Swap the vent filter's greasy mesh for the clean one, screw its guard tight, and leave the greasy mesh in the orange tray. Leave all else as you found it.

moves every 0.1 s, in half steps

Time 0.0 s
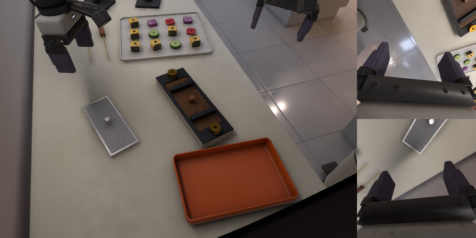C551 R445596372507599491486492401094e396553443 L559584383489599494406491532094e632548430

hold
B500500494
B500500479
B500500461
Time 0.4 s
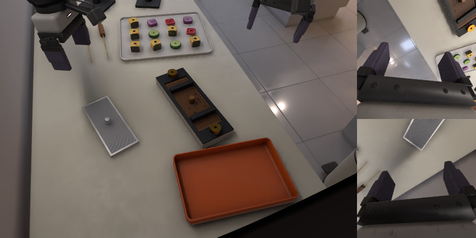C551 R441596375507599491482492402094e395553447 L555584381489599495407491536094e631548427

B499500447
B499500442
B500500447
B500500460
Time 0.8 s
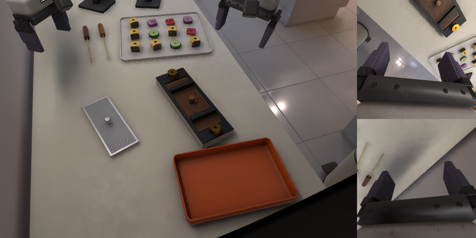C551 R423596391505599490466492406094e389553468 L537584379488599497414491550094e619548411

B500500479
hold
hold
hold
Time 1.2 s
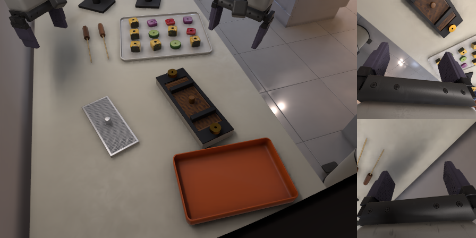C551 R422596393505599490464492407094e389553473 L535584378488599497415491552094e616548408

hold
hold
hold
R516504499500498500460 L499504494500496500460
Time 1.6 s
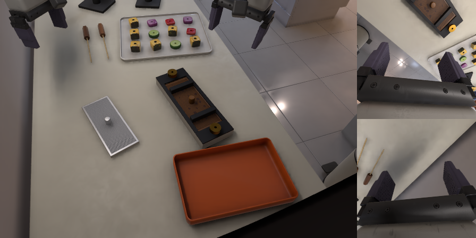C551 R422596393505599490464492407094e389553473 L535584378488599497415491552094e617548408

R534508500502494501460 L497510488501494498460
R559512501502490501460 L496518482501490498460
R578516502502486504460 L494524474502484497460
R591520504503484502500 L492532467502480497500
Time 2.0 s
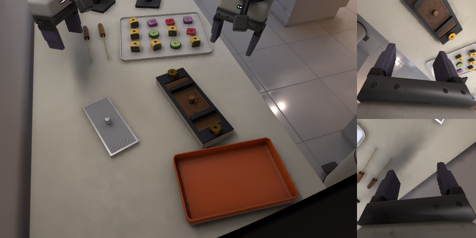C551 R435599393503600492473493404067e392557468 L534589373490599497410492543068e614549408

R596522503503484502500 L489536460502476497500
R598522502503484502500 L489540457504474495500
R598522502503482502500 L490542456504474495500
R598522502503482502500 L489542455502474497500
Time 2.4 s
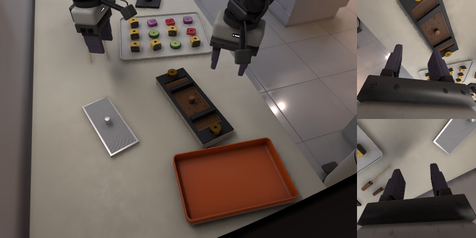C551 R454603394503600494483495402049e402569460 L532596365493600498404494528050e606551406

R598522502503482502500 L489540455502474497500
R598522502503484502500 L489540455501472496500
R596522503503484502500 L489540455501474496500
R598522505504484501500 L489540455501474496500
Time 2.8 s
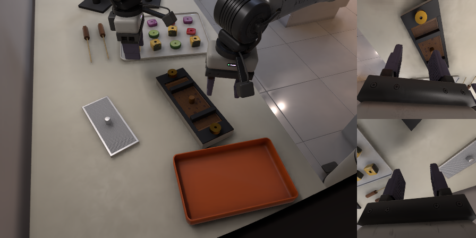C551 R477609394501600497498497400049e416579451 L529606354497600499400497506050e596552405

R596522503504482501500e567530462 L489536457501476496500
R592520503503484500500e564524463 L490530466501480496500
R583518501502486501500 L493524472500484497500
R562514503502490501500 L497518480500488497500
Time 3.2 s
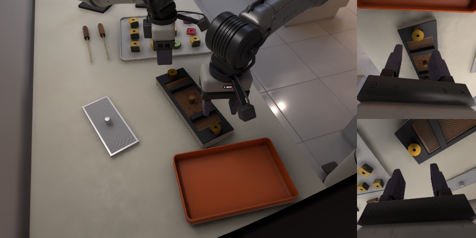C551 R496613395500600499509499400049e431585443 L527613347500600500400500492050e585552405

R540508502502492501500 L498512486498492499500
R517504500 L496504492500496500500
hold
hold
hold
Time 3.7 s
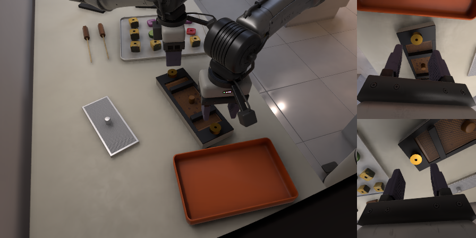C551 R500614395500600500511500401049e435586441 L527614346500600500401500489050e582552404

R500514500 L500514500
R500530500 L500530500
R499544502501500498500 L500546500
R499550504 L498550499
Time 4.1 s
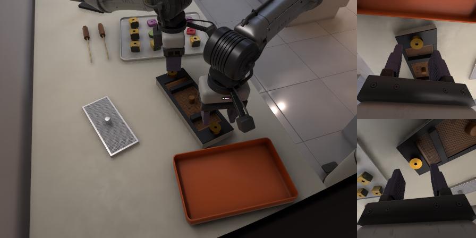C551 R500619395500600500511500401049e435587443 L527619346500600500401500489050e579553406

R499548502 L498546499
R500538500 L498538499
R500532500 L503532500498498499500
R500526500 L500526500
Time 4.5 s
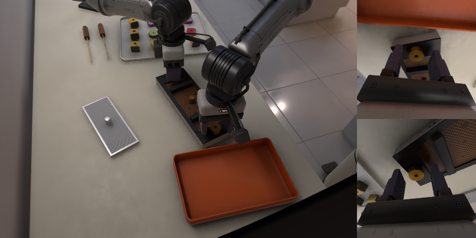C551 R500628395500600500511500401049e436588446 L527628346500600500401500488050e573555407

R500516500 L500514500
L500504500
hold
R500498500
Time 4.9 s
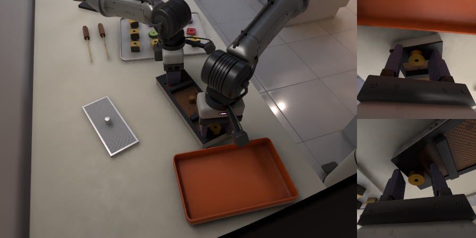C551 R500630395500600500511500401049e436588446 L527630346500600500401500488050e572555408

R500498500500500500460 L500500500500500500460
R498498499500500500460 L498500499500500500460
R498498499500500500460 L498500499500500500460
hold
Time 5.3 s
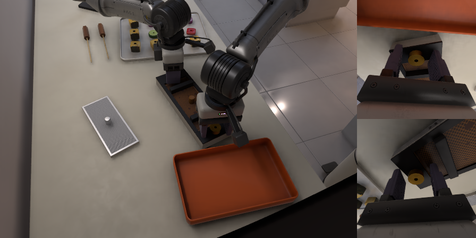C551 R499630395500600500511500401049e436588446 L527630346500600500401500488050e572555408

hold
R500500500500500500460 L502500501500500500460
R500500500500498500500 L500500500500498500500
R500500500500486500500e490492490 L500500500500486500500
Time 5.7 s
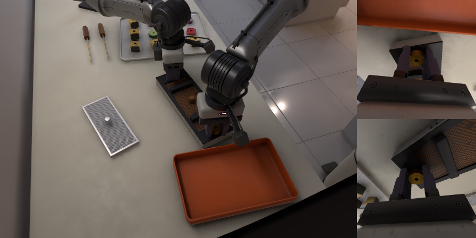C551 R499630395500600500513500401025e436588446 L527630346500600500401500487025e572555408

R500500500498470499500 L500500500500470500500
R500500500498450499500 L500500500500450500500
R500500500498432499500 L500500500499434502500
R500500500498412499500 L500500500499412502500
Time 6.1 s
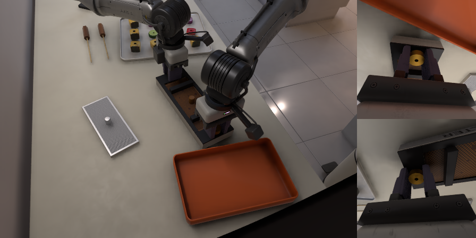C551 R499630395500600501544500410025e432585442 L527630346500600500411500455025e571556408

R500500500498396499500e470464453 L500500500499396502500
R500500500498388499500 L498500499499388502500
R500500500498386499500 L500500500499386502500
R500500500498386499500 L500500500499386502500
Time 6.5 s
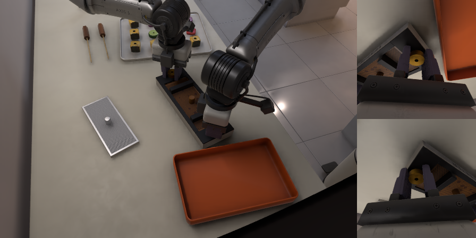C551 R499630395500600500598500480025e427577432 L527630346500600500480500402025e570558410

R500500500498386499500 L500500500499386502500e500504503
R500500500500386497500 L498500499499386502500
R500500500500386497500 L498500499497386500500
R500500500500386497500e489464460 L498500499497386500500
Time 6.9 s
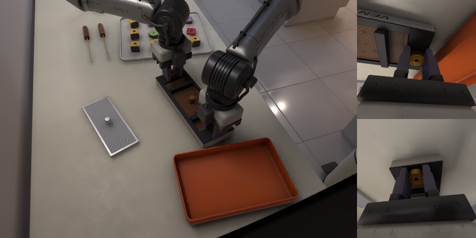C551 R499630395500600500580500560025e424570424 L527630346500600500560500420025e569558411

R500500500500386497500 L498500499497386500500
R500500500500386497500 L498500499498386499500
R500500500500386497500 L498500499498386499500
R500500500501386498500 L500500500498386499500
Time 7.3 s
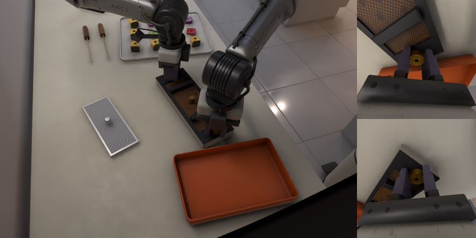C551 R499630395500600500509500600025e423563416 L527630346500600500600500491025e568560412

R500500500501386498500 L500500500498386499500
R500500500501386498500 L500500500498384499500e496504505
R500500500501386498500 L500500500498386499500
R500500500501386498500e506464468 L500500500498386499500
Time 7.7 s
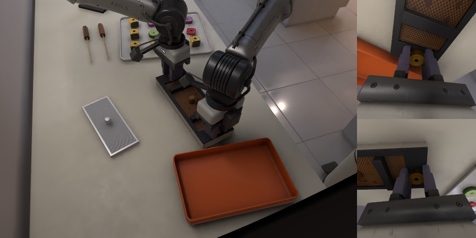C551 R499630395500600500432500573025e424556410 L527630346500600500573500568025e567562413

R500500500501388498500 L500500500498386499500
R500500500501386498500 L500500500500386500500
R500500500500386500500 L498500499500386500500
R500500500500386500500 L498500499500386500500
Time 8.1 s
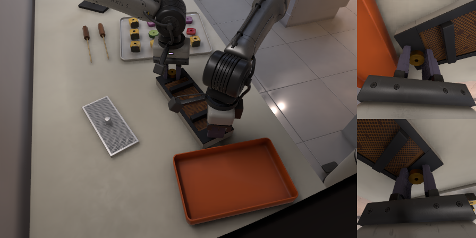C551 R499630395500600500400500498025e426549403 L527630346500600500497500600025e565563415

R500500500500394500500 L500500500500394500500
R500500500500432500500 L500500500500432500500
hold
R500500500500496500500 L500500500500496500500
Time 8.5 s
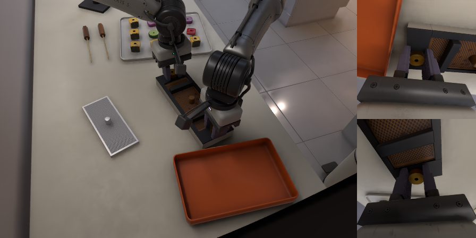C551 R499630395501600500409500458025e427545400 L527630346500600500458500591025e563564416

hold
hold
R500500500500500500510 L500500500500500500510
hold
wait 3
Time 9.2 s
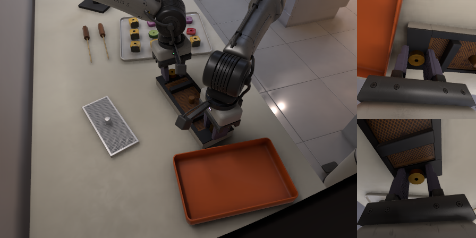C551 R499630395500600500409500458035e427545400 L527630346500600500458500591035e563564416

hold
R501500498500508500500 L500500500500508500500
R500500500500548500500 L500500500500548500500
R500500500500590500500e491522519 L500500500500590500500e513492489
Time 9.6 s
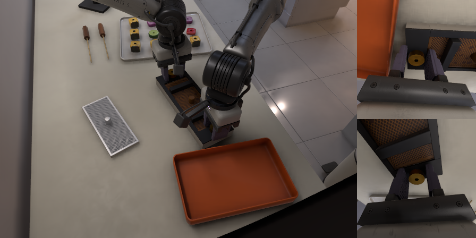C551 R500629395501600500404500472035e427546401 L527630346500600500471500596035e564564416

R499502502502612501500 L500500500501612498500
R500500500501616498500 L501500498501616498500
R500500500500616500500 L500500500500616500500
R499500502500616500500 L499500502500616500500
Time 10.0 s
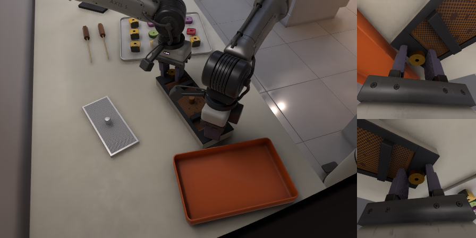C551 R499629395500600500415500552035e424552407 L527630346500600500552500586035e566562414

R502502501500616500500 L502500501500616500500
R500500500500616500500 L500500500500616500500
R500500500500616500500e497530528 L500500500500616500500
R500500500500616500500 L498500499500616500500
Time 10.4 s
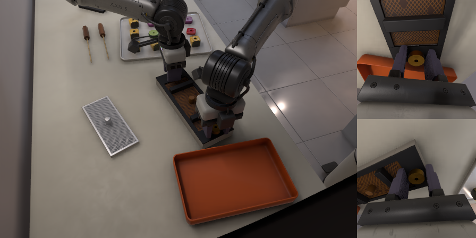C551 R499629395500600500484500599035e423560413 L527630346500600499599500517035e568561413

R500500500500616500500 L500498500500616500500
R500500500501616498500 L500500500501616498500e511488488
R500502500501614498500 L502502501501616498500
R500500500502616501500 L501500498500616500500
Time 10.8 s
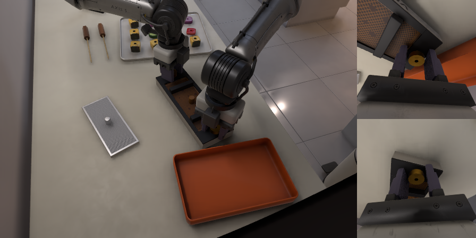C551 R499630395501600500564499577035e423567421 L527630346500600500577500436035e570559411

R501500498502616501500e509530531 L500498500500616500500
R502500501500616500500 L500500500500616500500
R500500500500616500500 L500500500500616500500
R500500500500616500500 L500500500500616500500
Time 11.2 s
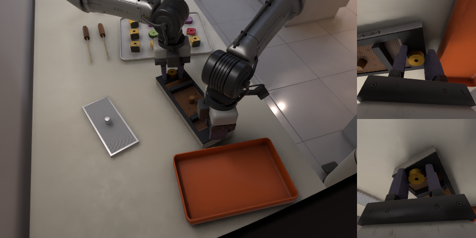C551 R499629395501600500600499502035e425574429 L527630346500600500502500400035e571558410

R502502501500616500500 L500500500500616500500
R500502500500614500500e519534541 L500500500500616500500
R500500500500614500500 L500500500500616500500
R500500500502608501500 L500500500498608499500
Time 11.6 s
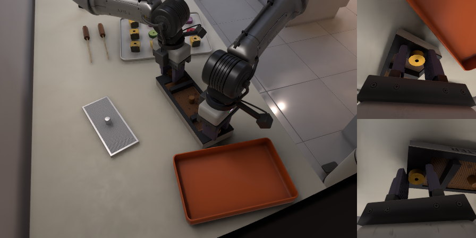C551 R499630395501600500567499426035e430582438 L527630346500600500426500433035e572557409

R502500501502568501500 L500500500500568500500
R500500500499526502500 L500500500500526500500
hold
hold
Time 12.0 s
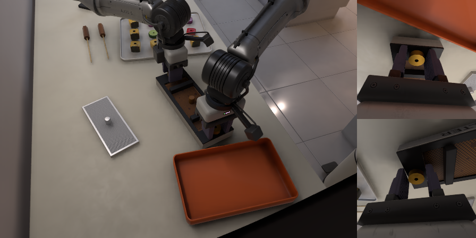C551 R499630395500600500541500409035e432585442 L527630346500600499409500458035e572556408

R502500501500498500465 L502500501500500500465
hold
L500500500
hold
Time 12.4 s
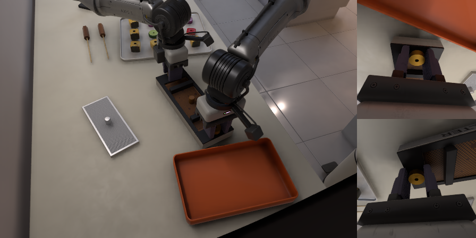C551 R499630395500600500542500409025e432585442 L527630346500600499409500459026e572556408

hold
hold
R500500500500492500500 L500500500500492500500
R500500500500452500500 L500500500500450500500
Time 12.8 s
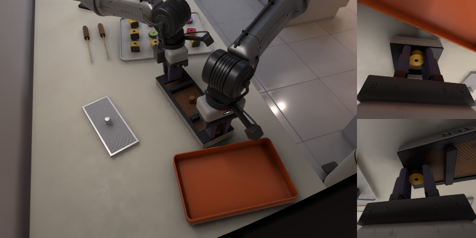C551 R499630395500600500542500409025e432585441 L527630346500600499409500458025e572556408

R500500500500408500500e472466457 L500500500500406500500
R500500500500386500500 L498500499500386500500
R500500500500382500500 L498500499500382500500e493502502
R500500500500380500500 L500500500500382500500
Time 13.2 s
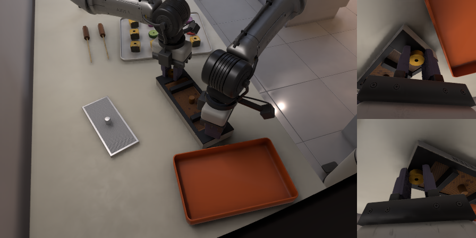C551 R499629395500600500594500465025e427577432 L527630346500600499465500406025e571557409

R500500500500382500500 L500500500500382500500
R500500500500382500500 L500500500500380500500
R500500500500380500500 L500500500499380502500
R500500500500380500500e491460459 L500500500499380502500
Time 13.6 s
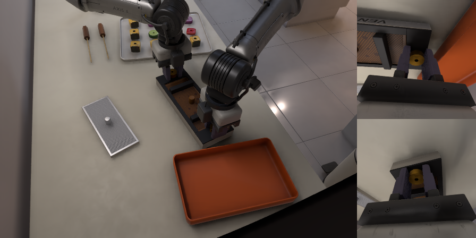C551 R499629395500600500587500550025e424570424 L527630346501600500550500413025e570559411

R500500500500382500500 L500500500499382502500
R500500500500382500500 L500500500499382502500
R500500500500382500500 L500500500499380502500e498504503
R500500500500380500500 L500500500499380502500
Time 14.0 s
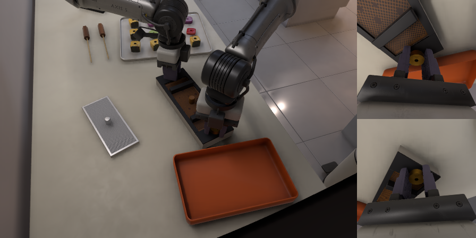C551 R499629395500600500528500596025e423562416 L527630346501600500596500472025e568560412

R500500500500380500500 L500500500499380502500
R500500500500382500500 L500500500497382500500
R500500500500382500500 L500500500497380500500
R500500500500382500500e508464466 L500500500497382500500
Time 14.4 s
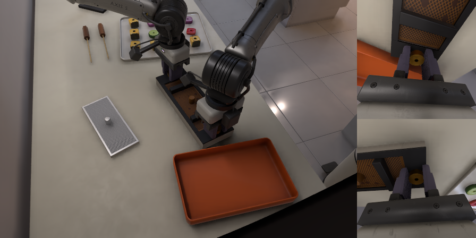C551 R499629395500600500435500576025e424555409 L527629346500600501576500565025e567561414

R500500500500380500500 L500500500497382500500
R500500500500380500500 L500500500498380499500
R500500500500382500500 L500500500498380499500
R500500500500382500500 L500500500498382499500e494504505
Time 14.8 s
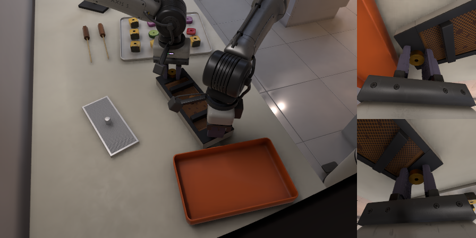C551 R499629395500600500400500509025e426548402 L527629346500600500509500600025e564563415

R500500500500390500500 L500500500498390499500
R500500500500428500500 L500500500498428499500
hold
hold
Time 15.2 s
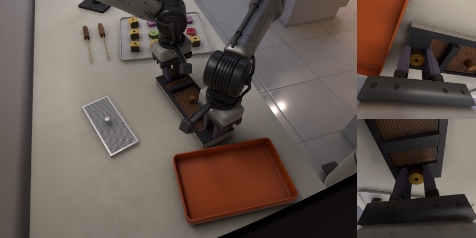C551 R499629395500600500415500448025e428543399 L527629346500600500447500585025e564564416

hold
R500500500501500498510 L500500500498500499510
hold
hold
hold
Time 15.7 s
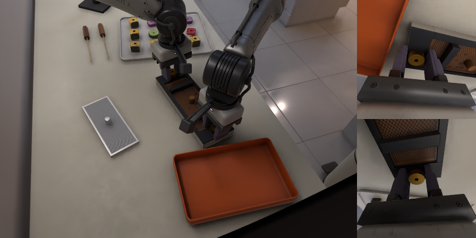C551 R499629395500600500415500448035e428543399 L527629346500600500447500585035e564564416

hold
hold
R500500500500526500500 L500500500500526500500
R500500500500572500500 L500500500500572500500
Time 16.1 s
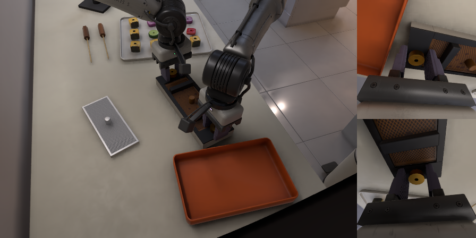C551 R499629395501600500411501454035e428544399 L527629346500600500453500588035e564564416

R500500503500604500500 L500500500500604500500
R500500503500614500500e487530525 L500500500500614500500
R500502500500616500500 L500500500500616500500
R500500497500616500500 L500500500501616498500
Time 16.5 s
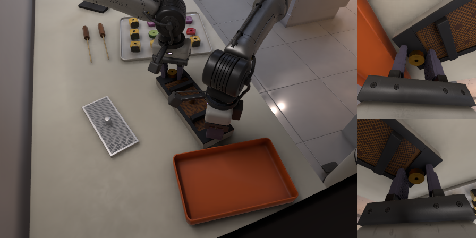C551 R499629395501600500405501532035e425550405 L527629346500600499531501595035e566563415

R500500500500616500500 L500500500501616498500
R499500502502616501500 L500500500500616500500e513490489
R500502500502616501500 L500500500500616500500
R501502498500616500500 L500500500500616500500
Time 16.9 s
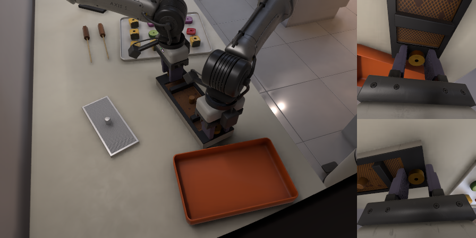C551 R499629395500600500462500593035e423558411 L527629346500600500592500538035e568561413

R500500500500616500500 L500500500500616500500
R499500502500616500500e499530529 L500500500500616500500
R502500501500614500500 L500500500501614498500
R501500498500614500500 L500500500501616498500
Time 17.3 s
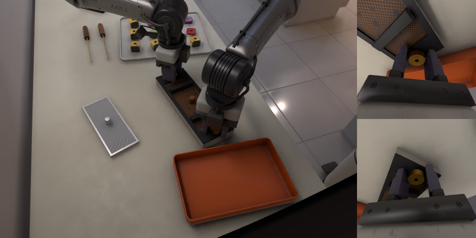C551 R499629395501600500545500589035e423565418 L527630346500600500590500456035e569560412

R500500500500616500500 L500500500500616500500
R500500500500616500500 L500500500500616500500
R502500501500616500500 L500500500500616500500
R500500500500616500500e511532535 L500500500500616500500e507488490
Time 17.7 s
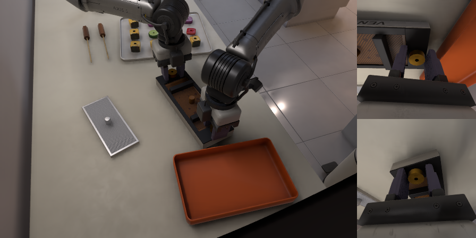C551 R499629395501600500597500524035e425572426 L527630346500600500525500403035e571559410

R500502500500616500500 L500500500500616500500
R500500500500614500500 L501500498500616500500
R500500500500616500500 L500500500501616498500
R502500501500616500500e524536542 L500500500500616500500
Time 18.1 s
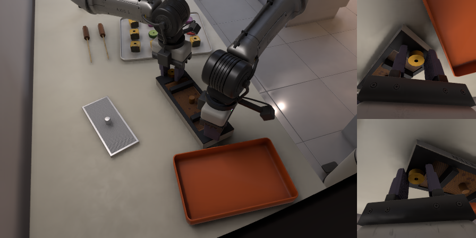C551 R499629395501600500582500443035e428580435 L527630346500600500443500418035e571557409

R500502500500590500500 L500498500500590500500
R500500500500544500500 L500500500500544500500
L497500500
hold
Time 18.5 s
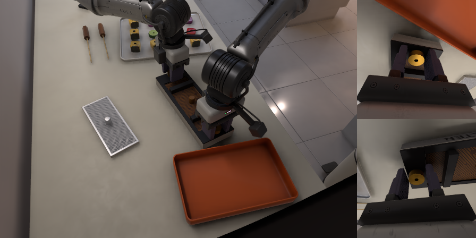C551 R499629395500600500552500415035e431583440 L527629346500600500415500447035e572556408

L500500500500500500500
hold
hold
R498500499500500500465 L500500500500500500465
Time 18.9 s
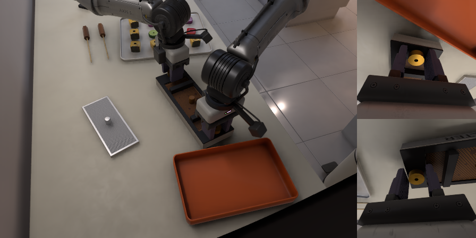C551 R499629395500600500552500415035e431583440 L527630346500600500415500448035e572556408

hold
R500500500
hold
hold
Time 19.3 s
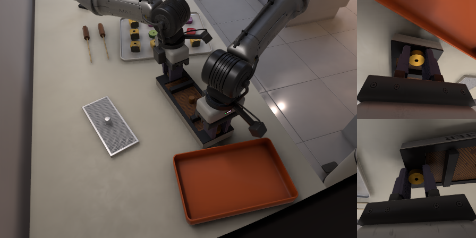C551 R499629395500600500552500415025e431583440 L527630346500600500415500448025e572556408

hold
hold
hold
R500500500500474500500 L500500500500474500500
R500500500500428500500 L500500500500428500500
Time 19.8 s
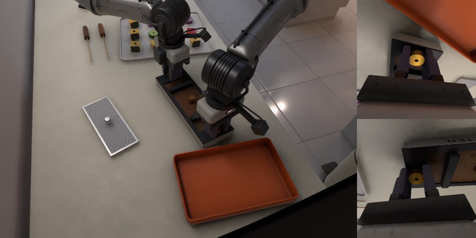C551 R499629395500600500564500423025e430583439 L527630346500600500423500436025e572556408

R500500500500396500500 L500500500500396500500
R500500500500386500500e477460454 L500500500500386500500
R500500500500384500500 L500500500500384500500
R500500500500384500500 L500500500500384500500
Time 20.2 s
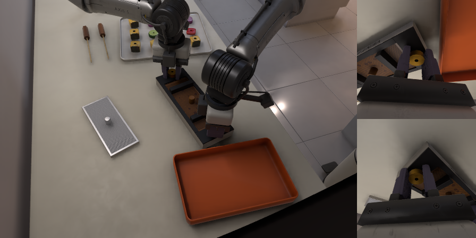C551 R499629395500600500600500496025e426575430 L527629346500600500496500400025e571558410

R500500500498384499500 L500500500500384500500e500506503
R500500500498384499500 L500500500499384502500
R500500500498384499500 L500500500499384502500
R500500500498384499500e494462461 L500500500500384500500
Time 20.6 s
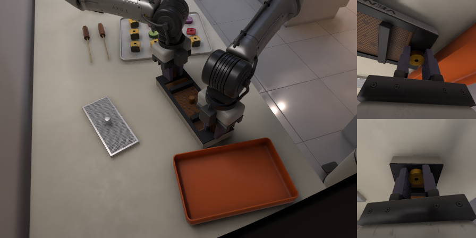C551 R499629395500600500568500573025e424568422 L527629346500600500573500432025e570559411

R500500500498386499500 L498500499500384500500
R500500500498386499500 L498500499500384500500
R500500500498384499500 L500500500498384499500
R500500500498384499500 L500500500498384499500
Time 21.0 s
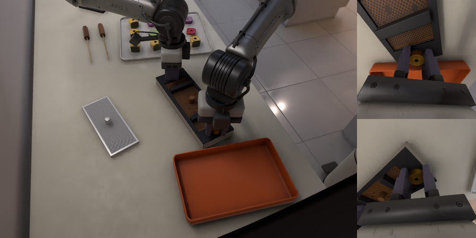C551 R499629395500600500490500599025e423561414 L527629346500600500599500510025e568561412

R500500500500384497500 L500500500500382500500e496504505
R500500500500384497500 L500500500500384500500
R500500500500384497500e506462468 L500500500498384499500
R500500500500384497500 L500500500498384499500
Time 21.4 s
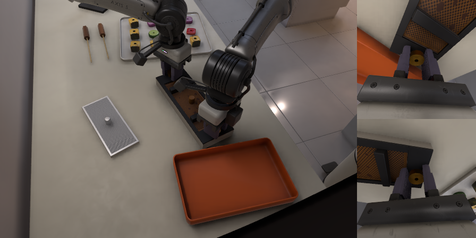C551 R499629395500600500418500558025e424553407 L527629346500600500557500582025e567562414

R500500500500384497500 L500500500500384500500
R500500500501384498500 L500500500500384500500
R500500500501384498500 L500500500500384500500
R500500500501384498500 L500500500500384500500
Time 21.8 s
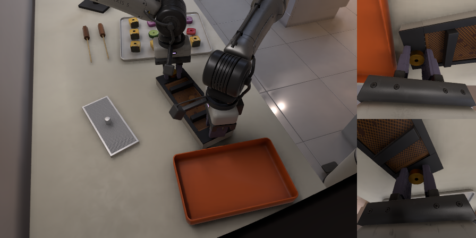C551 R499629395500600500403500476025e427546401 L527629346500600500476500597025e565563416

R500500500500410500500 L500500500500410500500
R500500500501454498500 L500500500500454500500
hold
hold
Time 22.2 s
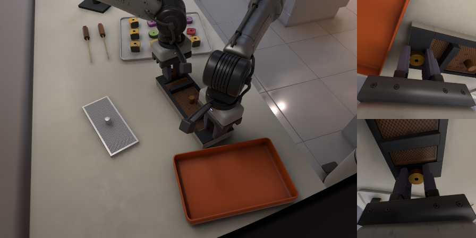C551 R499629395500600500415500447025e428543398 L527629346500600500447500585025e563564416

hold
R500500500500502500510 L500500500500500500510
hold
R500500500501500498500
hold
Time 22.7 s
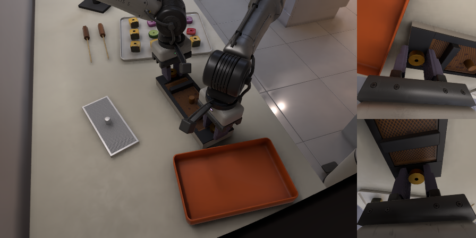C551 R499629395500600500415500448032e428543398 L527629346500600500447500585035e563564416

hold
hold
R502500501500526500500 L500500500500526500500
R502500501500570500500 L500500500500572500500e513494492
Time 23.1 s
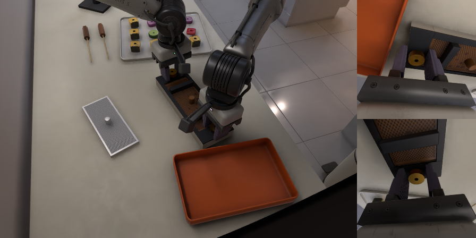C551 R499629395501600500411501454035e428543399 L527629346500600500453500588035e563564416

R500500500500604500500 L500500500500604500500
R501500498500614500500 L501500498500614500500
R498502499500616500500e490530525 L499500502500616500500
R499502502500616500500 L500500500500616500500
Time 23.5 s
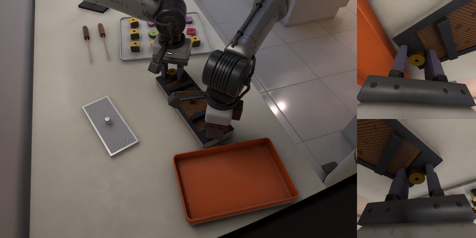C551 R499629395501600500405501532035e425550405 L527629346500600500531500595035e566563415

R500500500500616500500 L500500500500616500500
R500500500500616500500 L500500500500616500500
R500500500500616500500 L500500500500616500500
R500500500502616501500 L500500500500616500500
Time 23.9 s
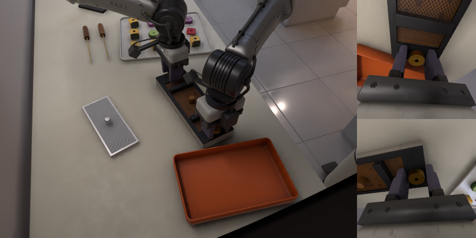C551 R499629395500600500462501593035e423558411 L527629346500600500592500539035e568562413

R500500500502616501500 L500500500500616500500
R500500500500614500500 L500500500500616500500e511488488
R500500500500614500500 L500500500500616500500
R500500500500616500500e502530531 L503500500500616500500
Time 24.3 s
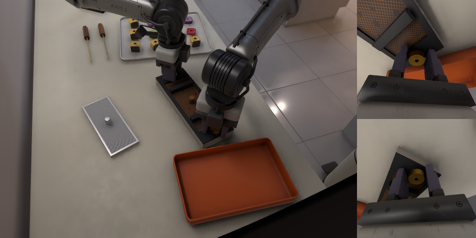C551 R499629395500600500545500589035e423565418 L527629346500600500589500455035e570560411

R502502501500616500500 L500500500500616500500
R502502501500616500500 L500500500498616499500
R500500500500616500500 L500500500498616499500
R500500500500616500500e508532536 L500500500501616498500
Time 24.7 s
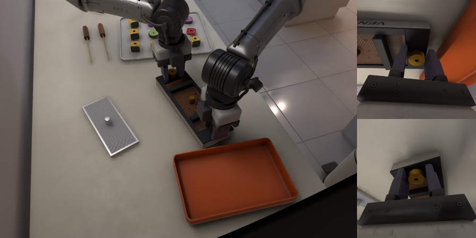C551 R499629395500600500597500525035e424572426 L527629346500600499525499403035e571558410

R500500500500616500500 L500500500501616498500
R500500500500616500500 L498498499500616500500
R502500501500616500500 L502500501500616500500
R502500501500616500500 L500500500500616500500
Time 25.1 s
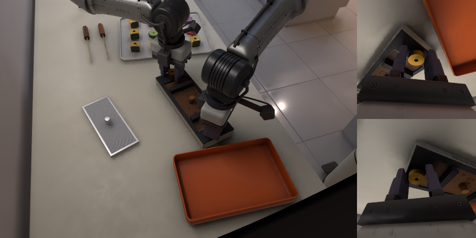C551 R500629395501600500582500443035e428580435 L527629346500600500443500418035e572557409

R498500499500590500500e518524533 L500500500500590500500
R498502499500544500500 L498500499500546500500
R498500499499512502500
hold
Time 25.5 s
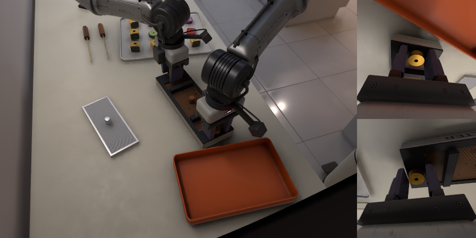C551 R499629395500600500552500414035e430583439 L527629346500600500415500448035e572556408

R502500501
R502500501500498500465 L500500500500500500465
hold
R500500500
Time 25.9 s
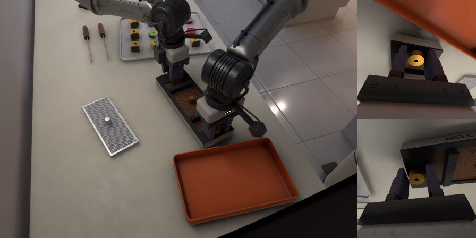C551 R499629395500600500552500415029e431583439 L527629346500600500415500448032e572556408

hold
hold
hold
R500500500500474500500 L499500502500474500500
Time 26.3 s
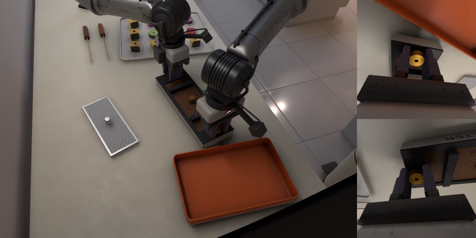C551 R499629395500600500552500415025e431583439 L527629346500600500415500448025e572556408

R500500500500430500500 L499500502500428500500
R500500500500396500500 L499500502500396500500e500502503
R500500500500386500500 L499500502500386500500
R500500500500384500500 L500500500500384500500
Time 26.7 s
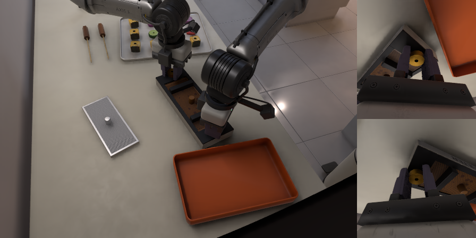C551 R499629395500600500594500465025e427577432 L527629346500600500465500406025e571557409

R501500498500384500500 L500500500499384502500
R501500498500384500500e486462455 L500500500499384502500
R501500498500384500500 L500500500500384500500
R501500498500384500500 L500500500500382500500
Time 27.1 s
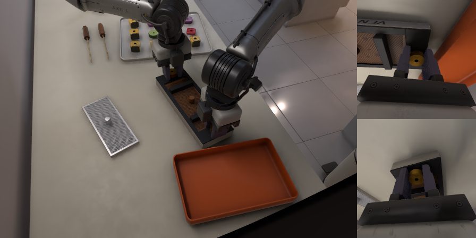C551 R499629395500600500588500547025e424569423 L527629346500600500547500412025e570559410

R501500498498384499500 L500500500499382502500
R501500498498384499500 L500500500499384502500
R501500498500384500500e499462464 L500500500500386500500e496504505
R503500500498384499500 L500500500498384499500
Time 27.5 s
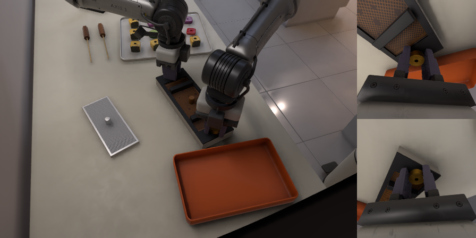C551 R499629395500600500532500595025e423562416 L527629346500600500595500468025e569560412

R503500500498384499500 L500500500498384499500
R502500501498384499500 L500500500498384499500
R502500501498384499500 L500500500498384499500
R502500501498384499500 L500500500498384499500
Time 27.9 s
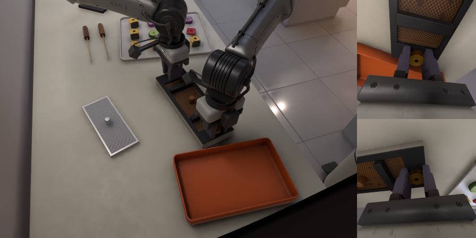C551 R499629395500600500441500580025e424555409 L527629346500600500580500559025e567562413

R502500501498384499500e509462467 L500500500500384500500
R502500501498384499500 L500500500500382500500
R502500501498384499500 L500498500498382499500e496504505
R502500501500384500500 L502498501500384500500
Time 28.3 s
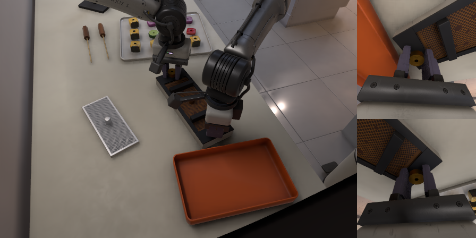C551 R499629395500600500400500508025e426548402 L527629346500600500507500600025e566563415

R502500501501384498500 L502500501500384500500
R500500500501408498500 L500500500500410500500
R500500500501454498500 L500500500500456500500
hold
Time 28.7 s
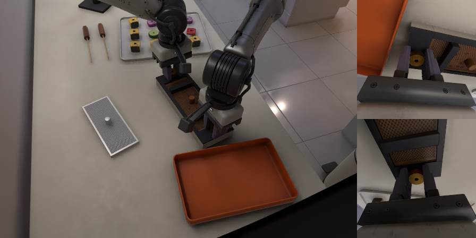C551 R499629395500600500415500448025e428542398 L527629346500600500448500585025e564564416

L500500500500498500500
hold
hold
R500502500501500498510 L500500500500500500510
hold
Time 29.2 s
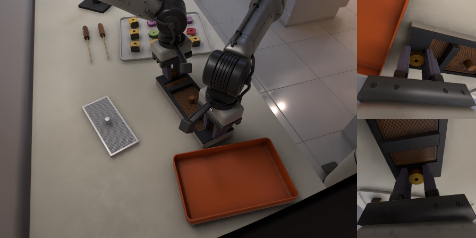C551 R499629395500600500415500447025e428542398 L527629346500600500447500585025e564564416

hold
hold
hold
hold
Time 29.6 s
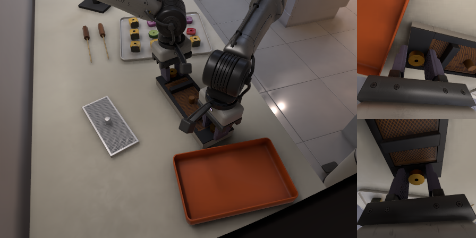C551 R499629395500600500415500447035e428542398 L527629346500600500447500585035e564564416

R500498500500526500500 L500500500500526500500
R500498500500572500500 L500500500500572500500
R500500503500604500500 L500500500500604500500
R500502503500614500500 L502500501500614500500
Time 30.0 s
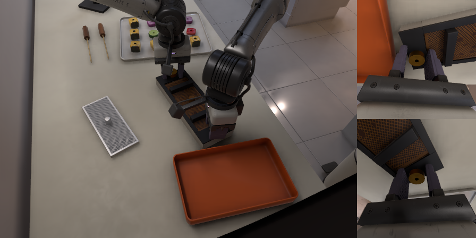C551 R499629395501600500400500500035e426546401 L527629346500600500500500600035e565563415

R500500500500616500500 L500500500500616500500
R498500499500616500500 L500500500500616500500
R498500499500616500500e493530527 L500500500500616500500e514492491
R500500500500616500500 L500500500500616500500
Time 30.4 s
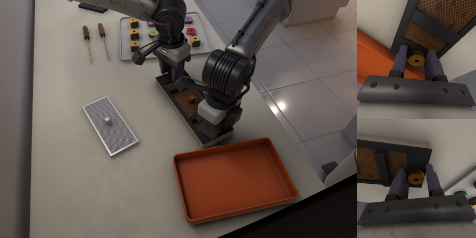C551 R499629395501600500435500576035e424554408 L527629346500600500575500566035e567562414

R503500500500616500500 L500500500500616500500
R500502500502616501500 L500500500500616500500
R499502502502616501500 L500500500500616500500
R500500500500616500500 L501500498500616500500
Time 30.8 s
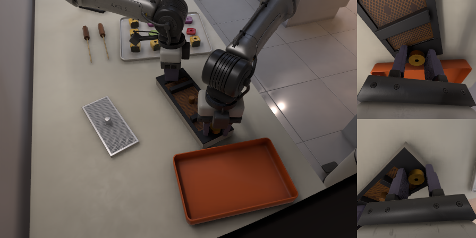C551 R499629395500600500515500599035e423561415 L527629346500600500599500486035e569561412

R501500498500616500500e500530530 L500500500500616500500
R500500500500616500500 L500500500500616500500
R500500500500614500500 L500498500498616499500
R502500501500616500500 L500498500498616499500e510490490
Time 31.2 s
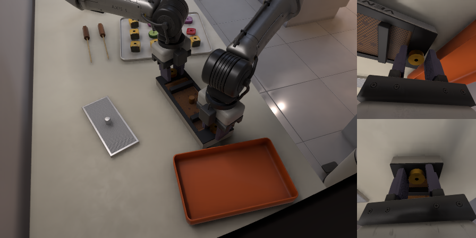C551 R499629395500600500584499554035e423568422 L527629346500600499554499416035e570559411

R502500501500616500500 L499500502500616500500
R500500500500616500500 L501500498501616498500
R500500500500614500500e511532535 L500500500501616498500
R500502500500616500500 L499500502500616500500
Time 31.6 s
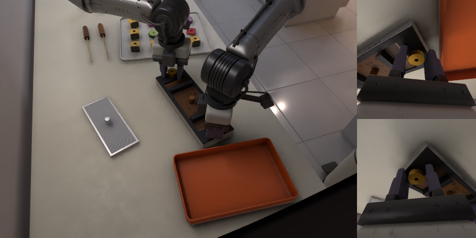C551 R499629395501600500596499472035e426575430 L527629346500600500472500404035e571557409

R500500500500616500500 L502500501500616500500
R502500501500616500500 L501500498500616500500
R500500500500590500500 L500500500500590500500
R500502500500544500500 L497500500500544500500
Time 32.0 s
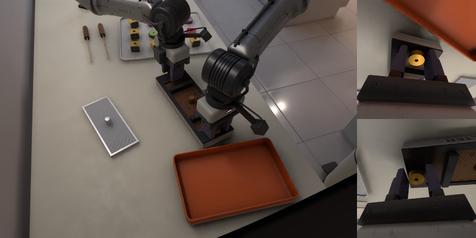C551 R499629395501600500553500415035e430583439 L527629346500600500416500446035e572556408

L500500500500512500500
hold
hold
R500498500500500500465 L500500500500500500465
hold
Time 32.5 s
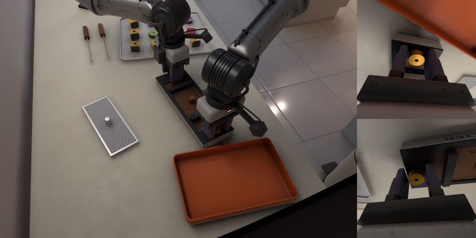C551 R500629395501600500552500415035e431583440 L527629346500600500415500448035e572556408

hold
hold
hold
hold
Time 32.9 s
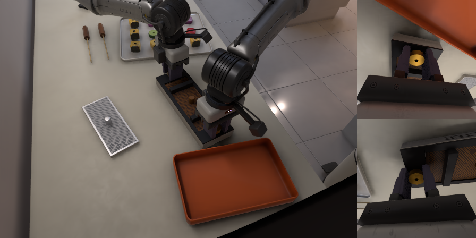C551 R499629395501600500552500415025e431583440 L527629346500600500415500448025e572556408

R500500500500474500500e490488483 L500500500500474500500
R500500500500428500500 L500500500500428500500
R500500500500394500500 L500500500500394500500e498502503
R500500500500384500500 L500500500500384500500
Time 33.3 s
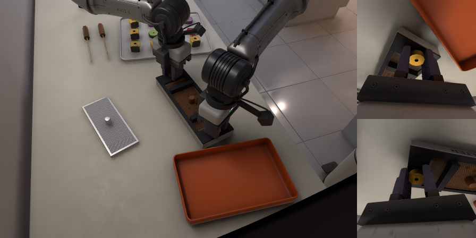C551 R499629395501600500584500446025e427579434 L527629346500600500446500416025e572557409

R500500500500384500500 L500500500500382500500
R500500500498384499500 L500500500500382500500
R500500500498382499500e487462456 L500500500500384500500
R500500500498382499500 L500500500499384502500
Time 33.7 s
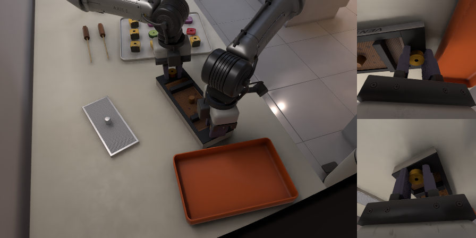C551 R499629395500600500598500518025e424571425 L527629346500600500519500402025e571558410

R500500500498382499500 L500500500499382502500
R500500500498384499500 L500502500500382500500
R501500498500384500500 L498500499500384500500e493502502
R501500498500384500500 L500500500500384500500
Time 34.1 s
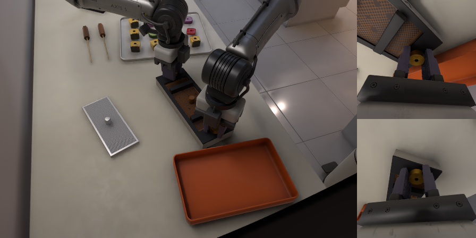C551 R499629395501600500540500592025e423564417 L527629346500600500592500460025e570560411

R500500500500384500500 L500500500500384500500
R500500500498382499500e503462465 L500500500500382500500
R500500500498382499500 L500500500500382500500
R500500500500382500500 L500500500499382502500
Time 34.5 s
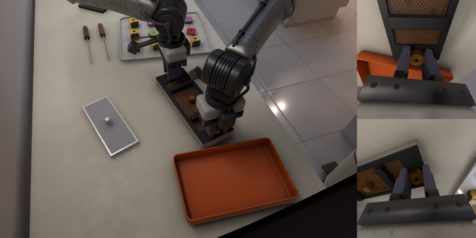C551 R499629395501600500456501590025e423556410 L527629346500600500590500544025e568561413

R500500500500384500500 L500500500499384502500
R500500500500384500500 L500500500500384500500
R500500500500384500500 L500500500500384500500
R500500500500382500500 L500500500500382500500e494506505
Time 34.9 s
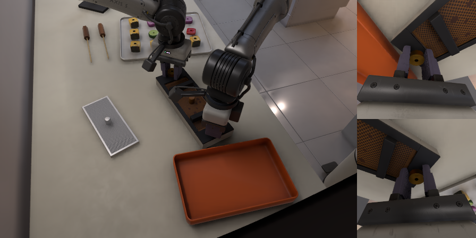C551 R499629395500600500403500526025e425549404 L527629346500600500525500597025e566563415

R502500501500394500500 L500500500500392500500
R500498500500414500500e513470475 L500498500500412500500
R500496500500436500500 L500496500500436500500
R500496500500458500500 L500496500500460500500
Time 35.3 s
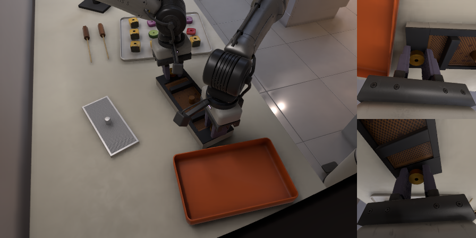C551 R499628395500600500408500461025e428543399 L527629346500600500460500592025e565564416

R500496500500478500500 L500496500500480500500
L500498500500492500500
hold
hold
hold
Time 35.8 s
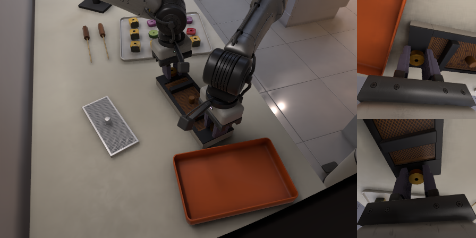C551 R499628395500600500412500452025e428542398 L527628346500600500452500588025e564564416

R500486500 L500482500
R498472496 L504466505
R484470478 L523470526
R468478459 L543484553
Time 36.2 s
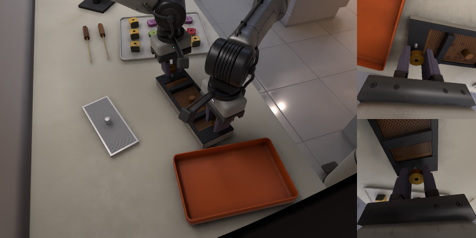C551 R498624393500600500412500452025e426539398 L529623348500600499452500588025e569568419

R455490443 L559498575e577572564
R448500432 L563508580e578564567
R445506426 L552528565
R448514432 L536546546
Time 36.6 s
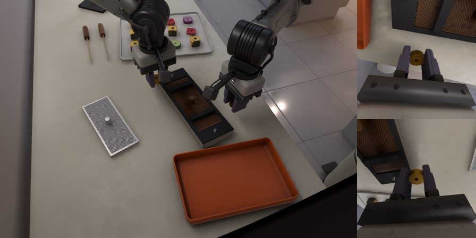C551 R488623379500600500412501452025e420534399 L541625363500600499452500588025e583582432

R463532453 L517554525
R480550473 L506552509
R493552490 L502542501
R500542497 L501528498
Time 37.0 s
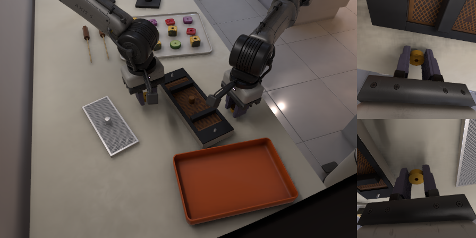C551 R482632372500600500412500452025e422538400 L543635366500600500452500588025e584584436

R500532500 L500514500
R500522500
R500512500
hold
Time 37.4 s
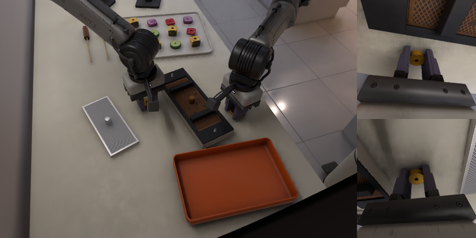C551 R482637372500600500412500452025e424541400 L543637366500600500452500588025e584584436

hold
R500502500500500500512 L500502500500500500512
hold
hold
hold
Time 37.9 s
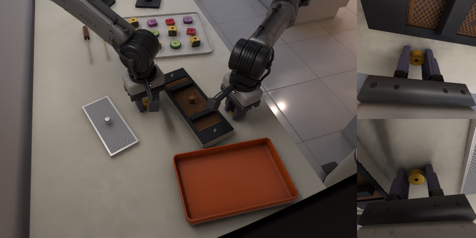C551 R482637372500600500412500452037e424541400 L543637366500600500452500588029e584584436

hold
hold
R500490500 L500490500
R500476500 L500474500
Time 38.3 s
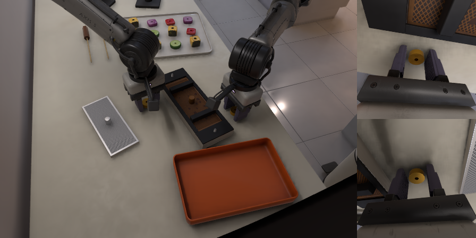C551 R482636372500600500412500452037e424540400 L543636366500600500452500588037e584585436

R500458500497502500500 L498456499
R500442500496504502500 L495440496498500503500e512498494
R498438499491520506500e482466497 L479436492490500517500e513502502
R497446498479544512500 L455442484479500539500
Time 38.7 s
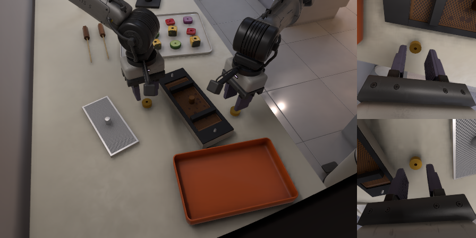C551 R482624372497600494407495462037e420534400 L540623364491599494452501588037e586585436

R496458499469560515500 L431454479472500556500
R494470498463566513500 L420468477465498566500
R495474496459568509500 L428476477466498560500
R497476498455568507500 L447482481474498546500
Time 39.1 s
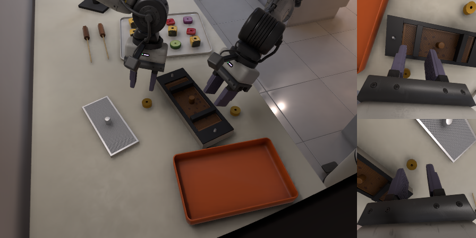C551 R481617372480594472402483513037e419535401 L524617360451583473451500587037e583589445

R496476495452564502500 L469490488483500530500e495508516
R496476495451562499500 L488496493
R497478498456552495500
R498484499466536495500
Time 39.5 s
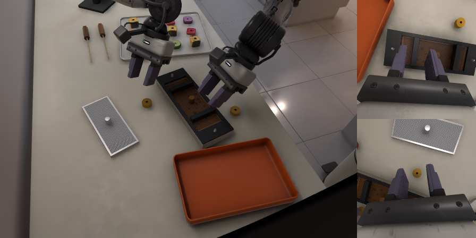C551 R480612371466582454417496555037e421541402 L522616359444576469451500587037e582590447

R498490499480522497500
R498496499
hold
R499500502500500500500
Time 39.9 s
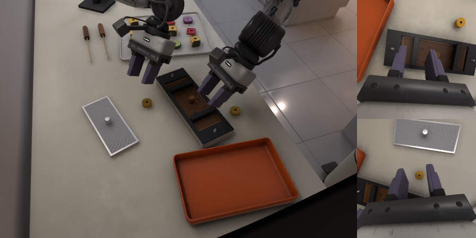C551 R480611371463579451420500561037e422543402 L522616359444576469451500587037e582590447

hold
hold
L492510497
L485520494
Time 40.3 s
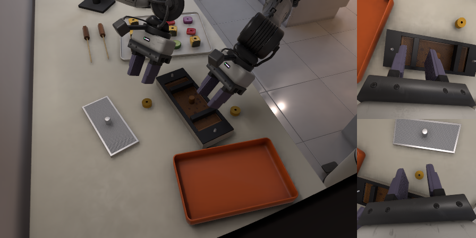C551 R480611371463579451420500561037e422543402 L521617358444577469451500587037e582590446

L478528489
L479532487
L485532489
L494530495
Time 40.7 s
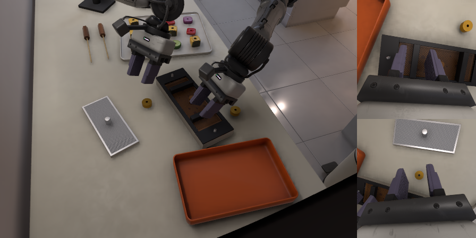C551 R480611371463579451420500561037e422543402 L517624356444576469451500587037e578589445

L498528499
L500524500
hold
hold
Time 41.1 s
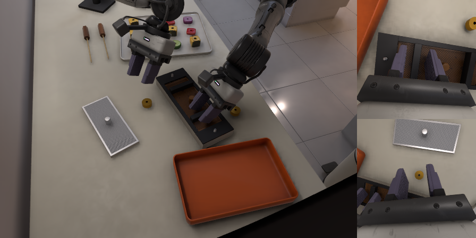C551 R480611371463579451420500561037e422543402 L517628356444576469451500587037e577589445

L500500500
hold
L500500500500500500463
hold
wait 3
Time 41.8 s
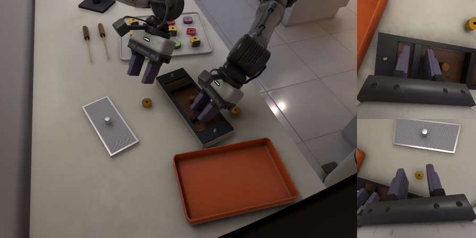C551 R480611371463579451420500561037e422543402 L517628356444576469451500587022e577589445

hold
hold
hold
hold
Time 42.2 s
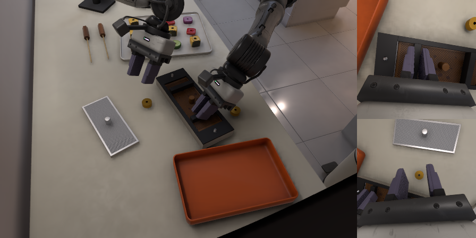C551 R480611371463579451420500561037e422543402 L517628356444576469451500587012e577589445

L500490500
L500478500
L500468500
R503500500 L503464502
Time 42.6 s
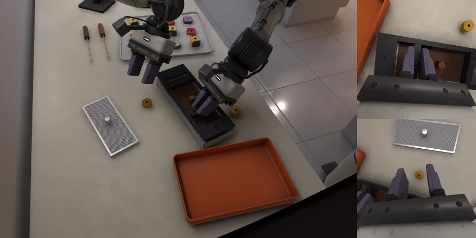C551 R480611371463579451420500561037e422543402 L517623356444576468451500587012e578589445

R514502501 L521462505500506500500e528502498
R530506500 L546468511500514500500
R556508501 L575480515500520500500
R575510503 L589492520502524501500
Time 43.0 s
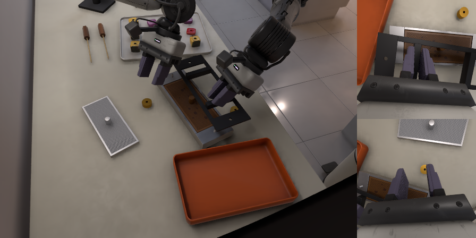C551 R488612371463579451420500560037e427546400 L528617359441576475461500592012e586589445

R588512502e580524474 L592498523502526501500
R592512503 L592498523500526500500
R588512502 L586498521500524500500
R578512505 L577498519500522500500
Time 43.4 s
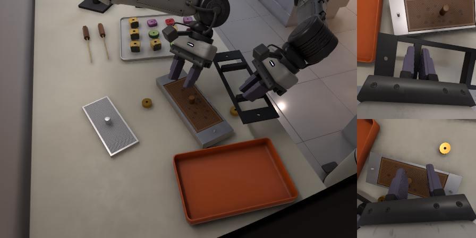C551 R507615371463579451420500561037e445551396 L548616364437576486479500598012e601589447

R558508502 L558500515500516500500
R537504500 L537500510500510500500
R516502499 L516500505
L504500501502502501500
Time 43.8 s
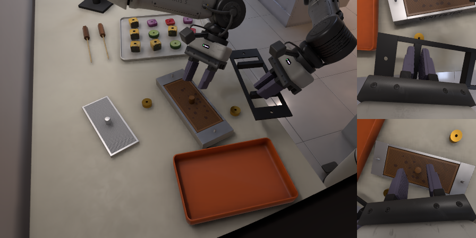C551 R514616372463579452421500561037e453554395 L555616365436576490485500599012e608588448

hold
hold
R495508494
R489518487
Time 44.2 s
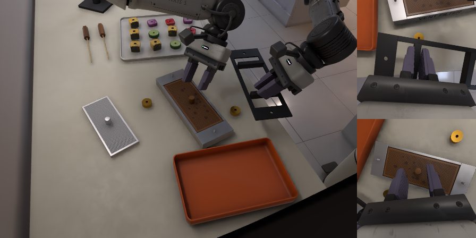C551 R513617371463579451420500561037e453554395 L555616365436576491485500599012e608588448

R486528482
R487534481
R491536489502498501500
R496532495
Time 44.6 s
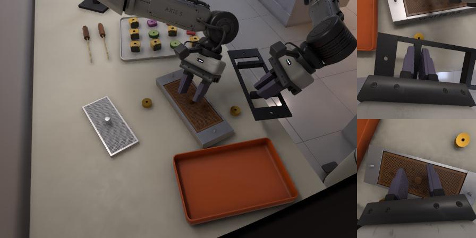C551 R511624368463579452420499560037e453555396 L555616365436576491485500599012e608588448

R500526497
R500522500
R500514500
hold
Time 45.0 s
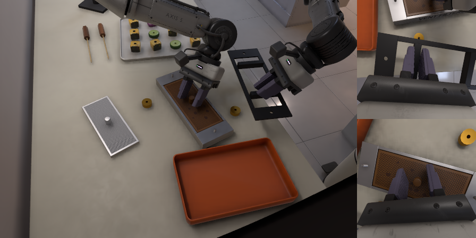C551 R511628368463579452420500560037e454557397 L555616365436576491485500599012e608588448

hold
hold
R500498500500500500463
hold
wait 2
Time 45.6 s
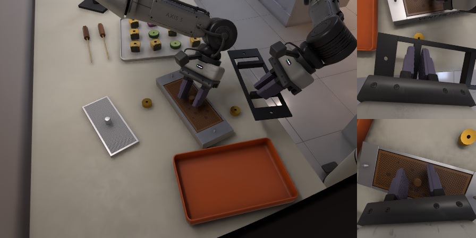C551 R511628368463579452420500560037e454557397 L555616365436576491485500599012e608588448

hold
hold
hold
hold
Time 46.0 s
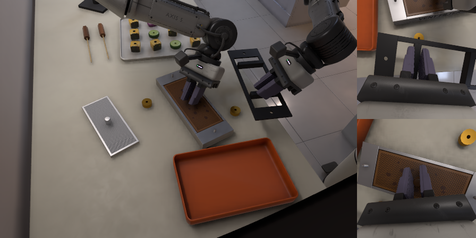C551 R511628368463579452420500560014e454557397 L555616365436576491485500599012e608588448

hold
hold
R500494500
R500484500
R498466499
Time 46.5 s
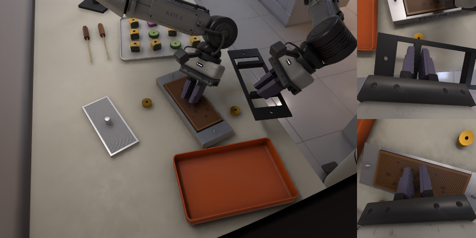C551 R511626368463579452420499560014e454557397 L555616365436576491485500599012e608588448

R500450497
R509450477498486499500
R524466446500466500500e502458474
R534482419499450502500e510454473
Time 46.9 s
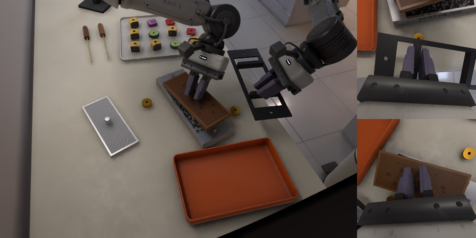C551 R514617360472579446411500546014e452550393 L555617365436576491485500599012e608588448

R542494405500442500500
R545502401500438500500
R546504400500436500500
R547504401500434500500
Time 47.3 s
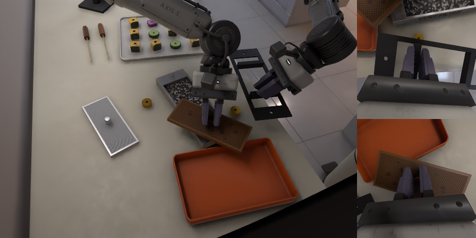C551 R524618339498579439400499502014e455543389 L555617365436576491485500599012e608588448

R546504403501436498500
R546504407501438498500
R542504412500440500500
R535502424498448499500
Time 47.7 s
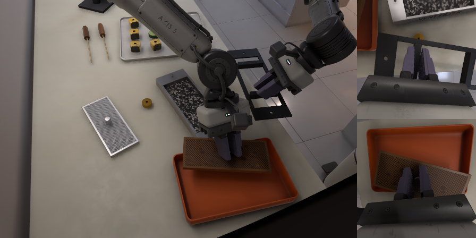C551 R533619319524580445409499459014e464538386 L555616365436576491485500599012e608588448

R526500444498464499500
R515500469498480499500
R507498488
R501500498500498500500
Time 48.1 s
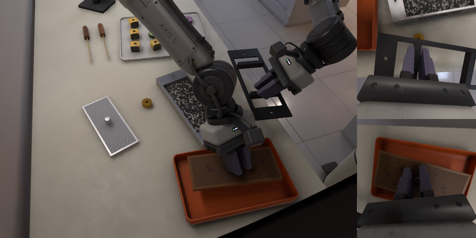C551 R536619314532579448415499447014e472537386 L555616365436576491485500599012e608588448

hold
hold
R502516501
R500534503
R500546503
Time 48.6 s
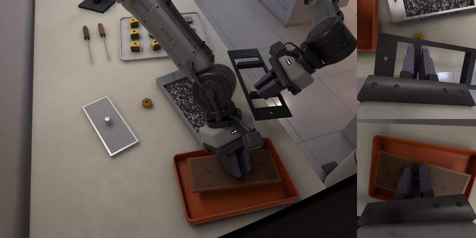C551 R535622314532579448415499447014e474540387 L555616365436576491485500599012e608588448

R502546501
R500536500
R500526500
hold
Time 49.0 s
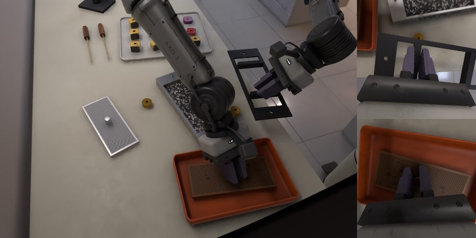C551 R536630314532579448415499447014e479546390 L555616365436576491485500599012e608588448

R500504500
hold
hold
R500502500500500500523
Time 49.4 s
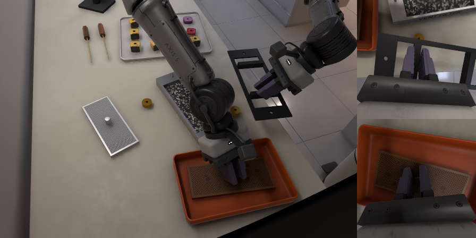C551 R536630314532579448415499447014e479547390 L555616365436576491485500599012e608588448

hold
hold
hold
hold
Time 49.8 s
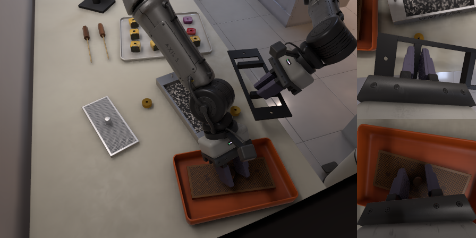C551 R536631314532579448415499447037e479547390 L555617365436576491485500599012e608588448

hold
R500490500
R500474500e485472484
R496454499
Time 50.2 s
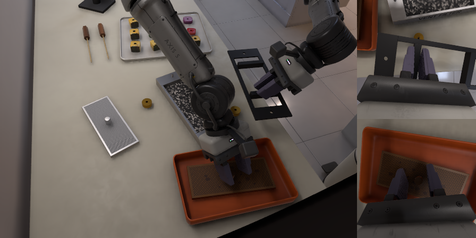C551 R536627314532579448415499447037e478544389 L555617365436576491485500599012e608588448

R490436503500502500500
R469442515500510500500
R439466532500520500500
R416488548502526501500
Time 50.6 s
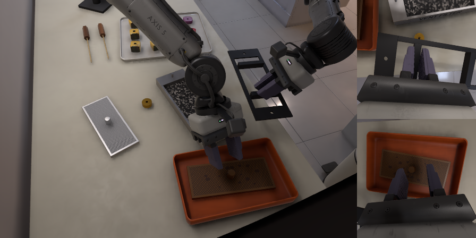C551 R527617319526579445410499456037e463535385 L555616365436576491485500599012e608588448

R407496553501528498500
R405500552501530498500
R402502553500530500500
R402502553500530500500
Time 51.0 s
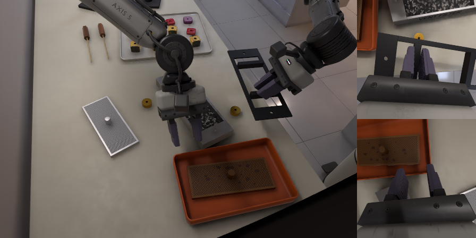C551 R506617330514579440403500476037e442536390 L555616365436576491485500599012e608588448

R402502553502532501500
R404502554502532501500
R405502552500530500500
R402504553501530498500
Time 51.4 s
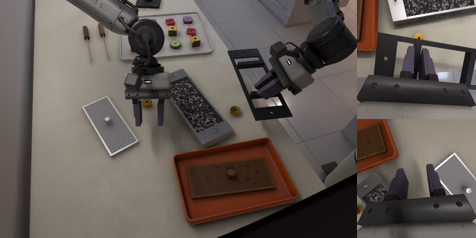C551 R485617342500579439400500499037e424537398 L555616365436576491485500599012e608588448

R402502553501530498500
R407502553500530500500
R411502551500528500500
R425502542502522501500
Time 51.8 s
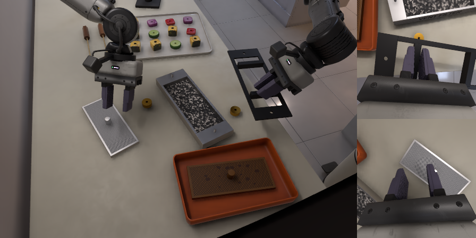C551 R466617353488580441402500521037e410536408 L555616365436576491485500599012e608588448

R446500530502516501500
R471500516500510500500
R488500506
hold
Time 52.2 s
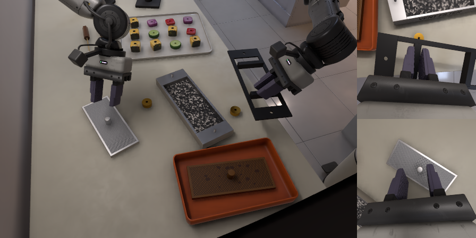C551 R460617356484580442404500526037e405535412 L555616365436576491485500599012e608588448

hold
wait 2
R498512493
R493526485
R490538480e515510489
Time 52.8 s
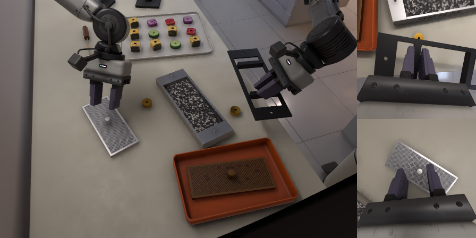C551 R459620354484580442404500526037e406536412 L555616365436576491485500599012e608588448

R491542479
R492540484
R496536492
R497530498
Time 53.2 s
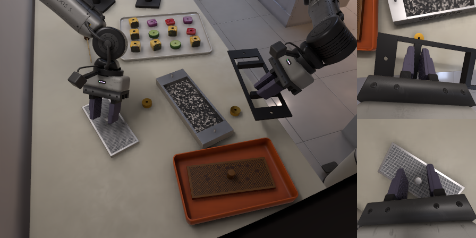C551 R458628351484580442404500526037e410540410 L555616365436576491485500599012e608588448

R498524499
R500514500
R502506501
hold
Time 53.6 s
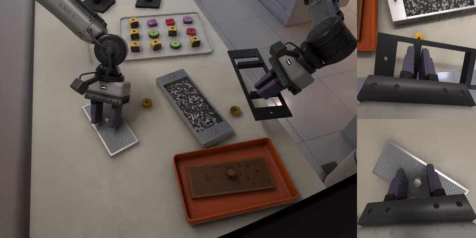C551 R458632351484580442403500526037e411542410 L555616365436576491485500599012e608588448

hold
R498500499500502500463
hold
R500500500
hold
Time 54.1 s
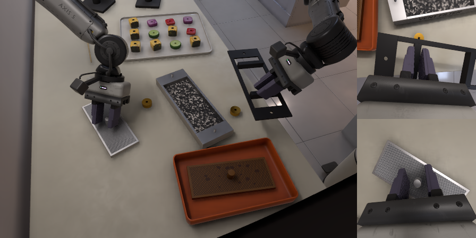C551 R457632351484580442404500527027e411542410 L555616365436576491485500599012e608588448

hold
hold
hold
hold
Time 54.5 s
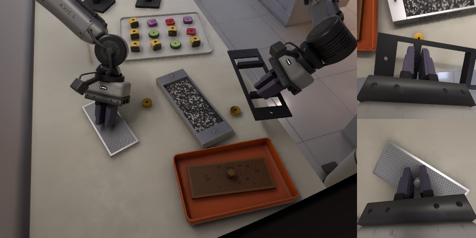C551 R458632351484580442404500527014e411542410 L555616365436576491485500599012e608588448

R500496500
R500482500
R500464500
R501448498
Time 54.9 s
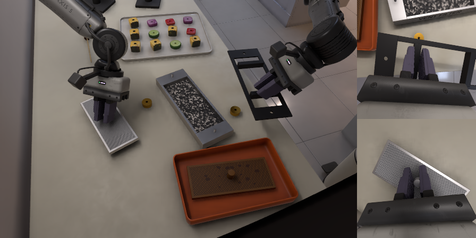C551 R458627351484580442404500527014e410540410 L555616365436576491485500599012e608588448

R509440501
R535452510500502500500
R563470519500504500500
R587490526500504500500
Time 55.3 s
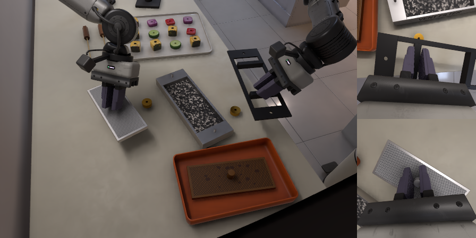C551 R467618354483580442404500529014e410537409 L555617365436576491485500599012e608588448

R598502529500506500500
R602508530500506500500e571534463
R602506530500506500500e578532465
R598506529500506500500e576532471
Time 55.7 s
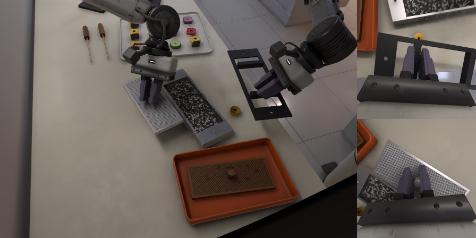C551 R488619360480580443406500533014e424544401 L555616365436576491485500599012e608588448

R589506528
R566504521500504500500
R542502513
R520502507
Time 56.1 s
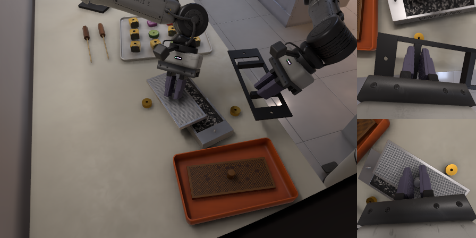C551 R501620364479580443406500535014e436549398 L555616365436576491485500599012e608588448

R506500502
hold
hold
R516502505
R536506509
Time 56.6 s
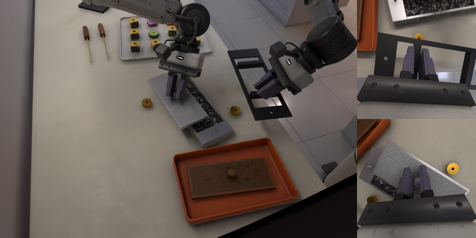C551 R502620365479580443406500535014e438550398 L555616365436576491485500599012e608588448

R549508511
R547510510
R532514506
R515518503
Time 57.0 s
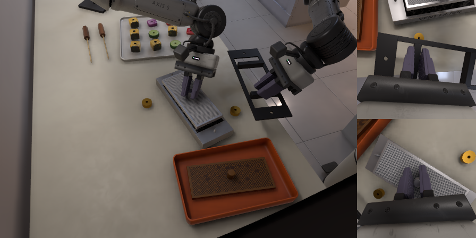C551 R511622366479580443406500535014e446554397 L555616365436576491485500599012e608588448

R502522501
R500522500
R500522500
R502520501
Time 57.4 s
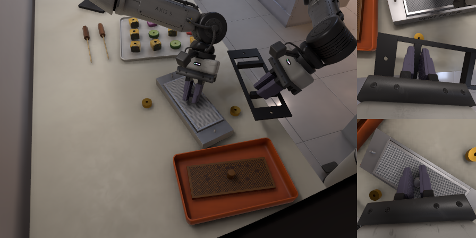C551 R512627367479580444406500535014e448556398 L555616365436576491485500599012e608588448

R498512499
hold
R500502500
hold
R500502500502502501530
hold
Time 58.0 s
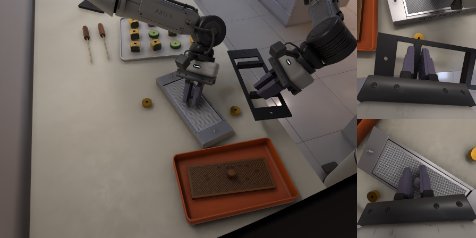C551 R512628367479580443406500535014e448557398 L555616365436576491485500599012e608588448

hold
hold
hold
hold
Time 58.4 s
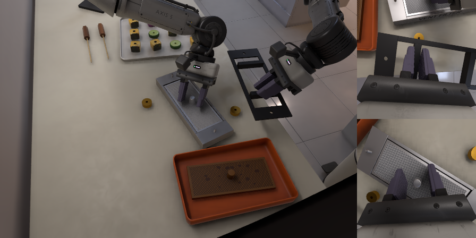C551 R512629367478580444407500536044e448557398 L555616365436576491485500599012e608588448

R500498500
R500486500
R497470500500498500500 L497500500
R487456501508492503500 L484500495500496500500
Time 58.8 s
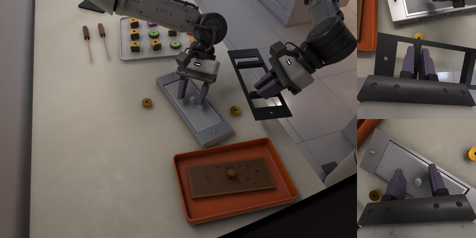C551 R512625367479580444407500536044e447555398 L555616365436576491485500599012e608588448

R473454503520482507500 L466500492500490500500
R451472506536466509500 L442502488500482500500
R433492511547452510500 L423504483500476500500
R423504513552444506500 L409504483500472500500e438508497
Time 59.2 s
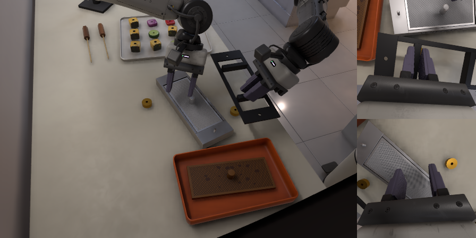C551 R503619368485590460401488511044e435545396 L544617363437576483474500596012e600589447

R423506513552442503500 L407504482500470500500
R428504514548442498500 L414502482500472500500
R433502513544444495500 L422504485500476500500
R447502511533456492500 L447512491500484500500
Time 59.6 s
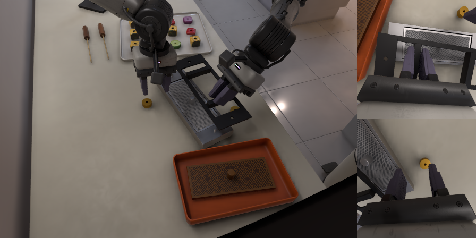C551 R487620371496599490406493466044e421534399 L525618359442576471455500589012e585590447

R465502507523470492500 L474518496498492499500
R485502504512484497500 L494514498498496499500
hold
hold
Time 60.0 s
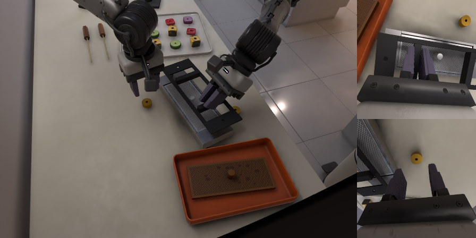C551 R482620372500600500412500453044e418532400 L521620358444576468451500587012e581590447

hold
hold
L488502493
L477506488
L477512488
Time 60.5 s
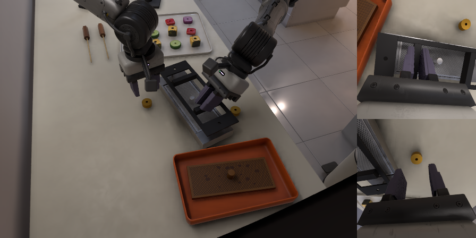C551 R482621372500600500412500453044e418532400 L519621357444576468451500587012e579589446

L486518492
R502500501 L497520498
L500520500
L500522500
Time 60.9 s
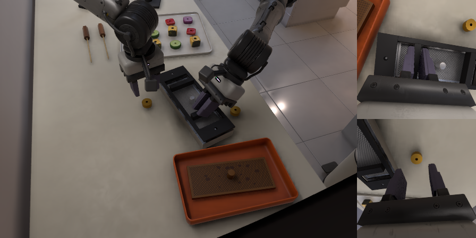C551 R482621372500600500412500453044e418532400 L517626356444576468451500587012e578589445

L499520502
L500512500
hold
hold
hold
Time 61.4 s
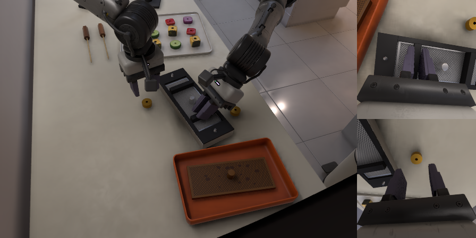C551 R482620372500600500412500453044e418532400 L517628356444576468451500587012e577589445

L500502500500500500532
hold
hold
hold
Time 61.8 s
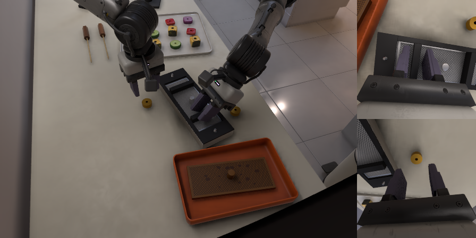C551 R482621372500600500412500453044e418532400 L517628356444576468451500587031e577589445

hold
hold
hold
hold
L500492500
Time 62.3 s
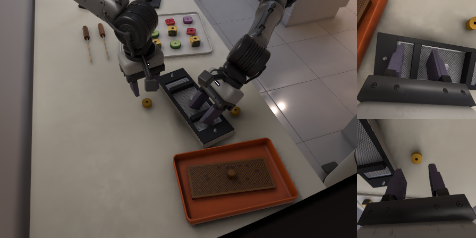C551 R482620372500600500412500453044e418532400 L517628356444576468451500587044e577589445

L500478500e510500497
L506464502501500496500
L520454507507500488500
L541464515516502472500
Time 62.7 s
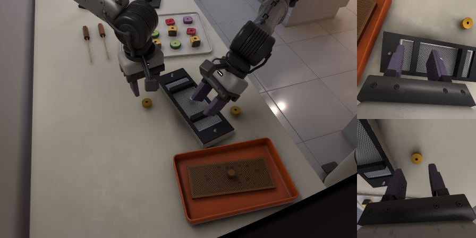C551 R482620372500600500412500453044e418532400 L520620357449581471451500587044e579589444

L570488526528502451500
L588504532534500440500
L591508532535500439500
L574506527530500448500e520480465
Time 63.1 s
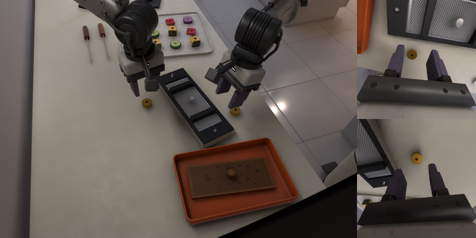C551 R482621372500600500412500453044e418532400 L537620364486599492452500588044e584586438

L552504520522500464500e516484475
L532504514514500478500
L514502505
hold
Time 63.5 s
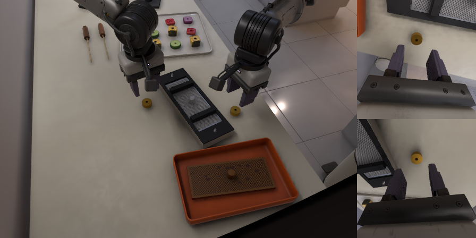C551 R482621372500600500412500453044e418532400 L543621366500600500452500587044e586583434

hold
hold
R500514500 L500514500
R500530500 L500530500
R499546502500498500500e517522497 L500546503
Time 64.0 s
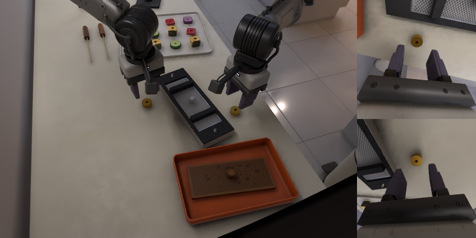C551 R482624372500600500412500453044e419534400 L543624366500600500452500587044e586584435

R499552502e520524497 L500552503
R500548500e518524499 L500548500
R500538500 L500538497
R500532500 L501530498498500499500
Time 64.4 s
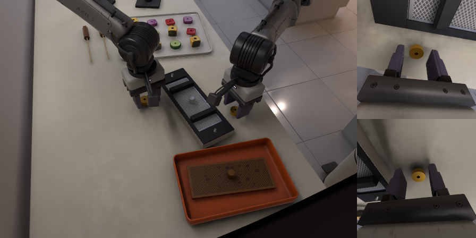C551 R482633372500600500412500452044e423539400 L543634366500600501452499588044e585584436

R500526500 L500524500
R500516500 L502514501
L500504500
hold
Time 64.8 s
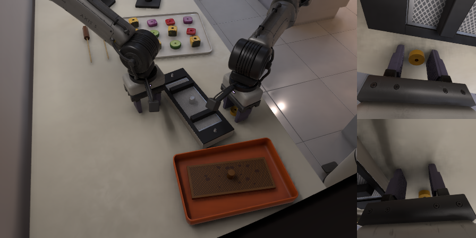C551 R482637372500600500412500452044e424541400 L543637366500600500452500588044e584584436

hold
R500482500 L500500500
R499464502
R494448505
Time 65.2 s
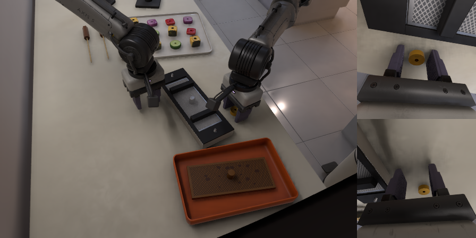C551 R482632373500600500412500452044e422539400 L543637366500600500452500588044e584584436

R488442516
R474448536
R462464552
R465480548
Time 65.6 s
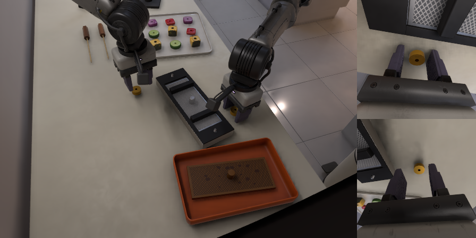C551 R477623379500600500412500452044e413532404 L543637366500600500452500588044e584584436

R475490534
R489496515
R496498505
hold
hold
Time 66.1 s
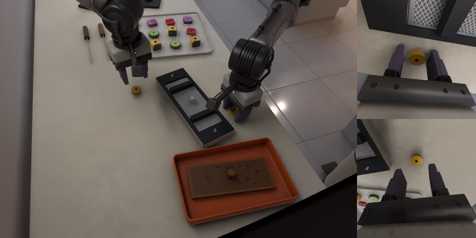C551 R474621384500600500412500452044e409531407 L543637366500600500452500588044e584584436

R500514500
R500530503
R499544504
R499548504
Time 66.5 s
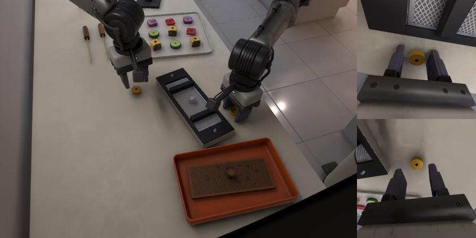C551 R474627384500600500412500452044e410534407 L543637366500600500452500588044e584584436

R499544502
R499536502
R499530502e511512495
R500524500
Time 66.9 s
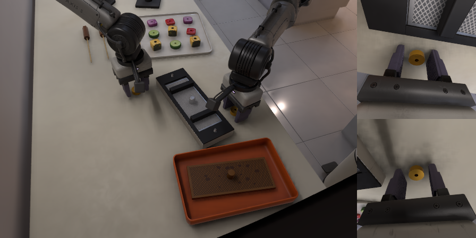C551 R473635385500600500412500452044e413538406 L543637366500600500452500588044e584584436

R501514498
R500504500500502500500
hold
hold
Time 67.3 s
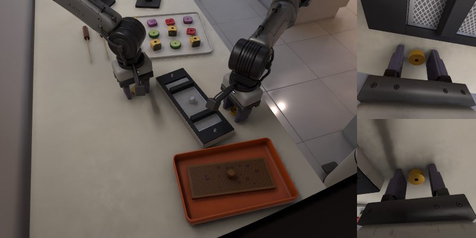C551 R473637385500600500412500453044e414539406 L543637366500600500452500588044e584585436

R500500500500500500460 L500500500500500500460
R500500500500500500460 L500500500500500500460
R500500500500500500460 L500500500500500500460
R500500500500500500460
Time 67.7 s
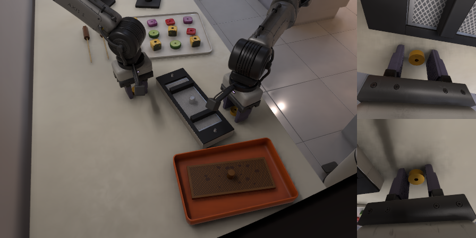C551 R473637385500600500412500453029e414539406 L543637366500600500452500588043e584585436

R500500500500500500467
L500500500500500500462
hold
hold
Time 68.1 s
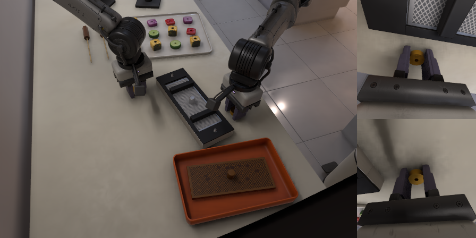C551 R473637385500600500412500453025e414539406 L543637366500600500452500588025e584585436

R500496500 L500498500
R500484500 L500486500
R501466498 L500468500
R501444498 L500446497
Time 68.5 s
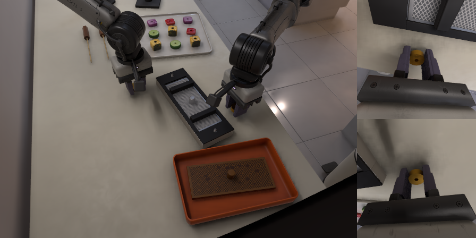C551 R474632385500600500412500453025e413537406 L543632366500600500452500588025e584585436

R506430502 L496434495e508490486
R531436512 L482436477
R558452522 L467448456
R580472529 L452468437
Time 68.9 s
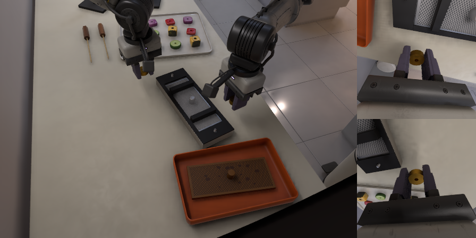C551 R482620388500600500412500453025e412532405 L538620359500600500452500587025e582580430

R588486532 L445484430
R584496534 L447492434
R572500530 L454500444
R544512517 L472512467
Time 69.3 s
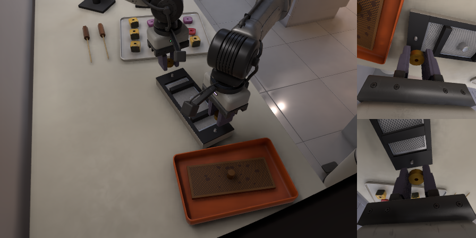C551 R499619394500600500412500453025e424537398 L528619347500600500452500588025e569568418

R517522507 L488522486
R502520504 L498520499
hold
hold
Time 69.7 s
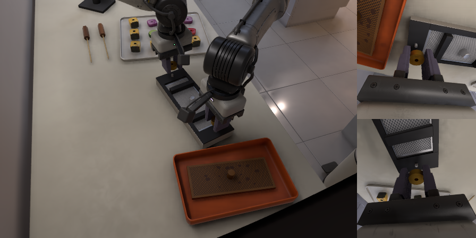C551 R499622395500600500412500453025e426540398 L527622346500600500452500588025e566565417

hold
R500512500 L500514500
R499524502 L500526500
R500526503 L500526500
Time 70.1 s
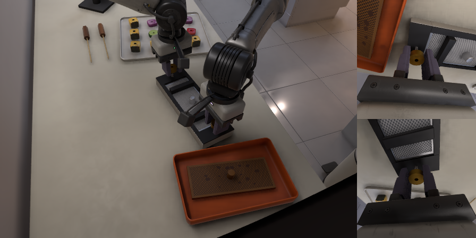C551 R499626395500600500412500453025e427541399 L527626346500600500452500588025e565565417

R500520500 L498518499
R498518499 L500516497
R500516500 L501514498
hold
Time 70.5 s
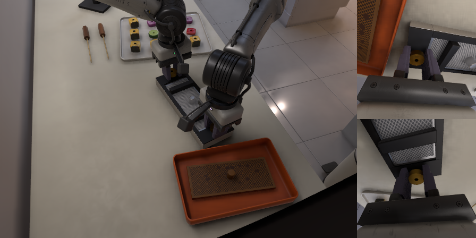C551 R499629395500600500412500453025e428544399 L527629346500600500452500588025e564564416

L500502500
hold
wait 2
R500502500500502500500 L500502500500504500500
R500502500500522500500 L500502500500524500500
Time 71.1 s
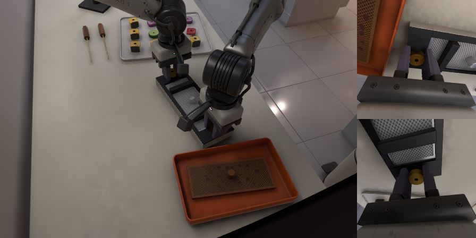C551 R499629395500600500411500455025e428544399 L527629346500600500454500589025e564564416

R500502500500548500500 L500502500500548500500
R500502500500580500500 L500502500500580500500
R500502500500604500500e488528523 L500502500500604500500
R500502500498618499500 L500502500500616500500
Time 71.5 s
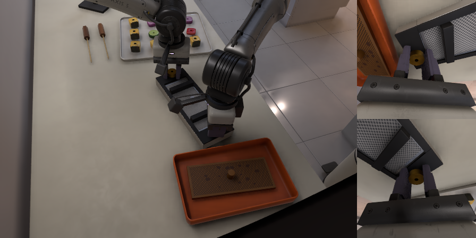C551 R499629395500600500401500515025e426548403 L527629346500600500515500599025e565563415

R500502500500622500500 L500502500500620500500e514490488
R500502500500620500500 L500502500500620500500
R500500500500620500500 L500502500500620500500
R500500500500620500500 L500502500500620500500
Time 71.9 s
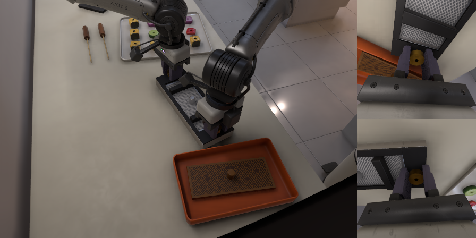C551 R499629395500600500449500586025e424556409 L527629346500600500586500551025e568561413

R500500500500620500500 L500502500500620500500
R500500500500620500500 L500502500500620500500
R499500502500618500500e499530529 L500502500500618500500
R499500502500618500500 L500502500500618500500
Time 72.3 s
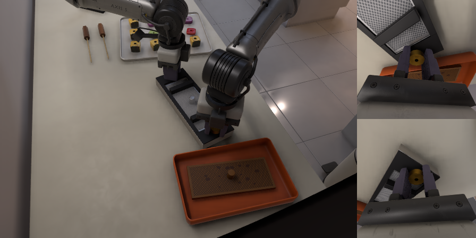C551 R499629395500600500534500594025e423563416 L527629346500600500594500467025e569560412

R499500502500620500500 L500502500500620500500
R499500502500618500500 L502502501500620500500
R499500502500618500500 L502502501500618500500
R500500503500618500500 L502502501500618500500e505486489
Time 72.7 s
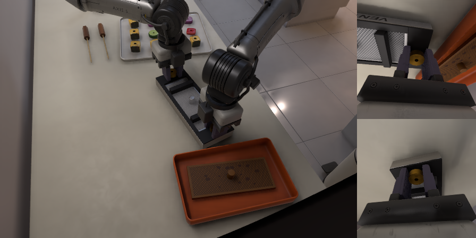C551 R499629395500600500594500534025e424570424 L527629346500600500535500406025e571559411

R500500503500618500500 L500502500500618500500
R500500503500618500500e515534538 L502502501500618500500
R500500503500620500500 L502500501500620500500
R500500503500620500500 L502500501500620500500
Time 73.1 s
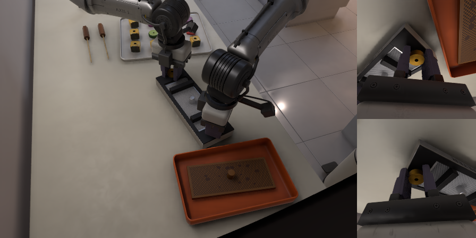C551 R499629395500600500586500449025e427578433 L527629346500600500450500413025e572557409

R502500501500618500500 L500500500500618500500
R502500501500618500500e530536547 L501500498500618500500
R502500501500610500500 L501500498500612500500
R500500500500570500500 L501500498500570500500
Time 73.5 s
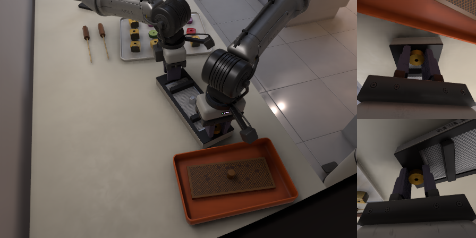C551 R499629395500600500523500403025e433586443 L527629346500600500403500477025e572555408

R500500500500526500500 L501500498500526500500
hold
hold
R500500500500500500510 L501502498500498500510
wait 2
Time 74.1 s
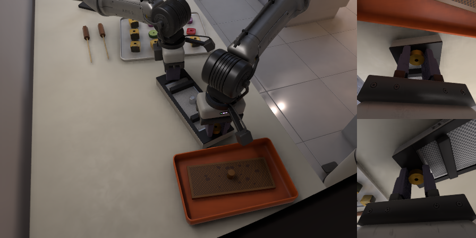C551 R499629395500600500518500402025e434587445 L527629346500600500402500482025e572555408

hold
hold
L499500502500500500500
R500500500500492500500 L499498502500492500500
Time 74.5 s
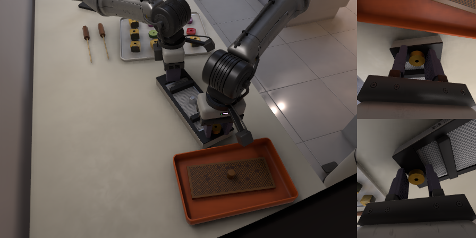C551 R499629395500600500519500402035e434587445 L527629346500600500402500481035e572555408

R500500500500452500500 L500498500500452500500
R501500498500410500500 L498500499500410500500
R498498499500388500500e466462448 L497500500500388500500
R498500499500384500500 L497500500500384500500e500504503
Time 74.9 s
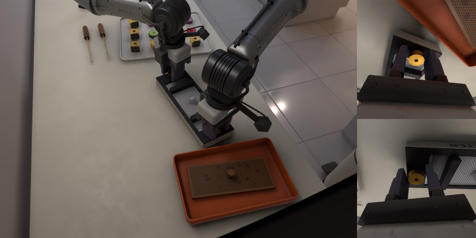C551 R499629395500600499575500434035e430582438 L527629346500600500434500425035e572556409

R500500500502384501500 L502500501500384500500
R502500501503386500500 L501500498500384500500
R500500500501386498500 L502500501500384500500
R497500500500384500500 L497500500500384500500
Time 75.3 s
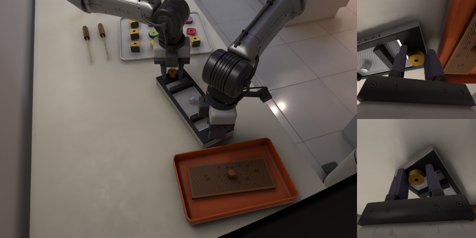C551 R499630395500600500599500512035e425574428 L527629346500600500513500401035e572558410

R500500500500384500500e489460457 L500502500500384500500
R503500500500384500500 L500500500501384498500
R498498499500384500500 L503500500501384498500
R500498500500384500500 L500500500500384500500
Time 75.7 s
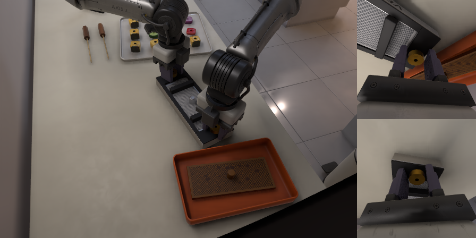C551 R499629395500600500555500583035e423566420 L527629346500600500584500445035e569559411

R500500500502384501500 L499500502500384500500
R500500500502386501500 L500500500500384500500e498504503
R500500500500384500500 L500500500500384500500
R500500500501384498500 L501500498498384499500
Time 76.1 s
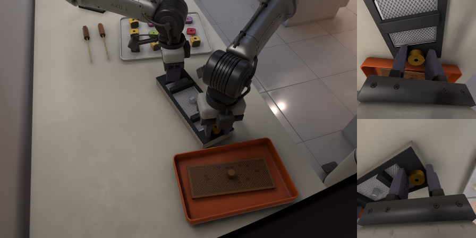C551 R499629395500600500473500596035e423560413 L527629346500600500596500527035e569561412

R500500500500384500500e506462465 L499500502500384500500
R500500500500386500500 L500500500500384500500
R501498498500384500500 L501498498500384500500
R500500500500384500500 L500500500500384500500
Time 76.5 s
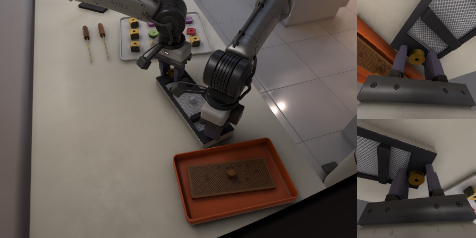C551 R499629395500600500410500543035e425552406 L527629345500600500543500590035e567562414

R499500502500384500500 L499502502500384500500
R502500501500392500500 L499500502500392500500
R501498498500432500500 L500500500498432499500
hold
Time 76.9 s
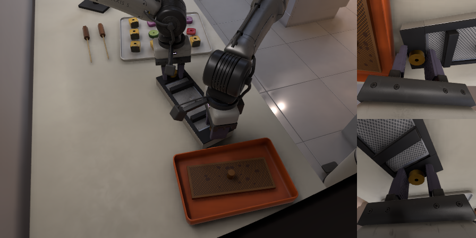C551 R499629395500600500402500482035e427546401 L527629346500600500481500598035e565563416

R499500502502496501500 L500500500500496500500
hold
hold
R501500498500500500465 L500500500500502500465
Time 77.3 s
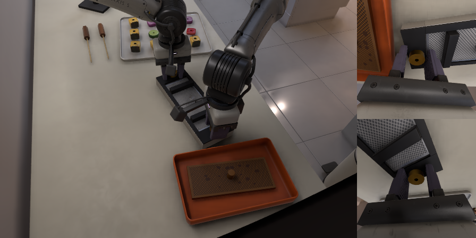C551 R499629395500600500402500482035e427546401 L527629346500600500481500598035e564563416

R500500500
hold
hold
hold
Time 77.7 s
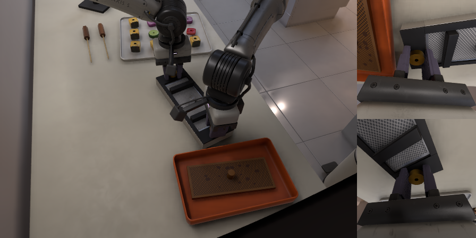C551 R499629395500600500402500482025e427546401 L527629346500600500482500598025e564563416

hold
R500500500500508500500 L500500500500508500500
R500500500500548500500 L500500500500546500500e509494491
R500500500498592499500 L500500500500590500500
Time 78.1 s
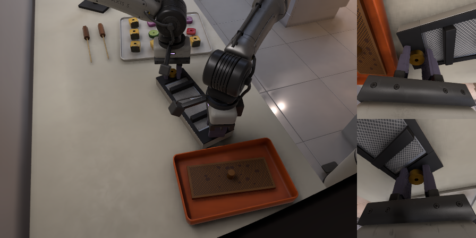C551 R499629395500600500400500505025e426547402 L527629346500600500505500600025e565563415

R500500500498612499500 L500500500500612500500
R500500500500616500500 L500500500500616500500
R500500500500616500500e491530526 L500500500500616500500
R500500500500616500500 L500500500500616500500
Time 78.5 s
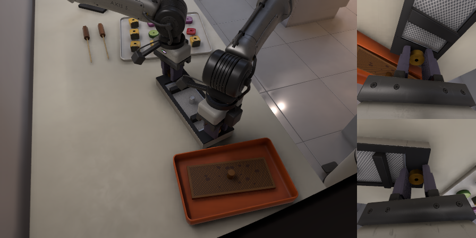C551 R499629395500600500438500579025e424554408 L527629346500600500578500562025e567562414

R500500500500616500500 L500500500500618500500
R500500500500616500500 L500500500500616500500
R500500500500618500500 L500500500500616500500
R500500500499618502500 L500500500500616500500e510488490
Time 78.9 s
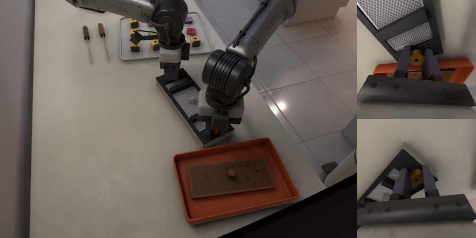C551 R499629395500600500520500598025e423562415 L527629346500600500598500481025e569561412

R500500500500616500500 L502500501500618500500
R500500500500616500500 L502500501500618500500
R500500500500616500500e505530531 L500500500500616500500
R502500501500616500500 L500500500500616500500
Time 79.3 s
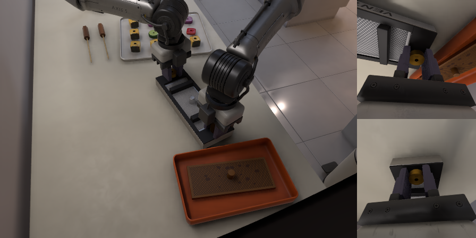C551 R499629395500600500587500549025e423569422 L527629346500600500550500413025e570559410

R502500501500616500500 L500500500500618500500
R502500501500616500500 L501500498500616500500
R502500501500616500500 L501500498500616500500
R502500501500616500500e518534540 L501500498500616500500
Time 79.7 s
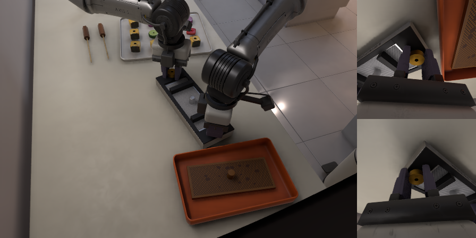C551 R499629395500600500594500466025e426577431 L527629346500600500467500406025e571557409

R502500501500616500500 L501500498500616500500
R500500500500618500500 L501500498500618500500
R500500500500618500500 L501500498500618500500
R502500501500608500500e531532545 L501500498500608500500
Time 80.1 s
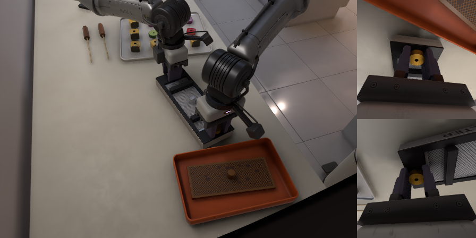C551 R499629395500600500545500411025e432584441 L527629346500600500411500454025e572556408

R502500501500568500500 L501500498500568500500
L501500498500526500500
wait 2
R500500500500500500510 L501500498500498500510
hold
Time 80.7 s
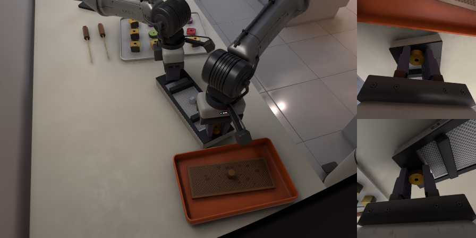C551 R499630395500600500516500401025e434587445 L527629346500600500401500484025e572556408

hold
hold
hold
L497500500
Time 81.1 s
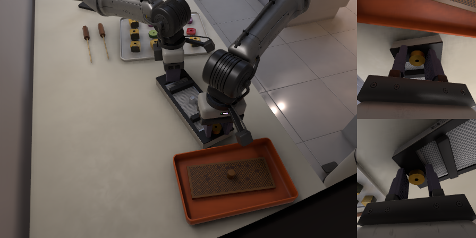C551 R499630395500600500516500401035e434587445 L527629346500600500401500483035e572556408

R500500500500492500500 L497500500500492500500
R500500500500452500500 L498500499500452500500
R500500500500410500500 L500500500500410500500e500500500
R498500499500388500500 L500500500500388500500
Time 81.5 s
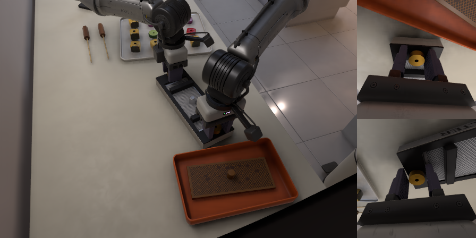C551 R499630395500600500548500412035e431584440 L527630346500600500413500452035e572556408

R500500500500384500500 L500500500500384500500
R502500501502384501500e475462450 L499500502500384500500
R500500500502384501500 L499500502500384500500
R498498499501384498500 L501500498500384500500
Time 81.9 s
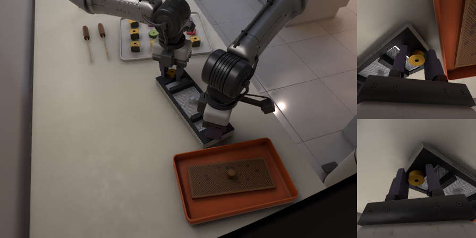C551 R499630395499600500598501479035e426576430 L527629346500600500480500402035e571557409

R500498500501386498500 L501500498500384500500
R500500500500386500500 L500502500500384500500
R500500500500384500500e493462458 L499500502500384500500
R500500500500384500500 L500498500500384500500
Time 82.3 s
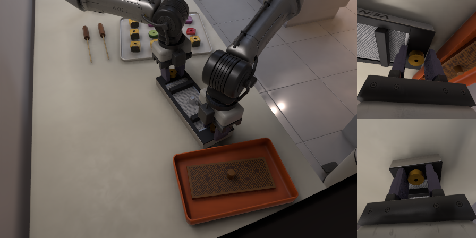C551 R499630395500600500580500560035e424568422 L527630346500600500561500420035e570559411

R500500500500384500500 L500500500500384500500e498502503
R500500500502384501500 L500502500500384500500
R500500500502384501500 L500500500500384500500
R501500498500384500500 L500498500500384500500
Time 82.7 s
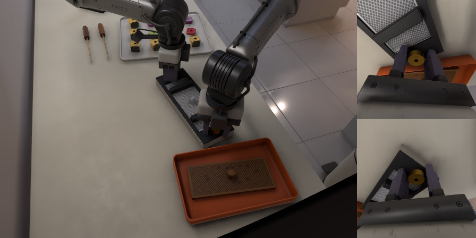C551 R499630395500600500507500600035e423561415 L527630346500600500600500494035e569560412

R500500500500384500500 L500500500500384500500
R500498500500384500500 L500502500500384500500
R500498500501384498500e505462466 L500500500500384500500
R500500500501384498500 L500498500500384500500
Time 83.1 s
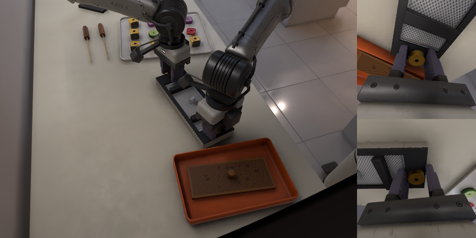C551 R499630395500600500429500570035e424554408 L527630346500600500570500571035e567562413

R500500500500386500500 L500500500500386500500
R502500501500384500500 L499502502500384500500
R500500500500392500500 L500500500500392500500e495504504
R498500499500432500500 L500498500500432500500
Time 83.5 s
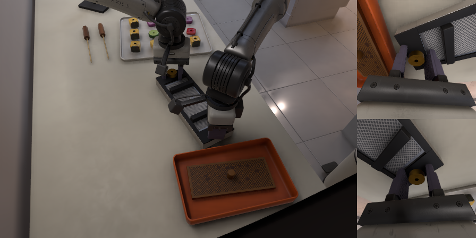C551 R499630395500600500400500504035e426547402 L527630346500600500503500600035e565563415

R500498500500474500500 L501498498500474500500
hold
R500500500
R500500497500502500465 L500500500498502499465
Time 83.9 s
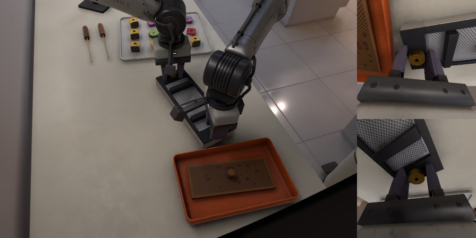C551 R499630395500600500401500483035e427546401 L527629346500600500483500599035e565563415

hold
L500502500500500500500
hold
R500500500
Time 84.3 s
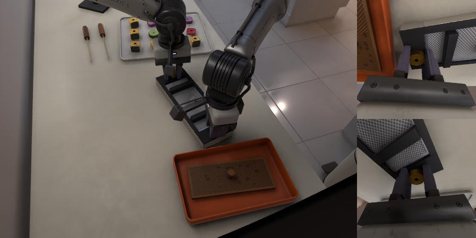C551 R499629395500600500401500484025e427546401 L527629346500600500483500599025e565563415

hold
R500500500500508500500 L500500500500508500500
R500500500500548500500 L500502500500548500500
R500500500500590500500 L500502500500590500500
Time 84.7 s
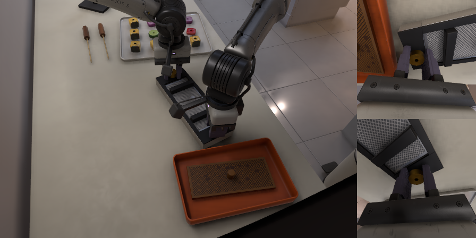C551 R499629395500600500400500498025e426547402 L527629346500600500497500600025e566563415

R500500500500610500500 L500502500500612500500
R500500500500614500500e491530526 L500502500500616500500
R500500500500616500500 L500502500500616500500
R500500500500616500500 L500502500500616500500
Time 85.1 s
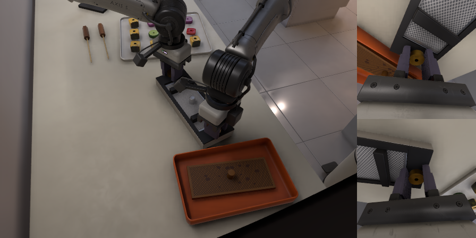C551 R499630395500600500431500573025e424554408 L527629346500600500572500569025e567562414

R500500500500616500500 L500502500500616500500
R500500500500616500500 L500502500500616500500e508486489
R500500500500616500500 L500502500500616500500
R499500502500616500500 L500502500500616500500
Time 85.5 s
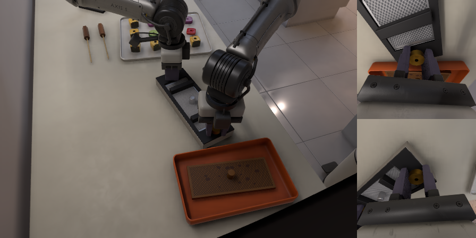C551 R499630395500600500510500600025e423561415 L527629346500600500600500491025e569560412

R499500502500616500500e500532530 L500502500500616500500
R499500502500616500500 L500502500500616500500
R500500503500616500500 L500502500500618500500
R500500503500616500500 L500502500500616500500
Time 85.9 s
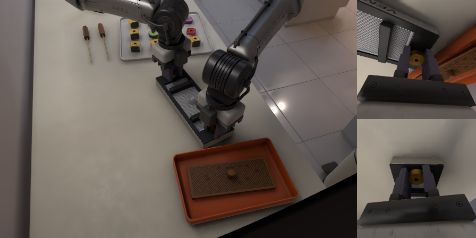C551 R499630395500600500582500557025e424569422 L527629346500600500558500418025e570559411

R500500503500616500500 L500502500500616500500
R499500502500616500500e511532535 L500502500500616500500
R500500503500616500500 L500502500500616500500
R502500501500614500500 L500502500500616500500
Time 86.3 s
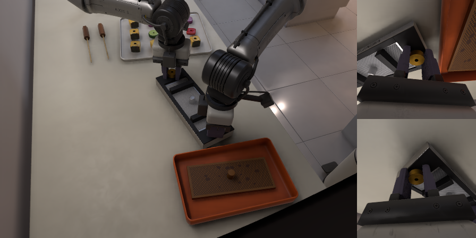C551 R499630395500600500599500486025e426576431 L527629346500600500487500401025e571557409

R502500501500616500500 L500502500500616500500
R502500501500616500500e524534545 L500502500500616500500e504488491
R502500501500616500500 L500502500500616500500
R502500501500608500500 L500502500500608500500
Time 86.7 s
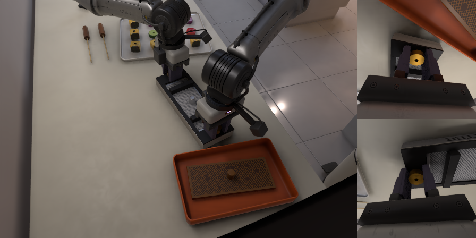C551 R499630395500600500545500411025e431584440 L527630346500600500411500454025e572555408

R502500501500568500500 L500502500500570500500
R502500501500524500500
hold
R502500501500500500500
hold
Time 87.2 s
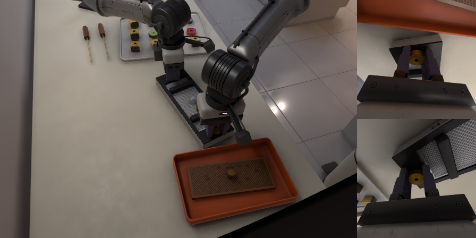C551 R499630395500600500516500401025e434587444 L527630346500600500401500483025e572555408

R502500501500500500510 L500500500500500500510
hold
hold
hold
R500500500
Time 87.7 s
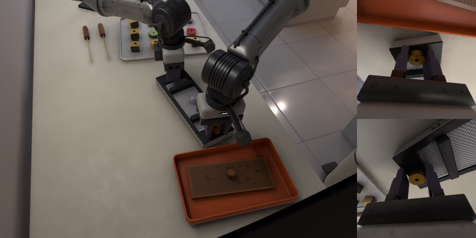C551 R499630395500600500516500401035e435587445 L527630346500600500401500484035e572555408

hold
R498500499500492500500 L500500500500492500500
R500500500500452500500 L500500500500452500500
R500500500500408500500e470468456 L500500500500408500500
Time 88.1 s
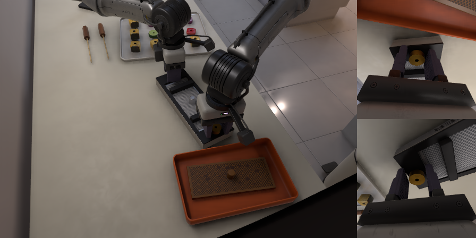C551 R500630395500600500530500405035e433586443 L527630346500600500405500470035e572555408

R498500499500388500500 L498500499500388500500
R497500498500384500500 L498500499500384500500
R500500500500384500500 L500502500500384500500
R502500501500384500500e480460453 L502502501500384500500
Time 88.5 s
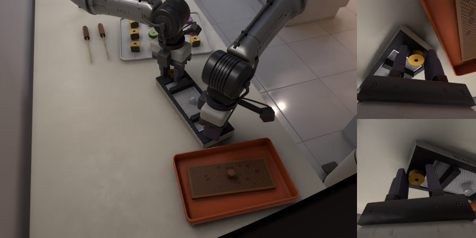C551 R499630395500600499591500459035e427578433 L527630346500600500459500409035e571557409

R500500500501384498500 L500500500500384500500
R498500499503384500500 L500498500500384500500
R500500500502384501500 L500500500500384500500e500504503
R502498501500386500500 L502500501500384500500
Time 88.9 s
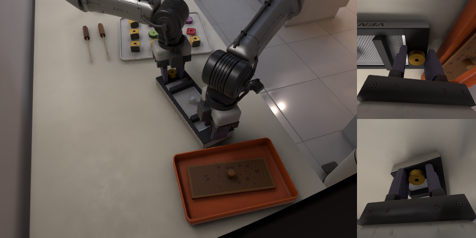C551 R499630395500600500591500542035e424570424 L527630346499600500542500409035e570558410

R500498500500384500500 L501500498501384498500
R498500499500384500500 L500500500501384498500
R500500500500384500500e498464462 L499500502500384500500
R502500501500386500500 L502500501500384500500
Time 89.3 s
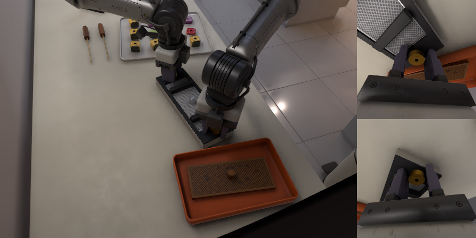C551 R499630395500600500538500593035e423563416 L527629346500600500593500462035e569560412

R500500500500384500500 L501500498500384500500
R498500499500384500500 L498500499500384500500
R498500499502384501500 L499502502500384500500
R502500501502386501500 L499500502500384500500e496504505
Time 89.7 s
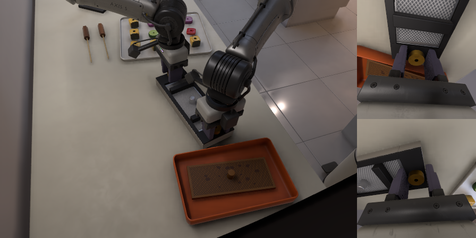C551 R499630395500600499455500589035e424556409 L527630346500600500589500545035e567562413

R502500501501384498500 L500498500498384499500
R501498498501384498500 L501500498498384499500
R500498500500384500500e514464468 L497502500500384500500
R500500500500392500500 L499500502500392500500
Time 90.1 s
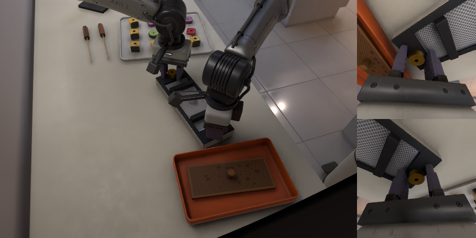C551 R499630395500600500403500525035e426549403 L527630346500600500524500597035e566562415

R500500500500432500500 L501498498500432500500
R500500500500474500500 L500500500500474500500
hold
hold
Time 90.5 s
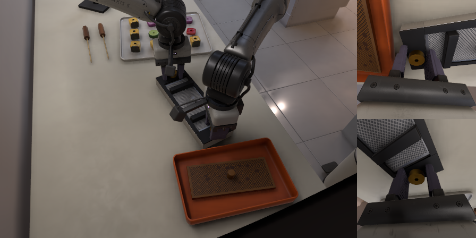C551 R499630395500600500401500483035e427546401 L527630346500600500483500598035e565563415

R500500500500502500465 L500500500500502500465
hold
hold
hold
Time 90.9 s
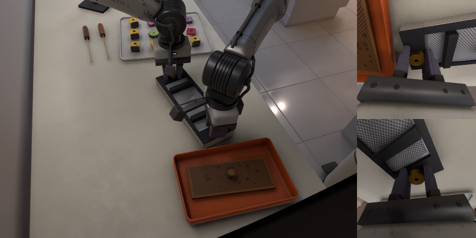C551 R499630395500600500401500484028e427546401 L527630346500600500483500599026e565563415

hold
hold
R500500500500508500500 L500500500500508500500
R500500500500548500500 L500500500500546500500
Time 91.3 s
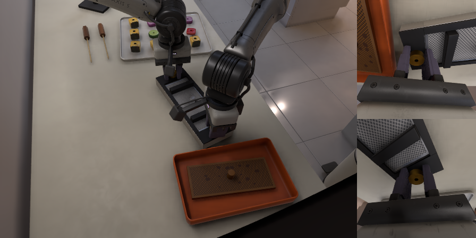C551 R499630395500600500401500486025e427546401 L527630346500600500486500599025e565563415

R500500500500590500500 L500500500500590500500
R500500500500612500500 L500500500500612500500
R500500500500616500500 L500500500500616500500
R500500500500616500500e493530527 L500500500500616500500
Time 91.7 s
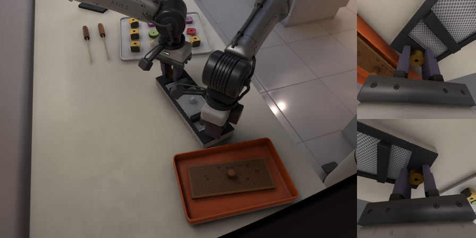C551 R499630395500600500418500557025e424553407 L527630346500600500556500583025e566562414

R500500500500616500500 L500500500500616500500
R500500500500616500500 L500500500500616500500e513490489
R500500500500616500500 L500500500500616500500
R500500500500614500500 L500500500500616500500
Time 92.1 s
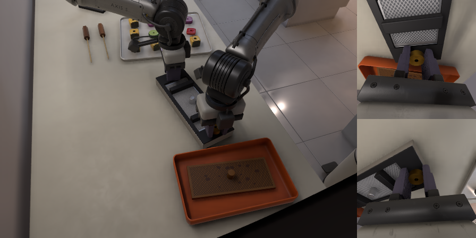C551 R499630395500600500489500599025e423560413 L527630346500600500599500511025e569560412

R499500502500614500500 L500500500500616500500
R499500502500616500500 L500500500500616500500
R499500502500616500500e502530531 L500500500500616500500
R499500502500616500500 L500500500500616500500
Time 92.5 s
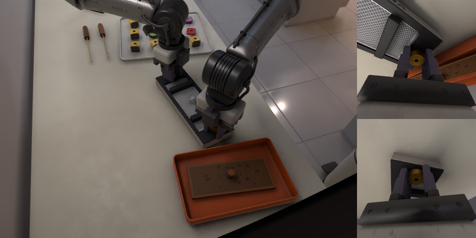C551 R499630395500600500568500574025e423567420 L527630346500600500574500433025e570559411

R500500503500616500500 L500500500500616500500
R500500503500616500500 L500500500500616500500
R500500503500616500500 L501500498500616500500
R500500503500614500500e513532537 L501500498500616500500
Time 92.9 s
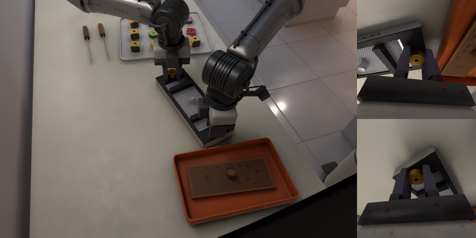C551 R499630395500600500600500497025e425574429 L527630346500600500498500400025e571558410

R502500501500616500500 L501500498500616500500
R502500501500616500500 L501500498500614500500
R502500501500616500500 L501500498500616500500e504488491
R502500501500616500500 L501500498500616500500
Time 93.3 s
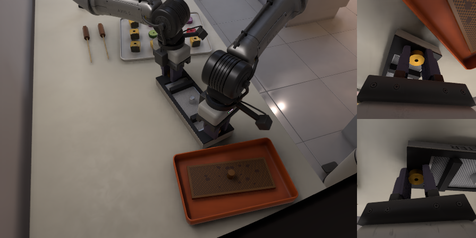C551 R499630395500600500563500422025e430582438 L527630346500600500423500436025e571556408

R502500501500608500500e530532544 L501500498500608500500
R502500501500568500500 L500500500500568500500
L500500500500526500500
hold
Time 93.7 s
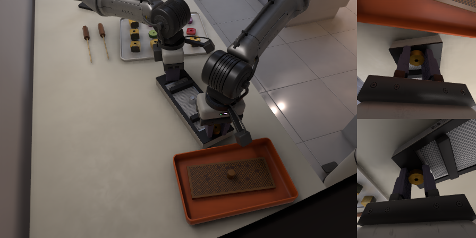C551 R499630395500600500516500401025e434586444 L527630346500600500401500483025e572555408

hold
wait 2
R502500501500500500510 L501500498500500500510
hold
hold
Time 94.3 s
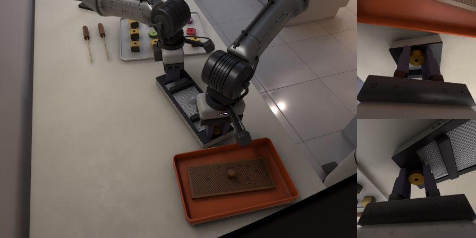C551 R499630395500600500516500401026e434586444 L527630346500600500401500483025e572555408

hold
L500500500
hold
R500500500500474500500 L499500502500474500500
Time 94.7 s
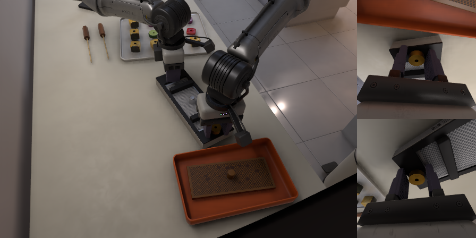C551 R499630395500600500516500401035e434586444 L527630346500600500401500483035e572555408

R501500498500428500500 L500500500500430500500
R500498497500396500500 L500500500500396500500
R498498499500386500500e469460448 L500500500500386500500
R499500502500386500500 L500500500500384500500
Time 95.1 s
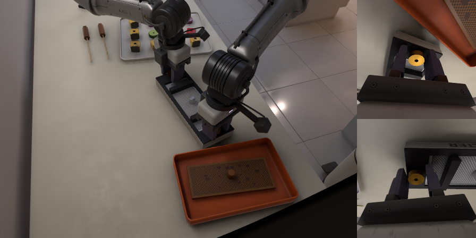C551 R499630395500600500573500432035e429580436 L527630346500600500432500427035e572556409

R500500500500384500500 L500500500500384500500
R500500500503384500500 L500500500500384500500
R500500500502384501500 L500500500500384500500e498502503
R500500500500384500500 L500500500500384500500
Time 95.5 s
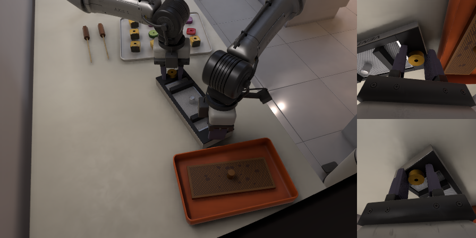C551 R499630395499600500599501511035e425573427 L527630346500600500511500401035e571558410

R500500500501384498500 L500500500500384500500
R500500500501384498500 L499502502500384500500
R500500500500386500500e495462459 L500500500500384500500
R500498500500384500500 L500500500500384500500
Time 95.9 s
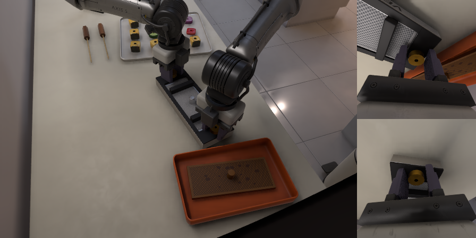C551 R499630395500600500557500582035e423565419 L527630346500600500582500443035e570559411

R501498498500384500500 L500500500500384500500
R500500500500384500500 L500500500500384500500
R500500500500384500500 L500500500500384500500
R500500500500384500500 L500500500500384500500e498504503
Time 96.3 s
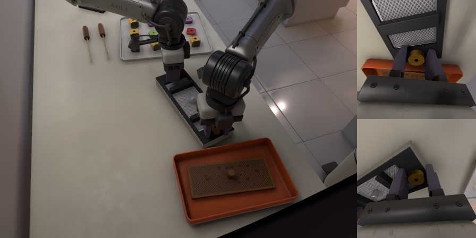C551 R499630395500600500475500597035e423558412 L527630346500600500597500525035e568561413

R500500500500384500500 L500500500500384500500
R500500500500386500500 L501498498500384500500
R500498500500386500500e512462467 L500500500500384500500
R500498500500384500500 L499500502500384500500
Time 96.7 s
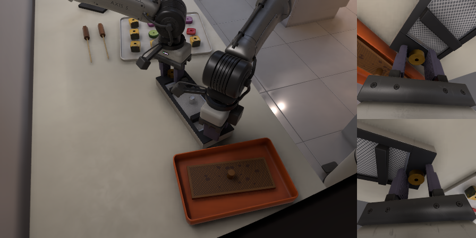C551 R499630395500600500411500545035e425551405 L527630346500600500544500590035e566562414

R501500498500384500500 L500500500500384500500
R500500500500410500500 L500502500500410500500
R500500500500456500500 L500500500500456500500
R500500500502488501500 L500500500500488500500
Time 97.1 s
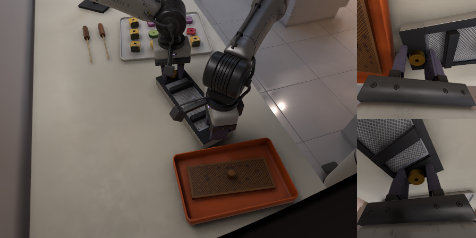C551 R499630395500600500401500484035e427546401 L527630346500600500484500599035e564562415

hold
R500500500500500500500
hold
R499500502500500500465 L499500502500500500465
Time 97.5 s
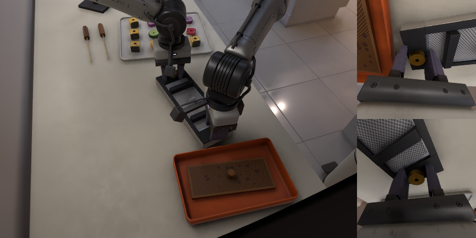C551 R499630395500600500401500483035e427546400 L527630346500600500483500599035e565562415

hold
L500500500
hold
hold
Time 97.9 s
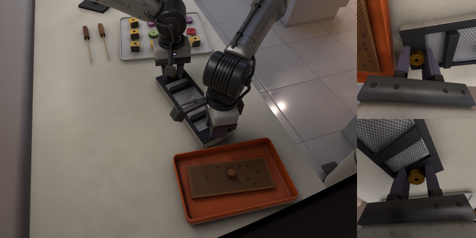C551 R499630395500600500401500483028e427546401 L527630346500600500483500599025e565563415

hold
hold
hold
R501500498500528500500 L498500499500528500500
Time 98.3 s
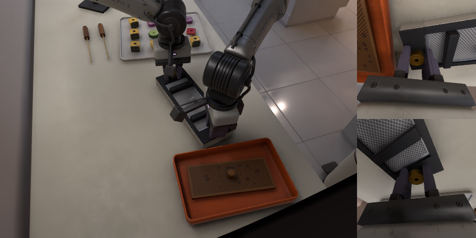C551 R499630395500600500401500483025e427546401 L527630346500600500483500599025e565563415

R501500498500574500500 L498500499500574500500
R501500498500608500500 L500500500500608500500
R500500500500620500500 L500500500500620500500e517496490
R498500499500620500500 L500500500500620500500
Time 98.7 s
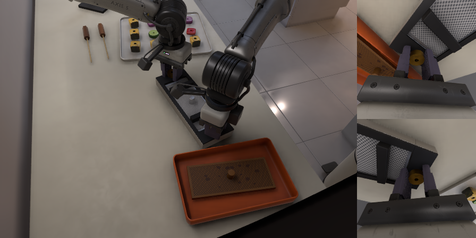C551 R499630395500600500419500559025e425552406 L527630346500600500559500581025e566562414

R498500499500620500500 L500500500500620500500
R500500500500620500500e494530528 L500500500500620500500
R500500500500622500500 L500500500500622500500
R500500500500622500500 L502500501500622500500
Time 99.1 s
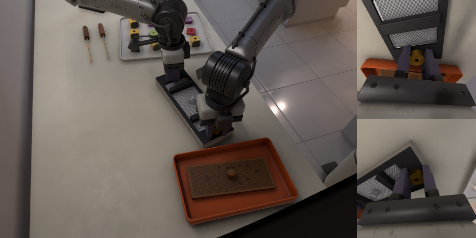C551 R499630395500600500484500599025e423559412 L527630345500600500599500516025e568560412

R500500500500622500500 L502500501500622500500
R500500500500622500500 L502500501500622500500
R498500499499624502500 L502500501500624500500
R497500498499626502500e504532535 L504500501500628500500
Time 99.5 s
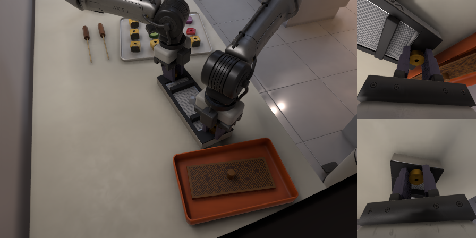C551 R500630396500600500572500569025e424567420 L526630346499600500569500428025e569559411

R494500495500630500500 L504500501501630498500
R492500494502630501500 L507500500500630497500
R491500491500632503500 L507500500501630498500
R496500492499632502500 L506500502501628498500e510488490
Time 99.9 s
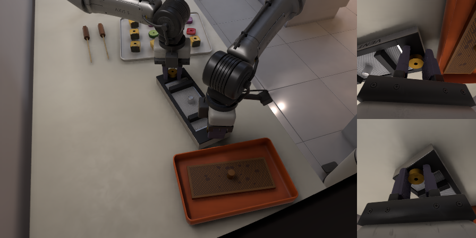C551 R500630395500600501599500487026e426574428 L527630345499600500487500401026e570558410

R497500498500630500500 L500500503501626498500
R495500496499620502500e518532540 L501500506500622497500
R496500492499608502500 L501500506501608498500
R500500490497590500500 L500500507500590500500
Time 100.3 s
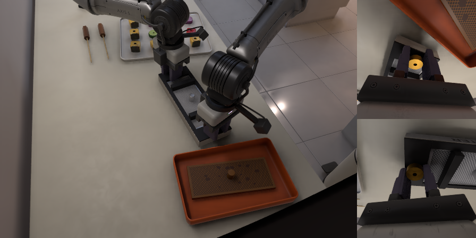C551 R499630396501600501560501420026e429581437 L527630345500600500420500440026e571555408

R503500492497574500500 L501500506502572501500
R501500491498558503500 L502500507503560500500
R498500489498548503500 L501500506501550498500
R498500486496536502500 L502500504501536498500
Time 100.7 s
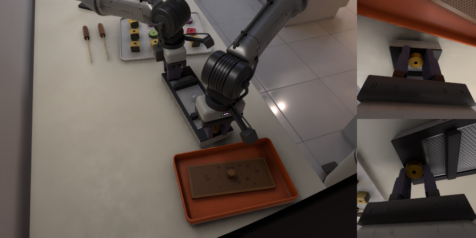C551 R499630397500600502528502404026e433585443 L527630345500600499404499472027e571555408

R499500484496522502500 L504500505501522498500
hold
R499500487
L499500504503504500500
hold
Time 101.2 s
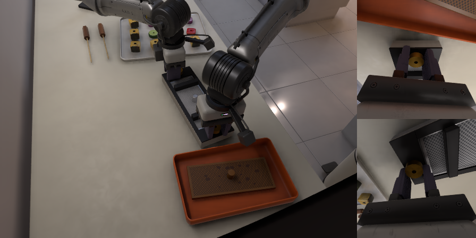C551 R499630396500600502525502403026e433586444 L527630345500600499403500477027e571555408

hold
hold
R499500487497508500518 L501500506503504500517
hold
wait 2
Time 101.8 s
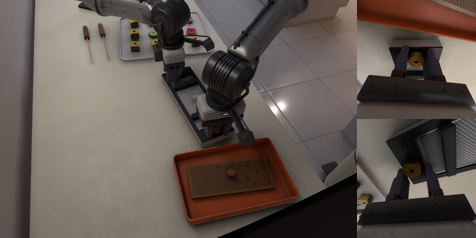C551 R499630395500600501522501403038e433586444 L527630346500600500403500478035e572555408

hold
L499500502500500500500
R502494501 L497490500
R502480501e493494492 L500472500
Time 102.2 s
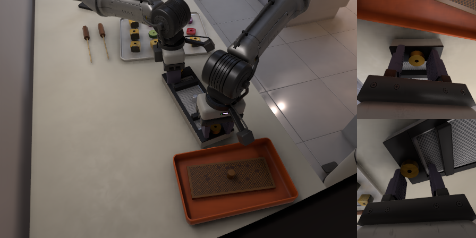C551 R499630395500600500521500402044e434586443 L527629346500600500402500478044e572555408

R502464501496498499500 L501458498493500502500
R499454502488500496500 L504452501482500507500
R498456506481500491500 L506454509473500513500
R497466510475500490500 L505462514468500514500e592512510
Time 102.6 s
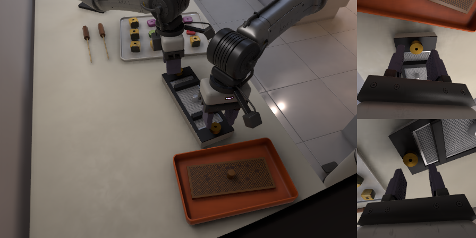C551 R499621395503600492521492403044e430585444 L528620346495599488403493479044e587557408

R496472512471500489500 L505466514465500514500
R496472509470500490500 L503466512465500517500
R497472508468500489500 L505468511465500517500
R497472510469500488500 L505470511469500515500
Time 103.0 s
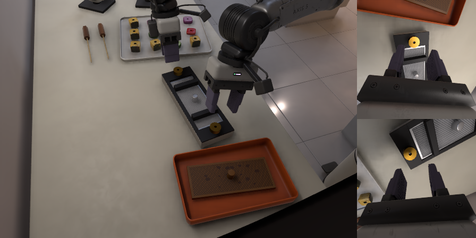C551 R498615397511595470520469407044e423583451 L529612349484592463404477482044e603559411

R496472509471500489500e468488531 L501478508477500511500
R495474506474500491500
R498482503481500491500 L498498499
R499492504
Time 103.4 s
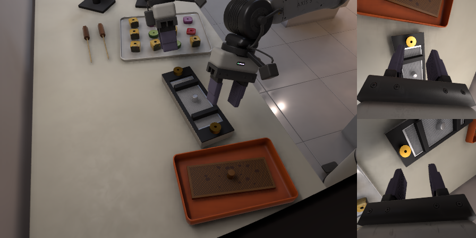C551 R498610399518587454516451414044e418581457 L529609350480587454406470485044e607561413

hold
hold
hold
hold
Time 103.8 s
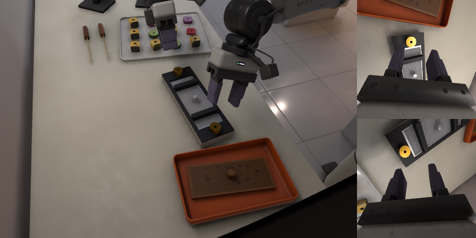C551 R498609399518586453516450415044e417581458 L529609350480587454406471485044e607561413

hold
hold
hold
hold
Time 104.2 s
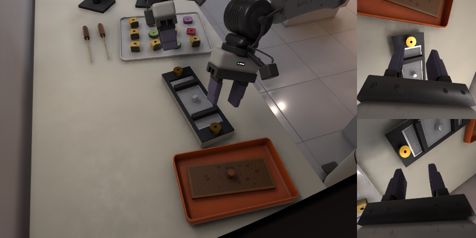C551 R498609399518587453516451415044e417581458 L529609350480587454406471485044e607561413

done
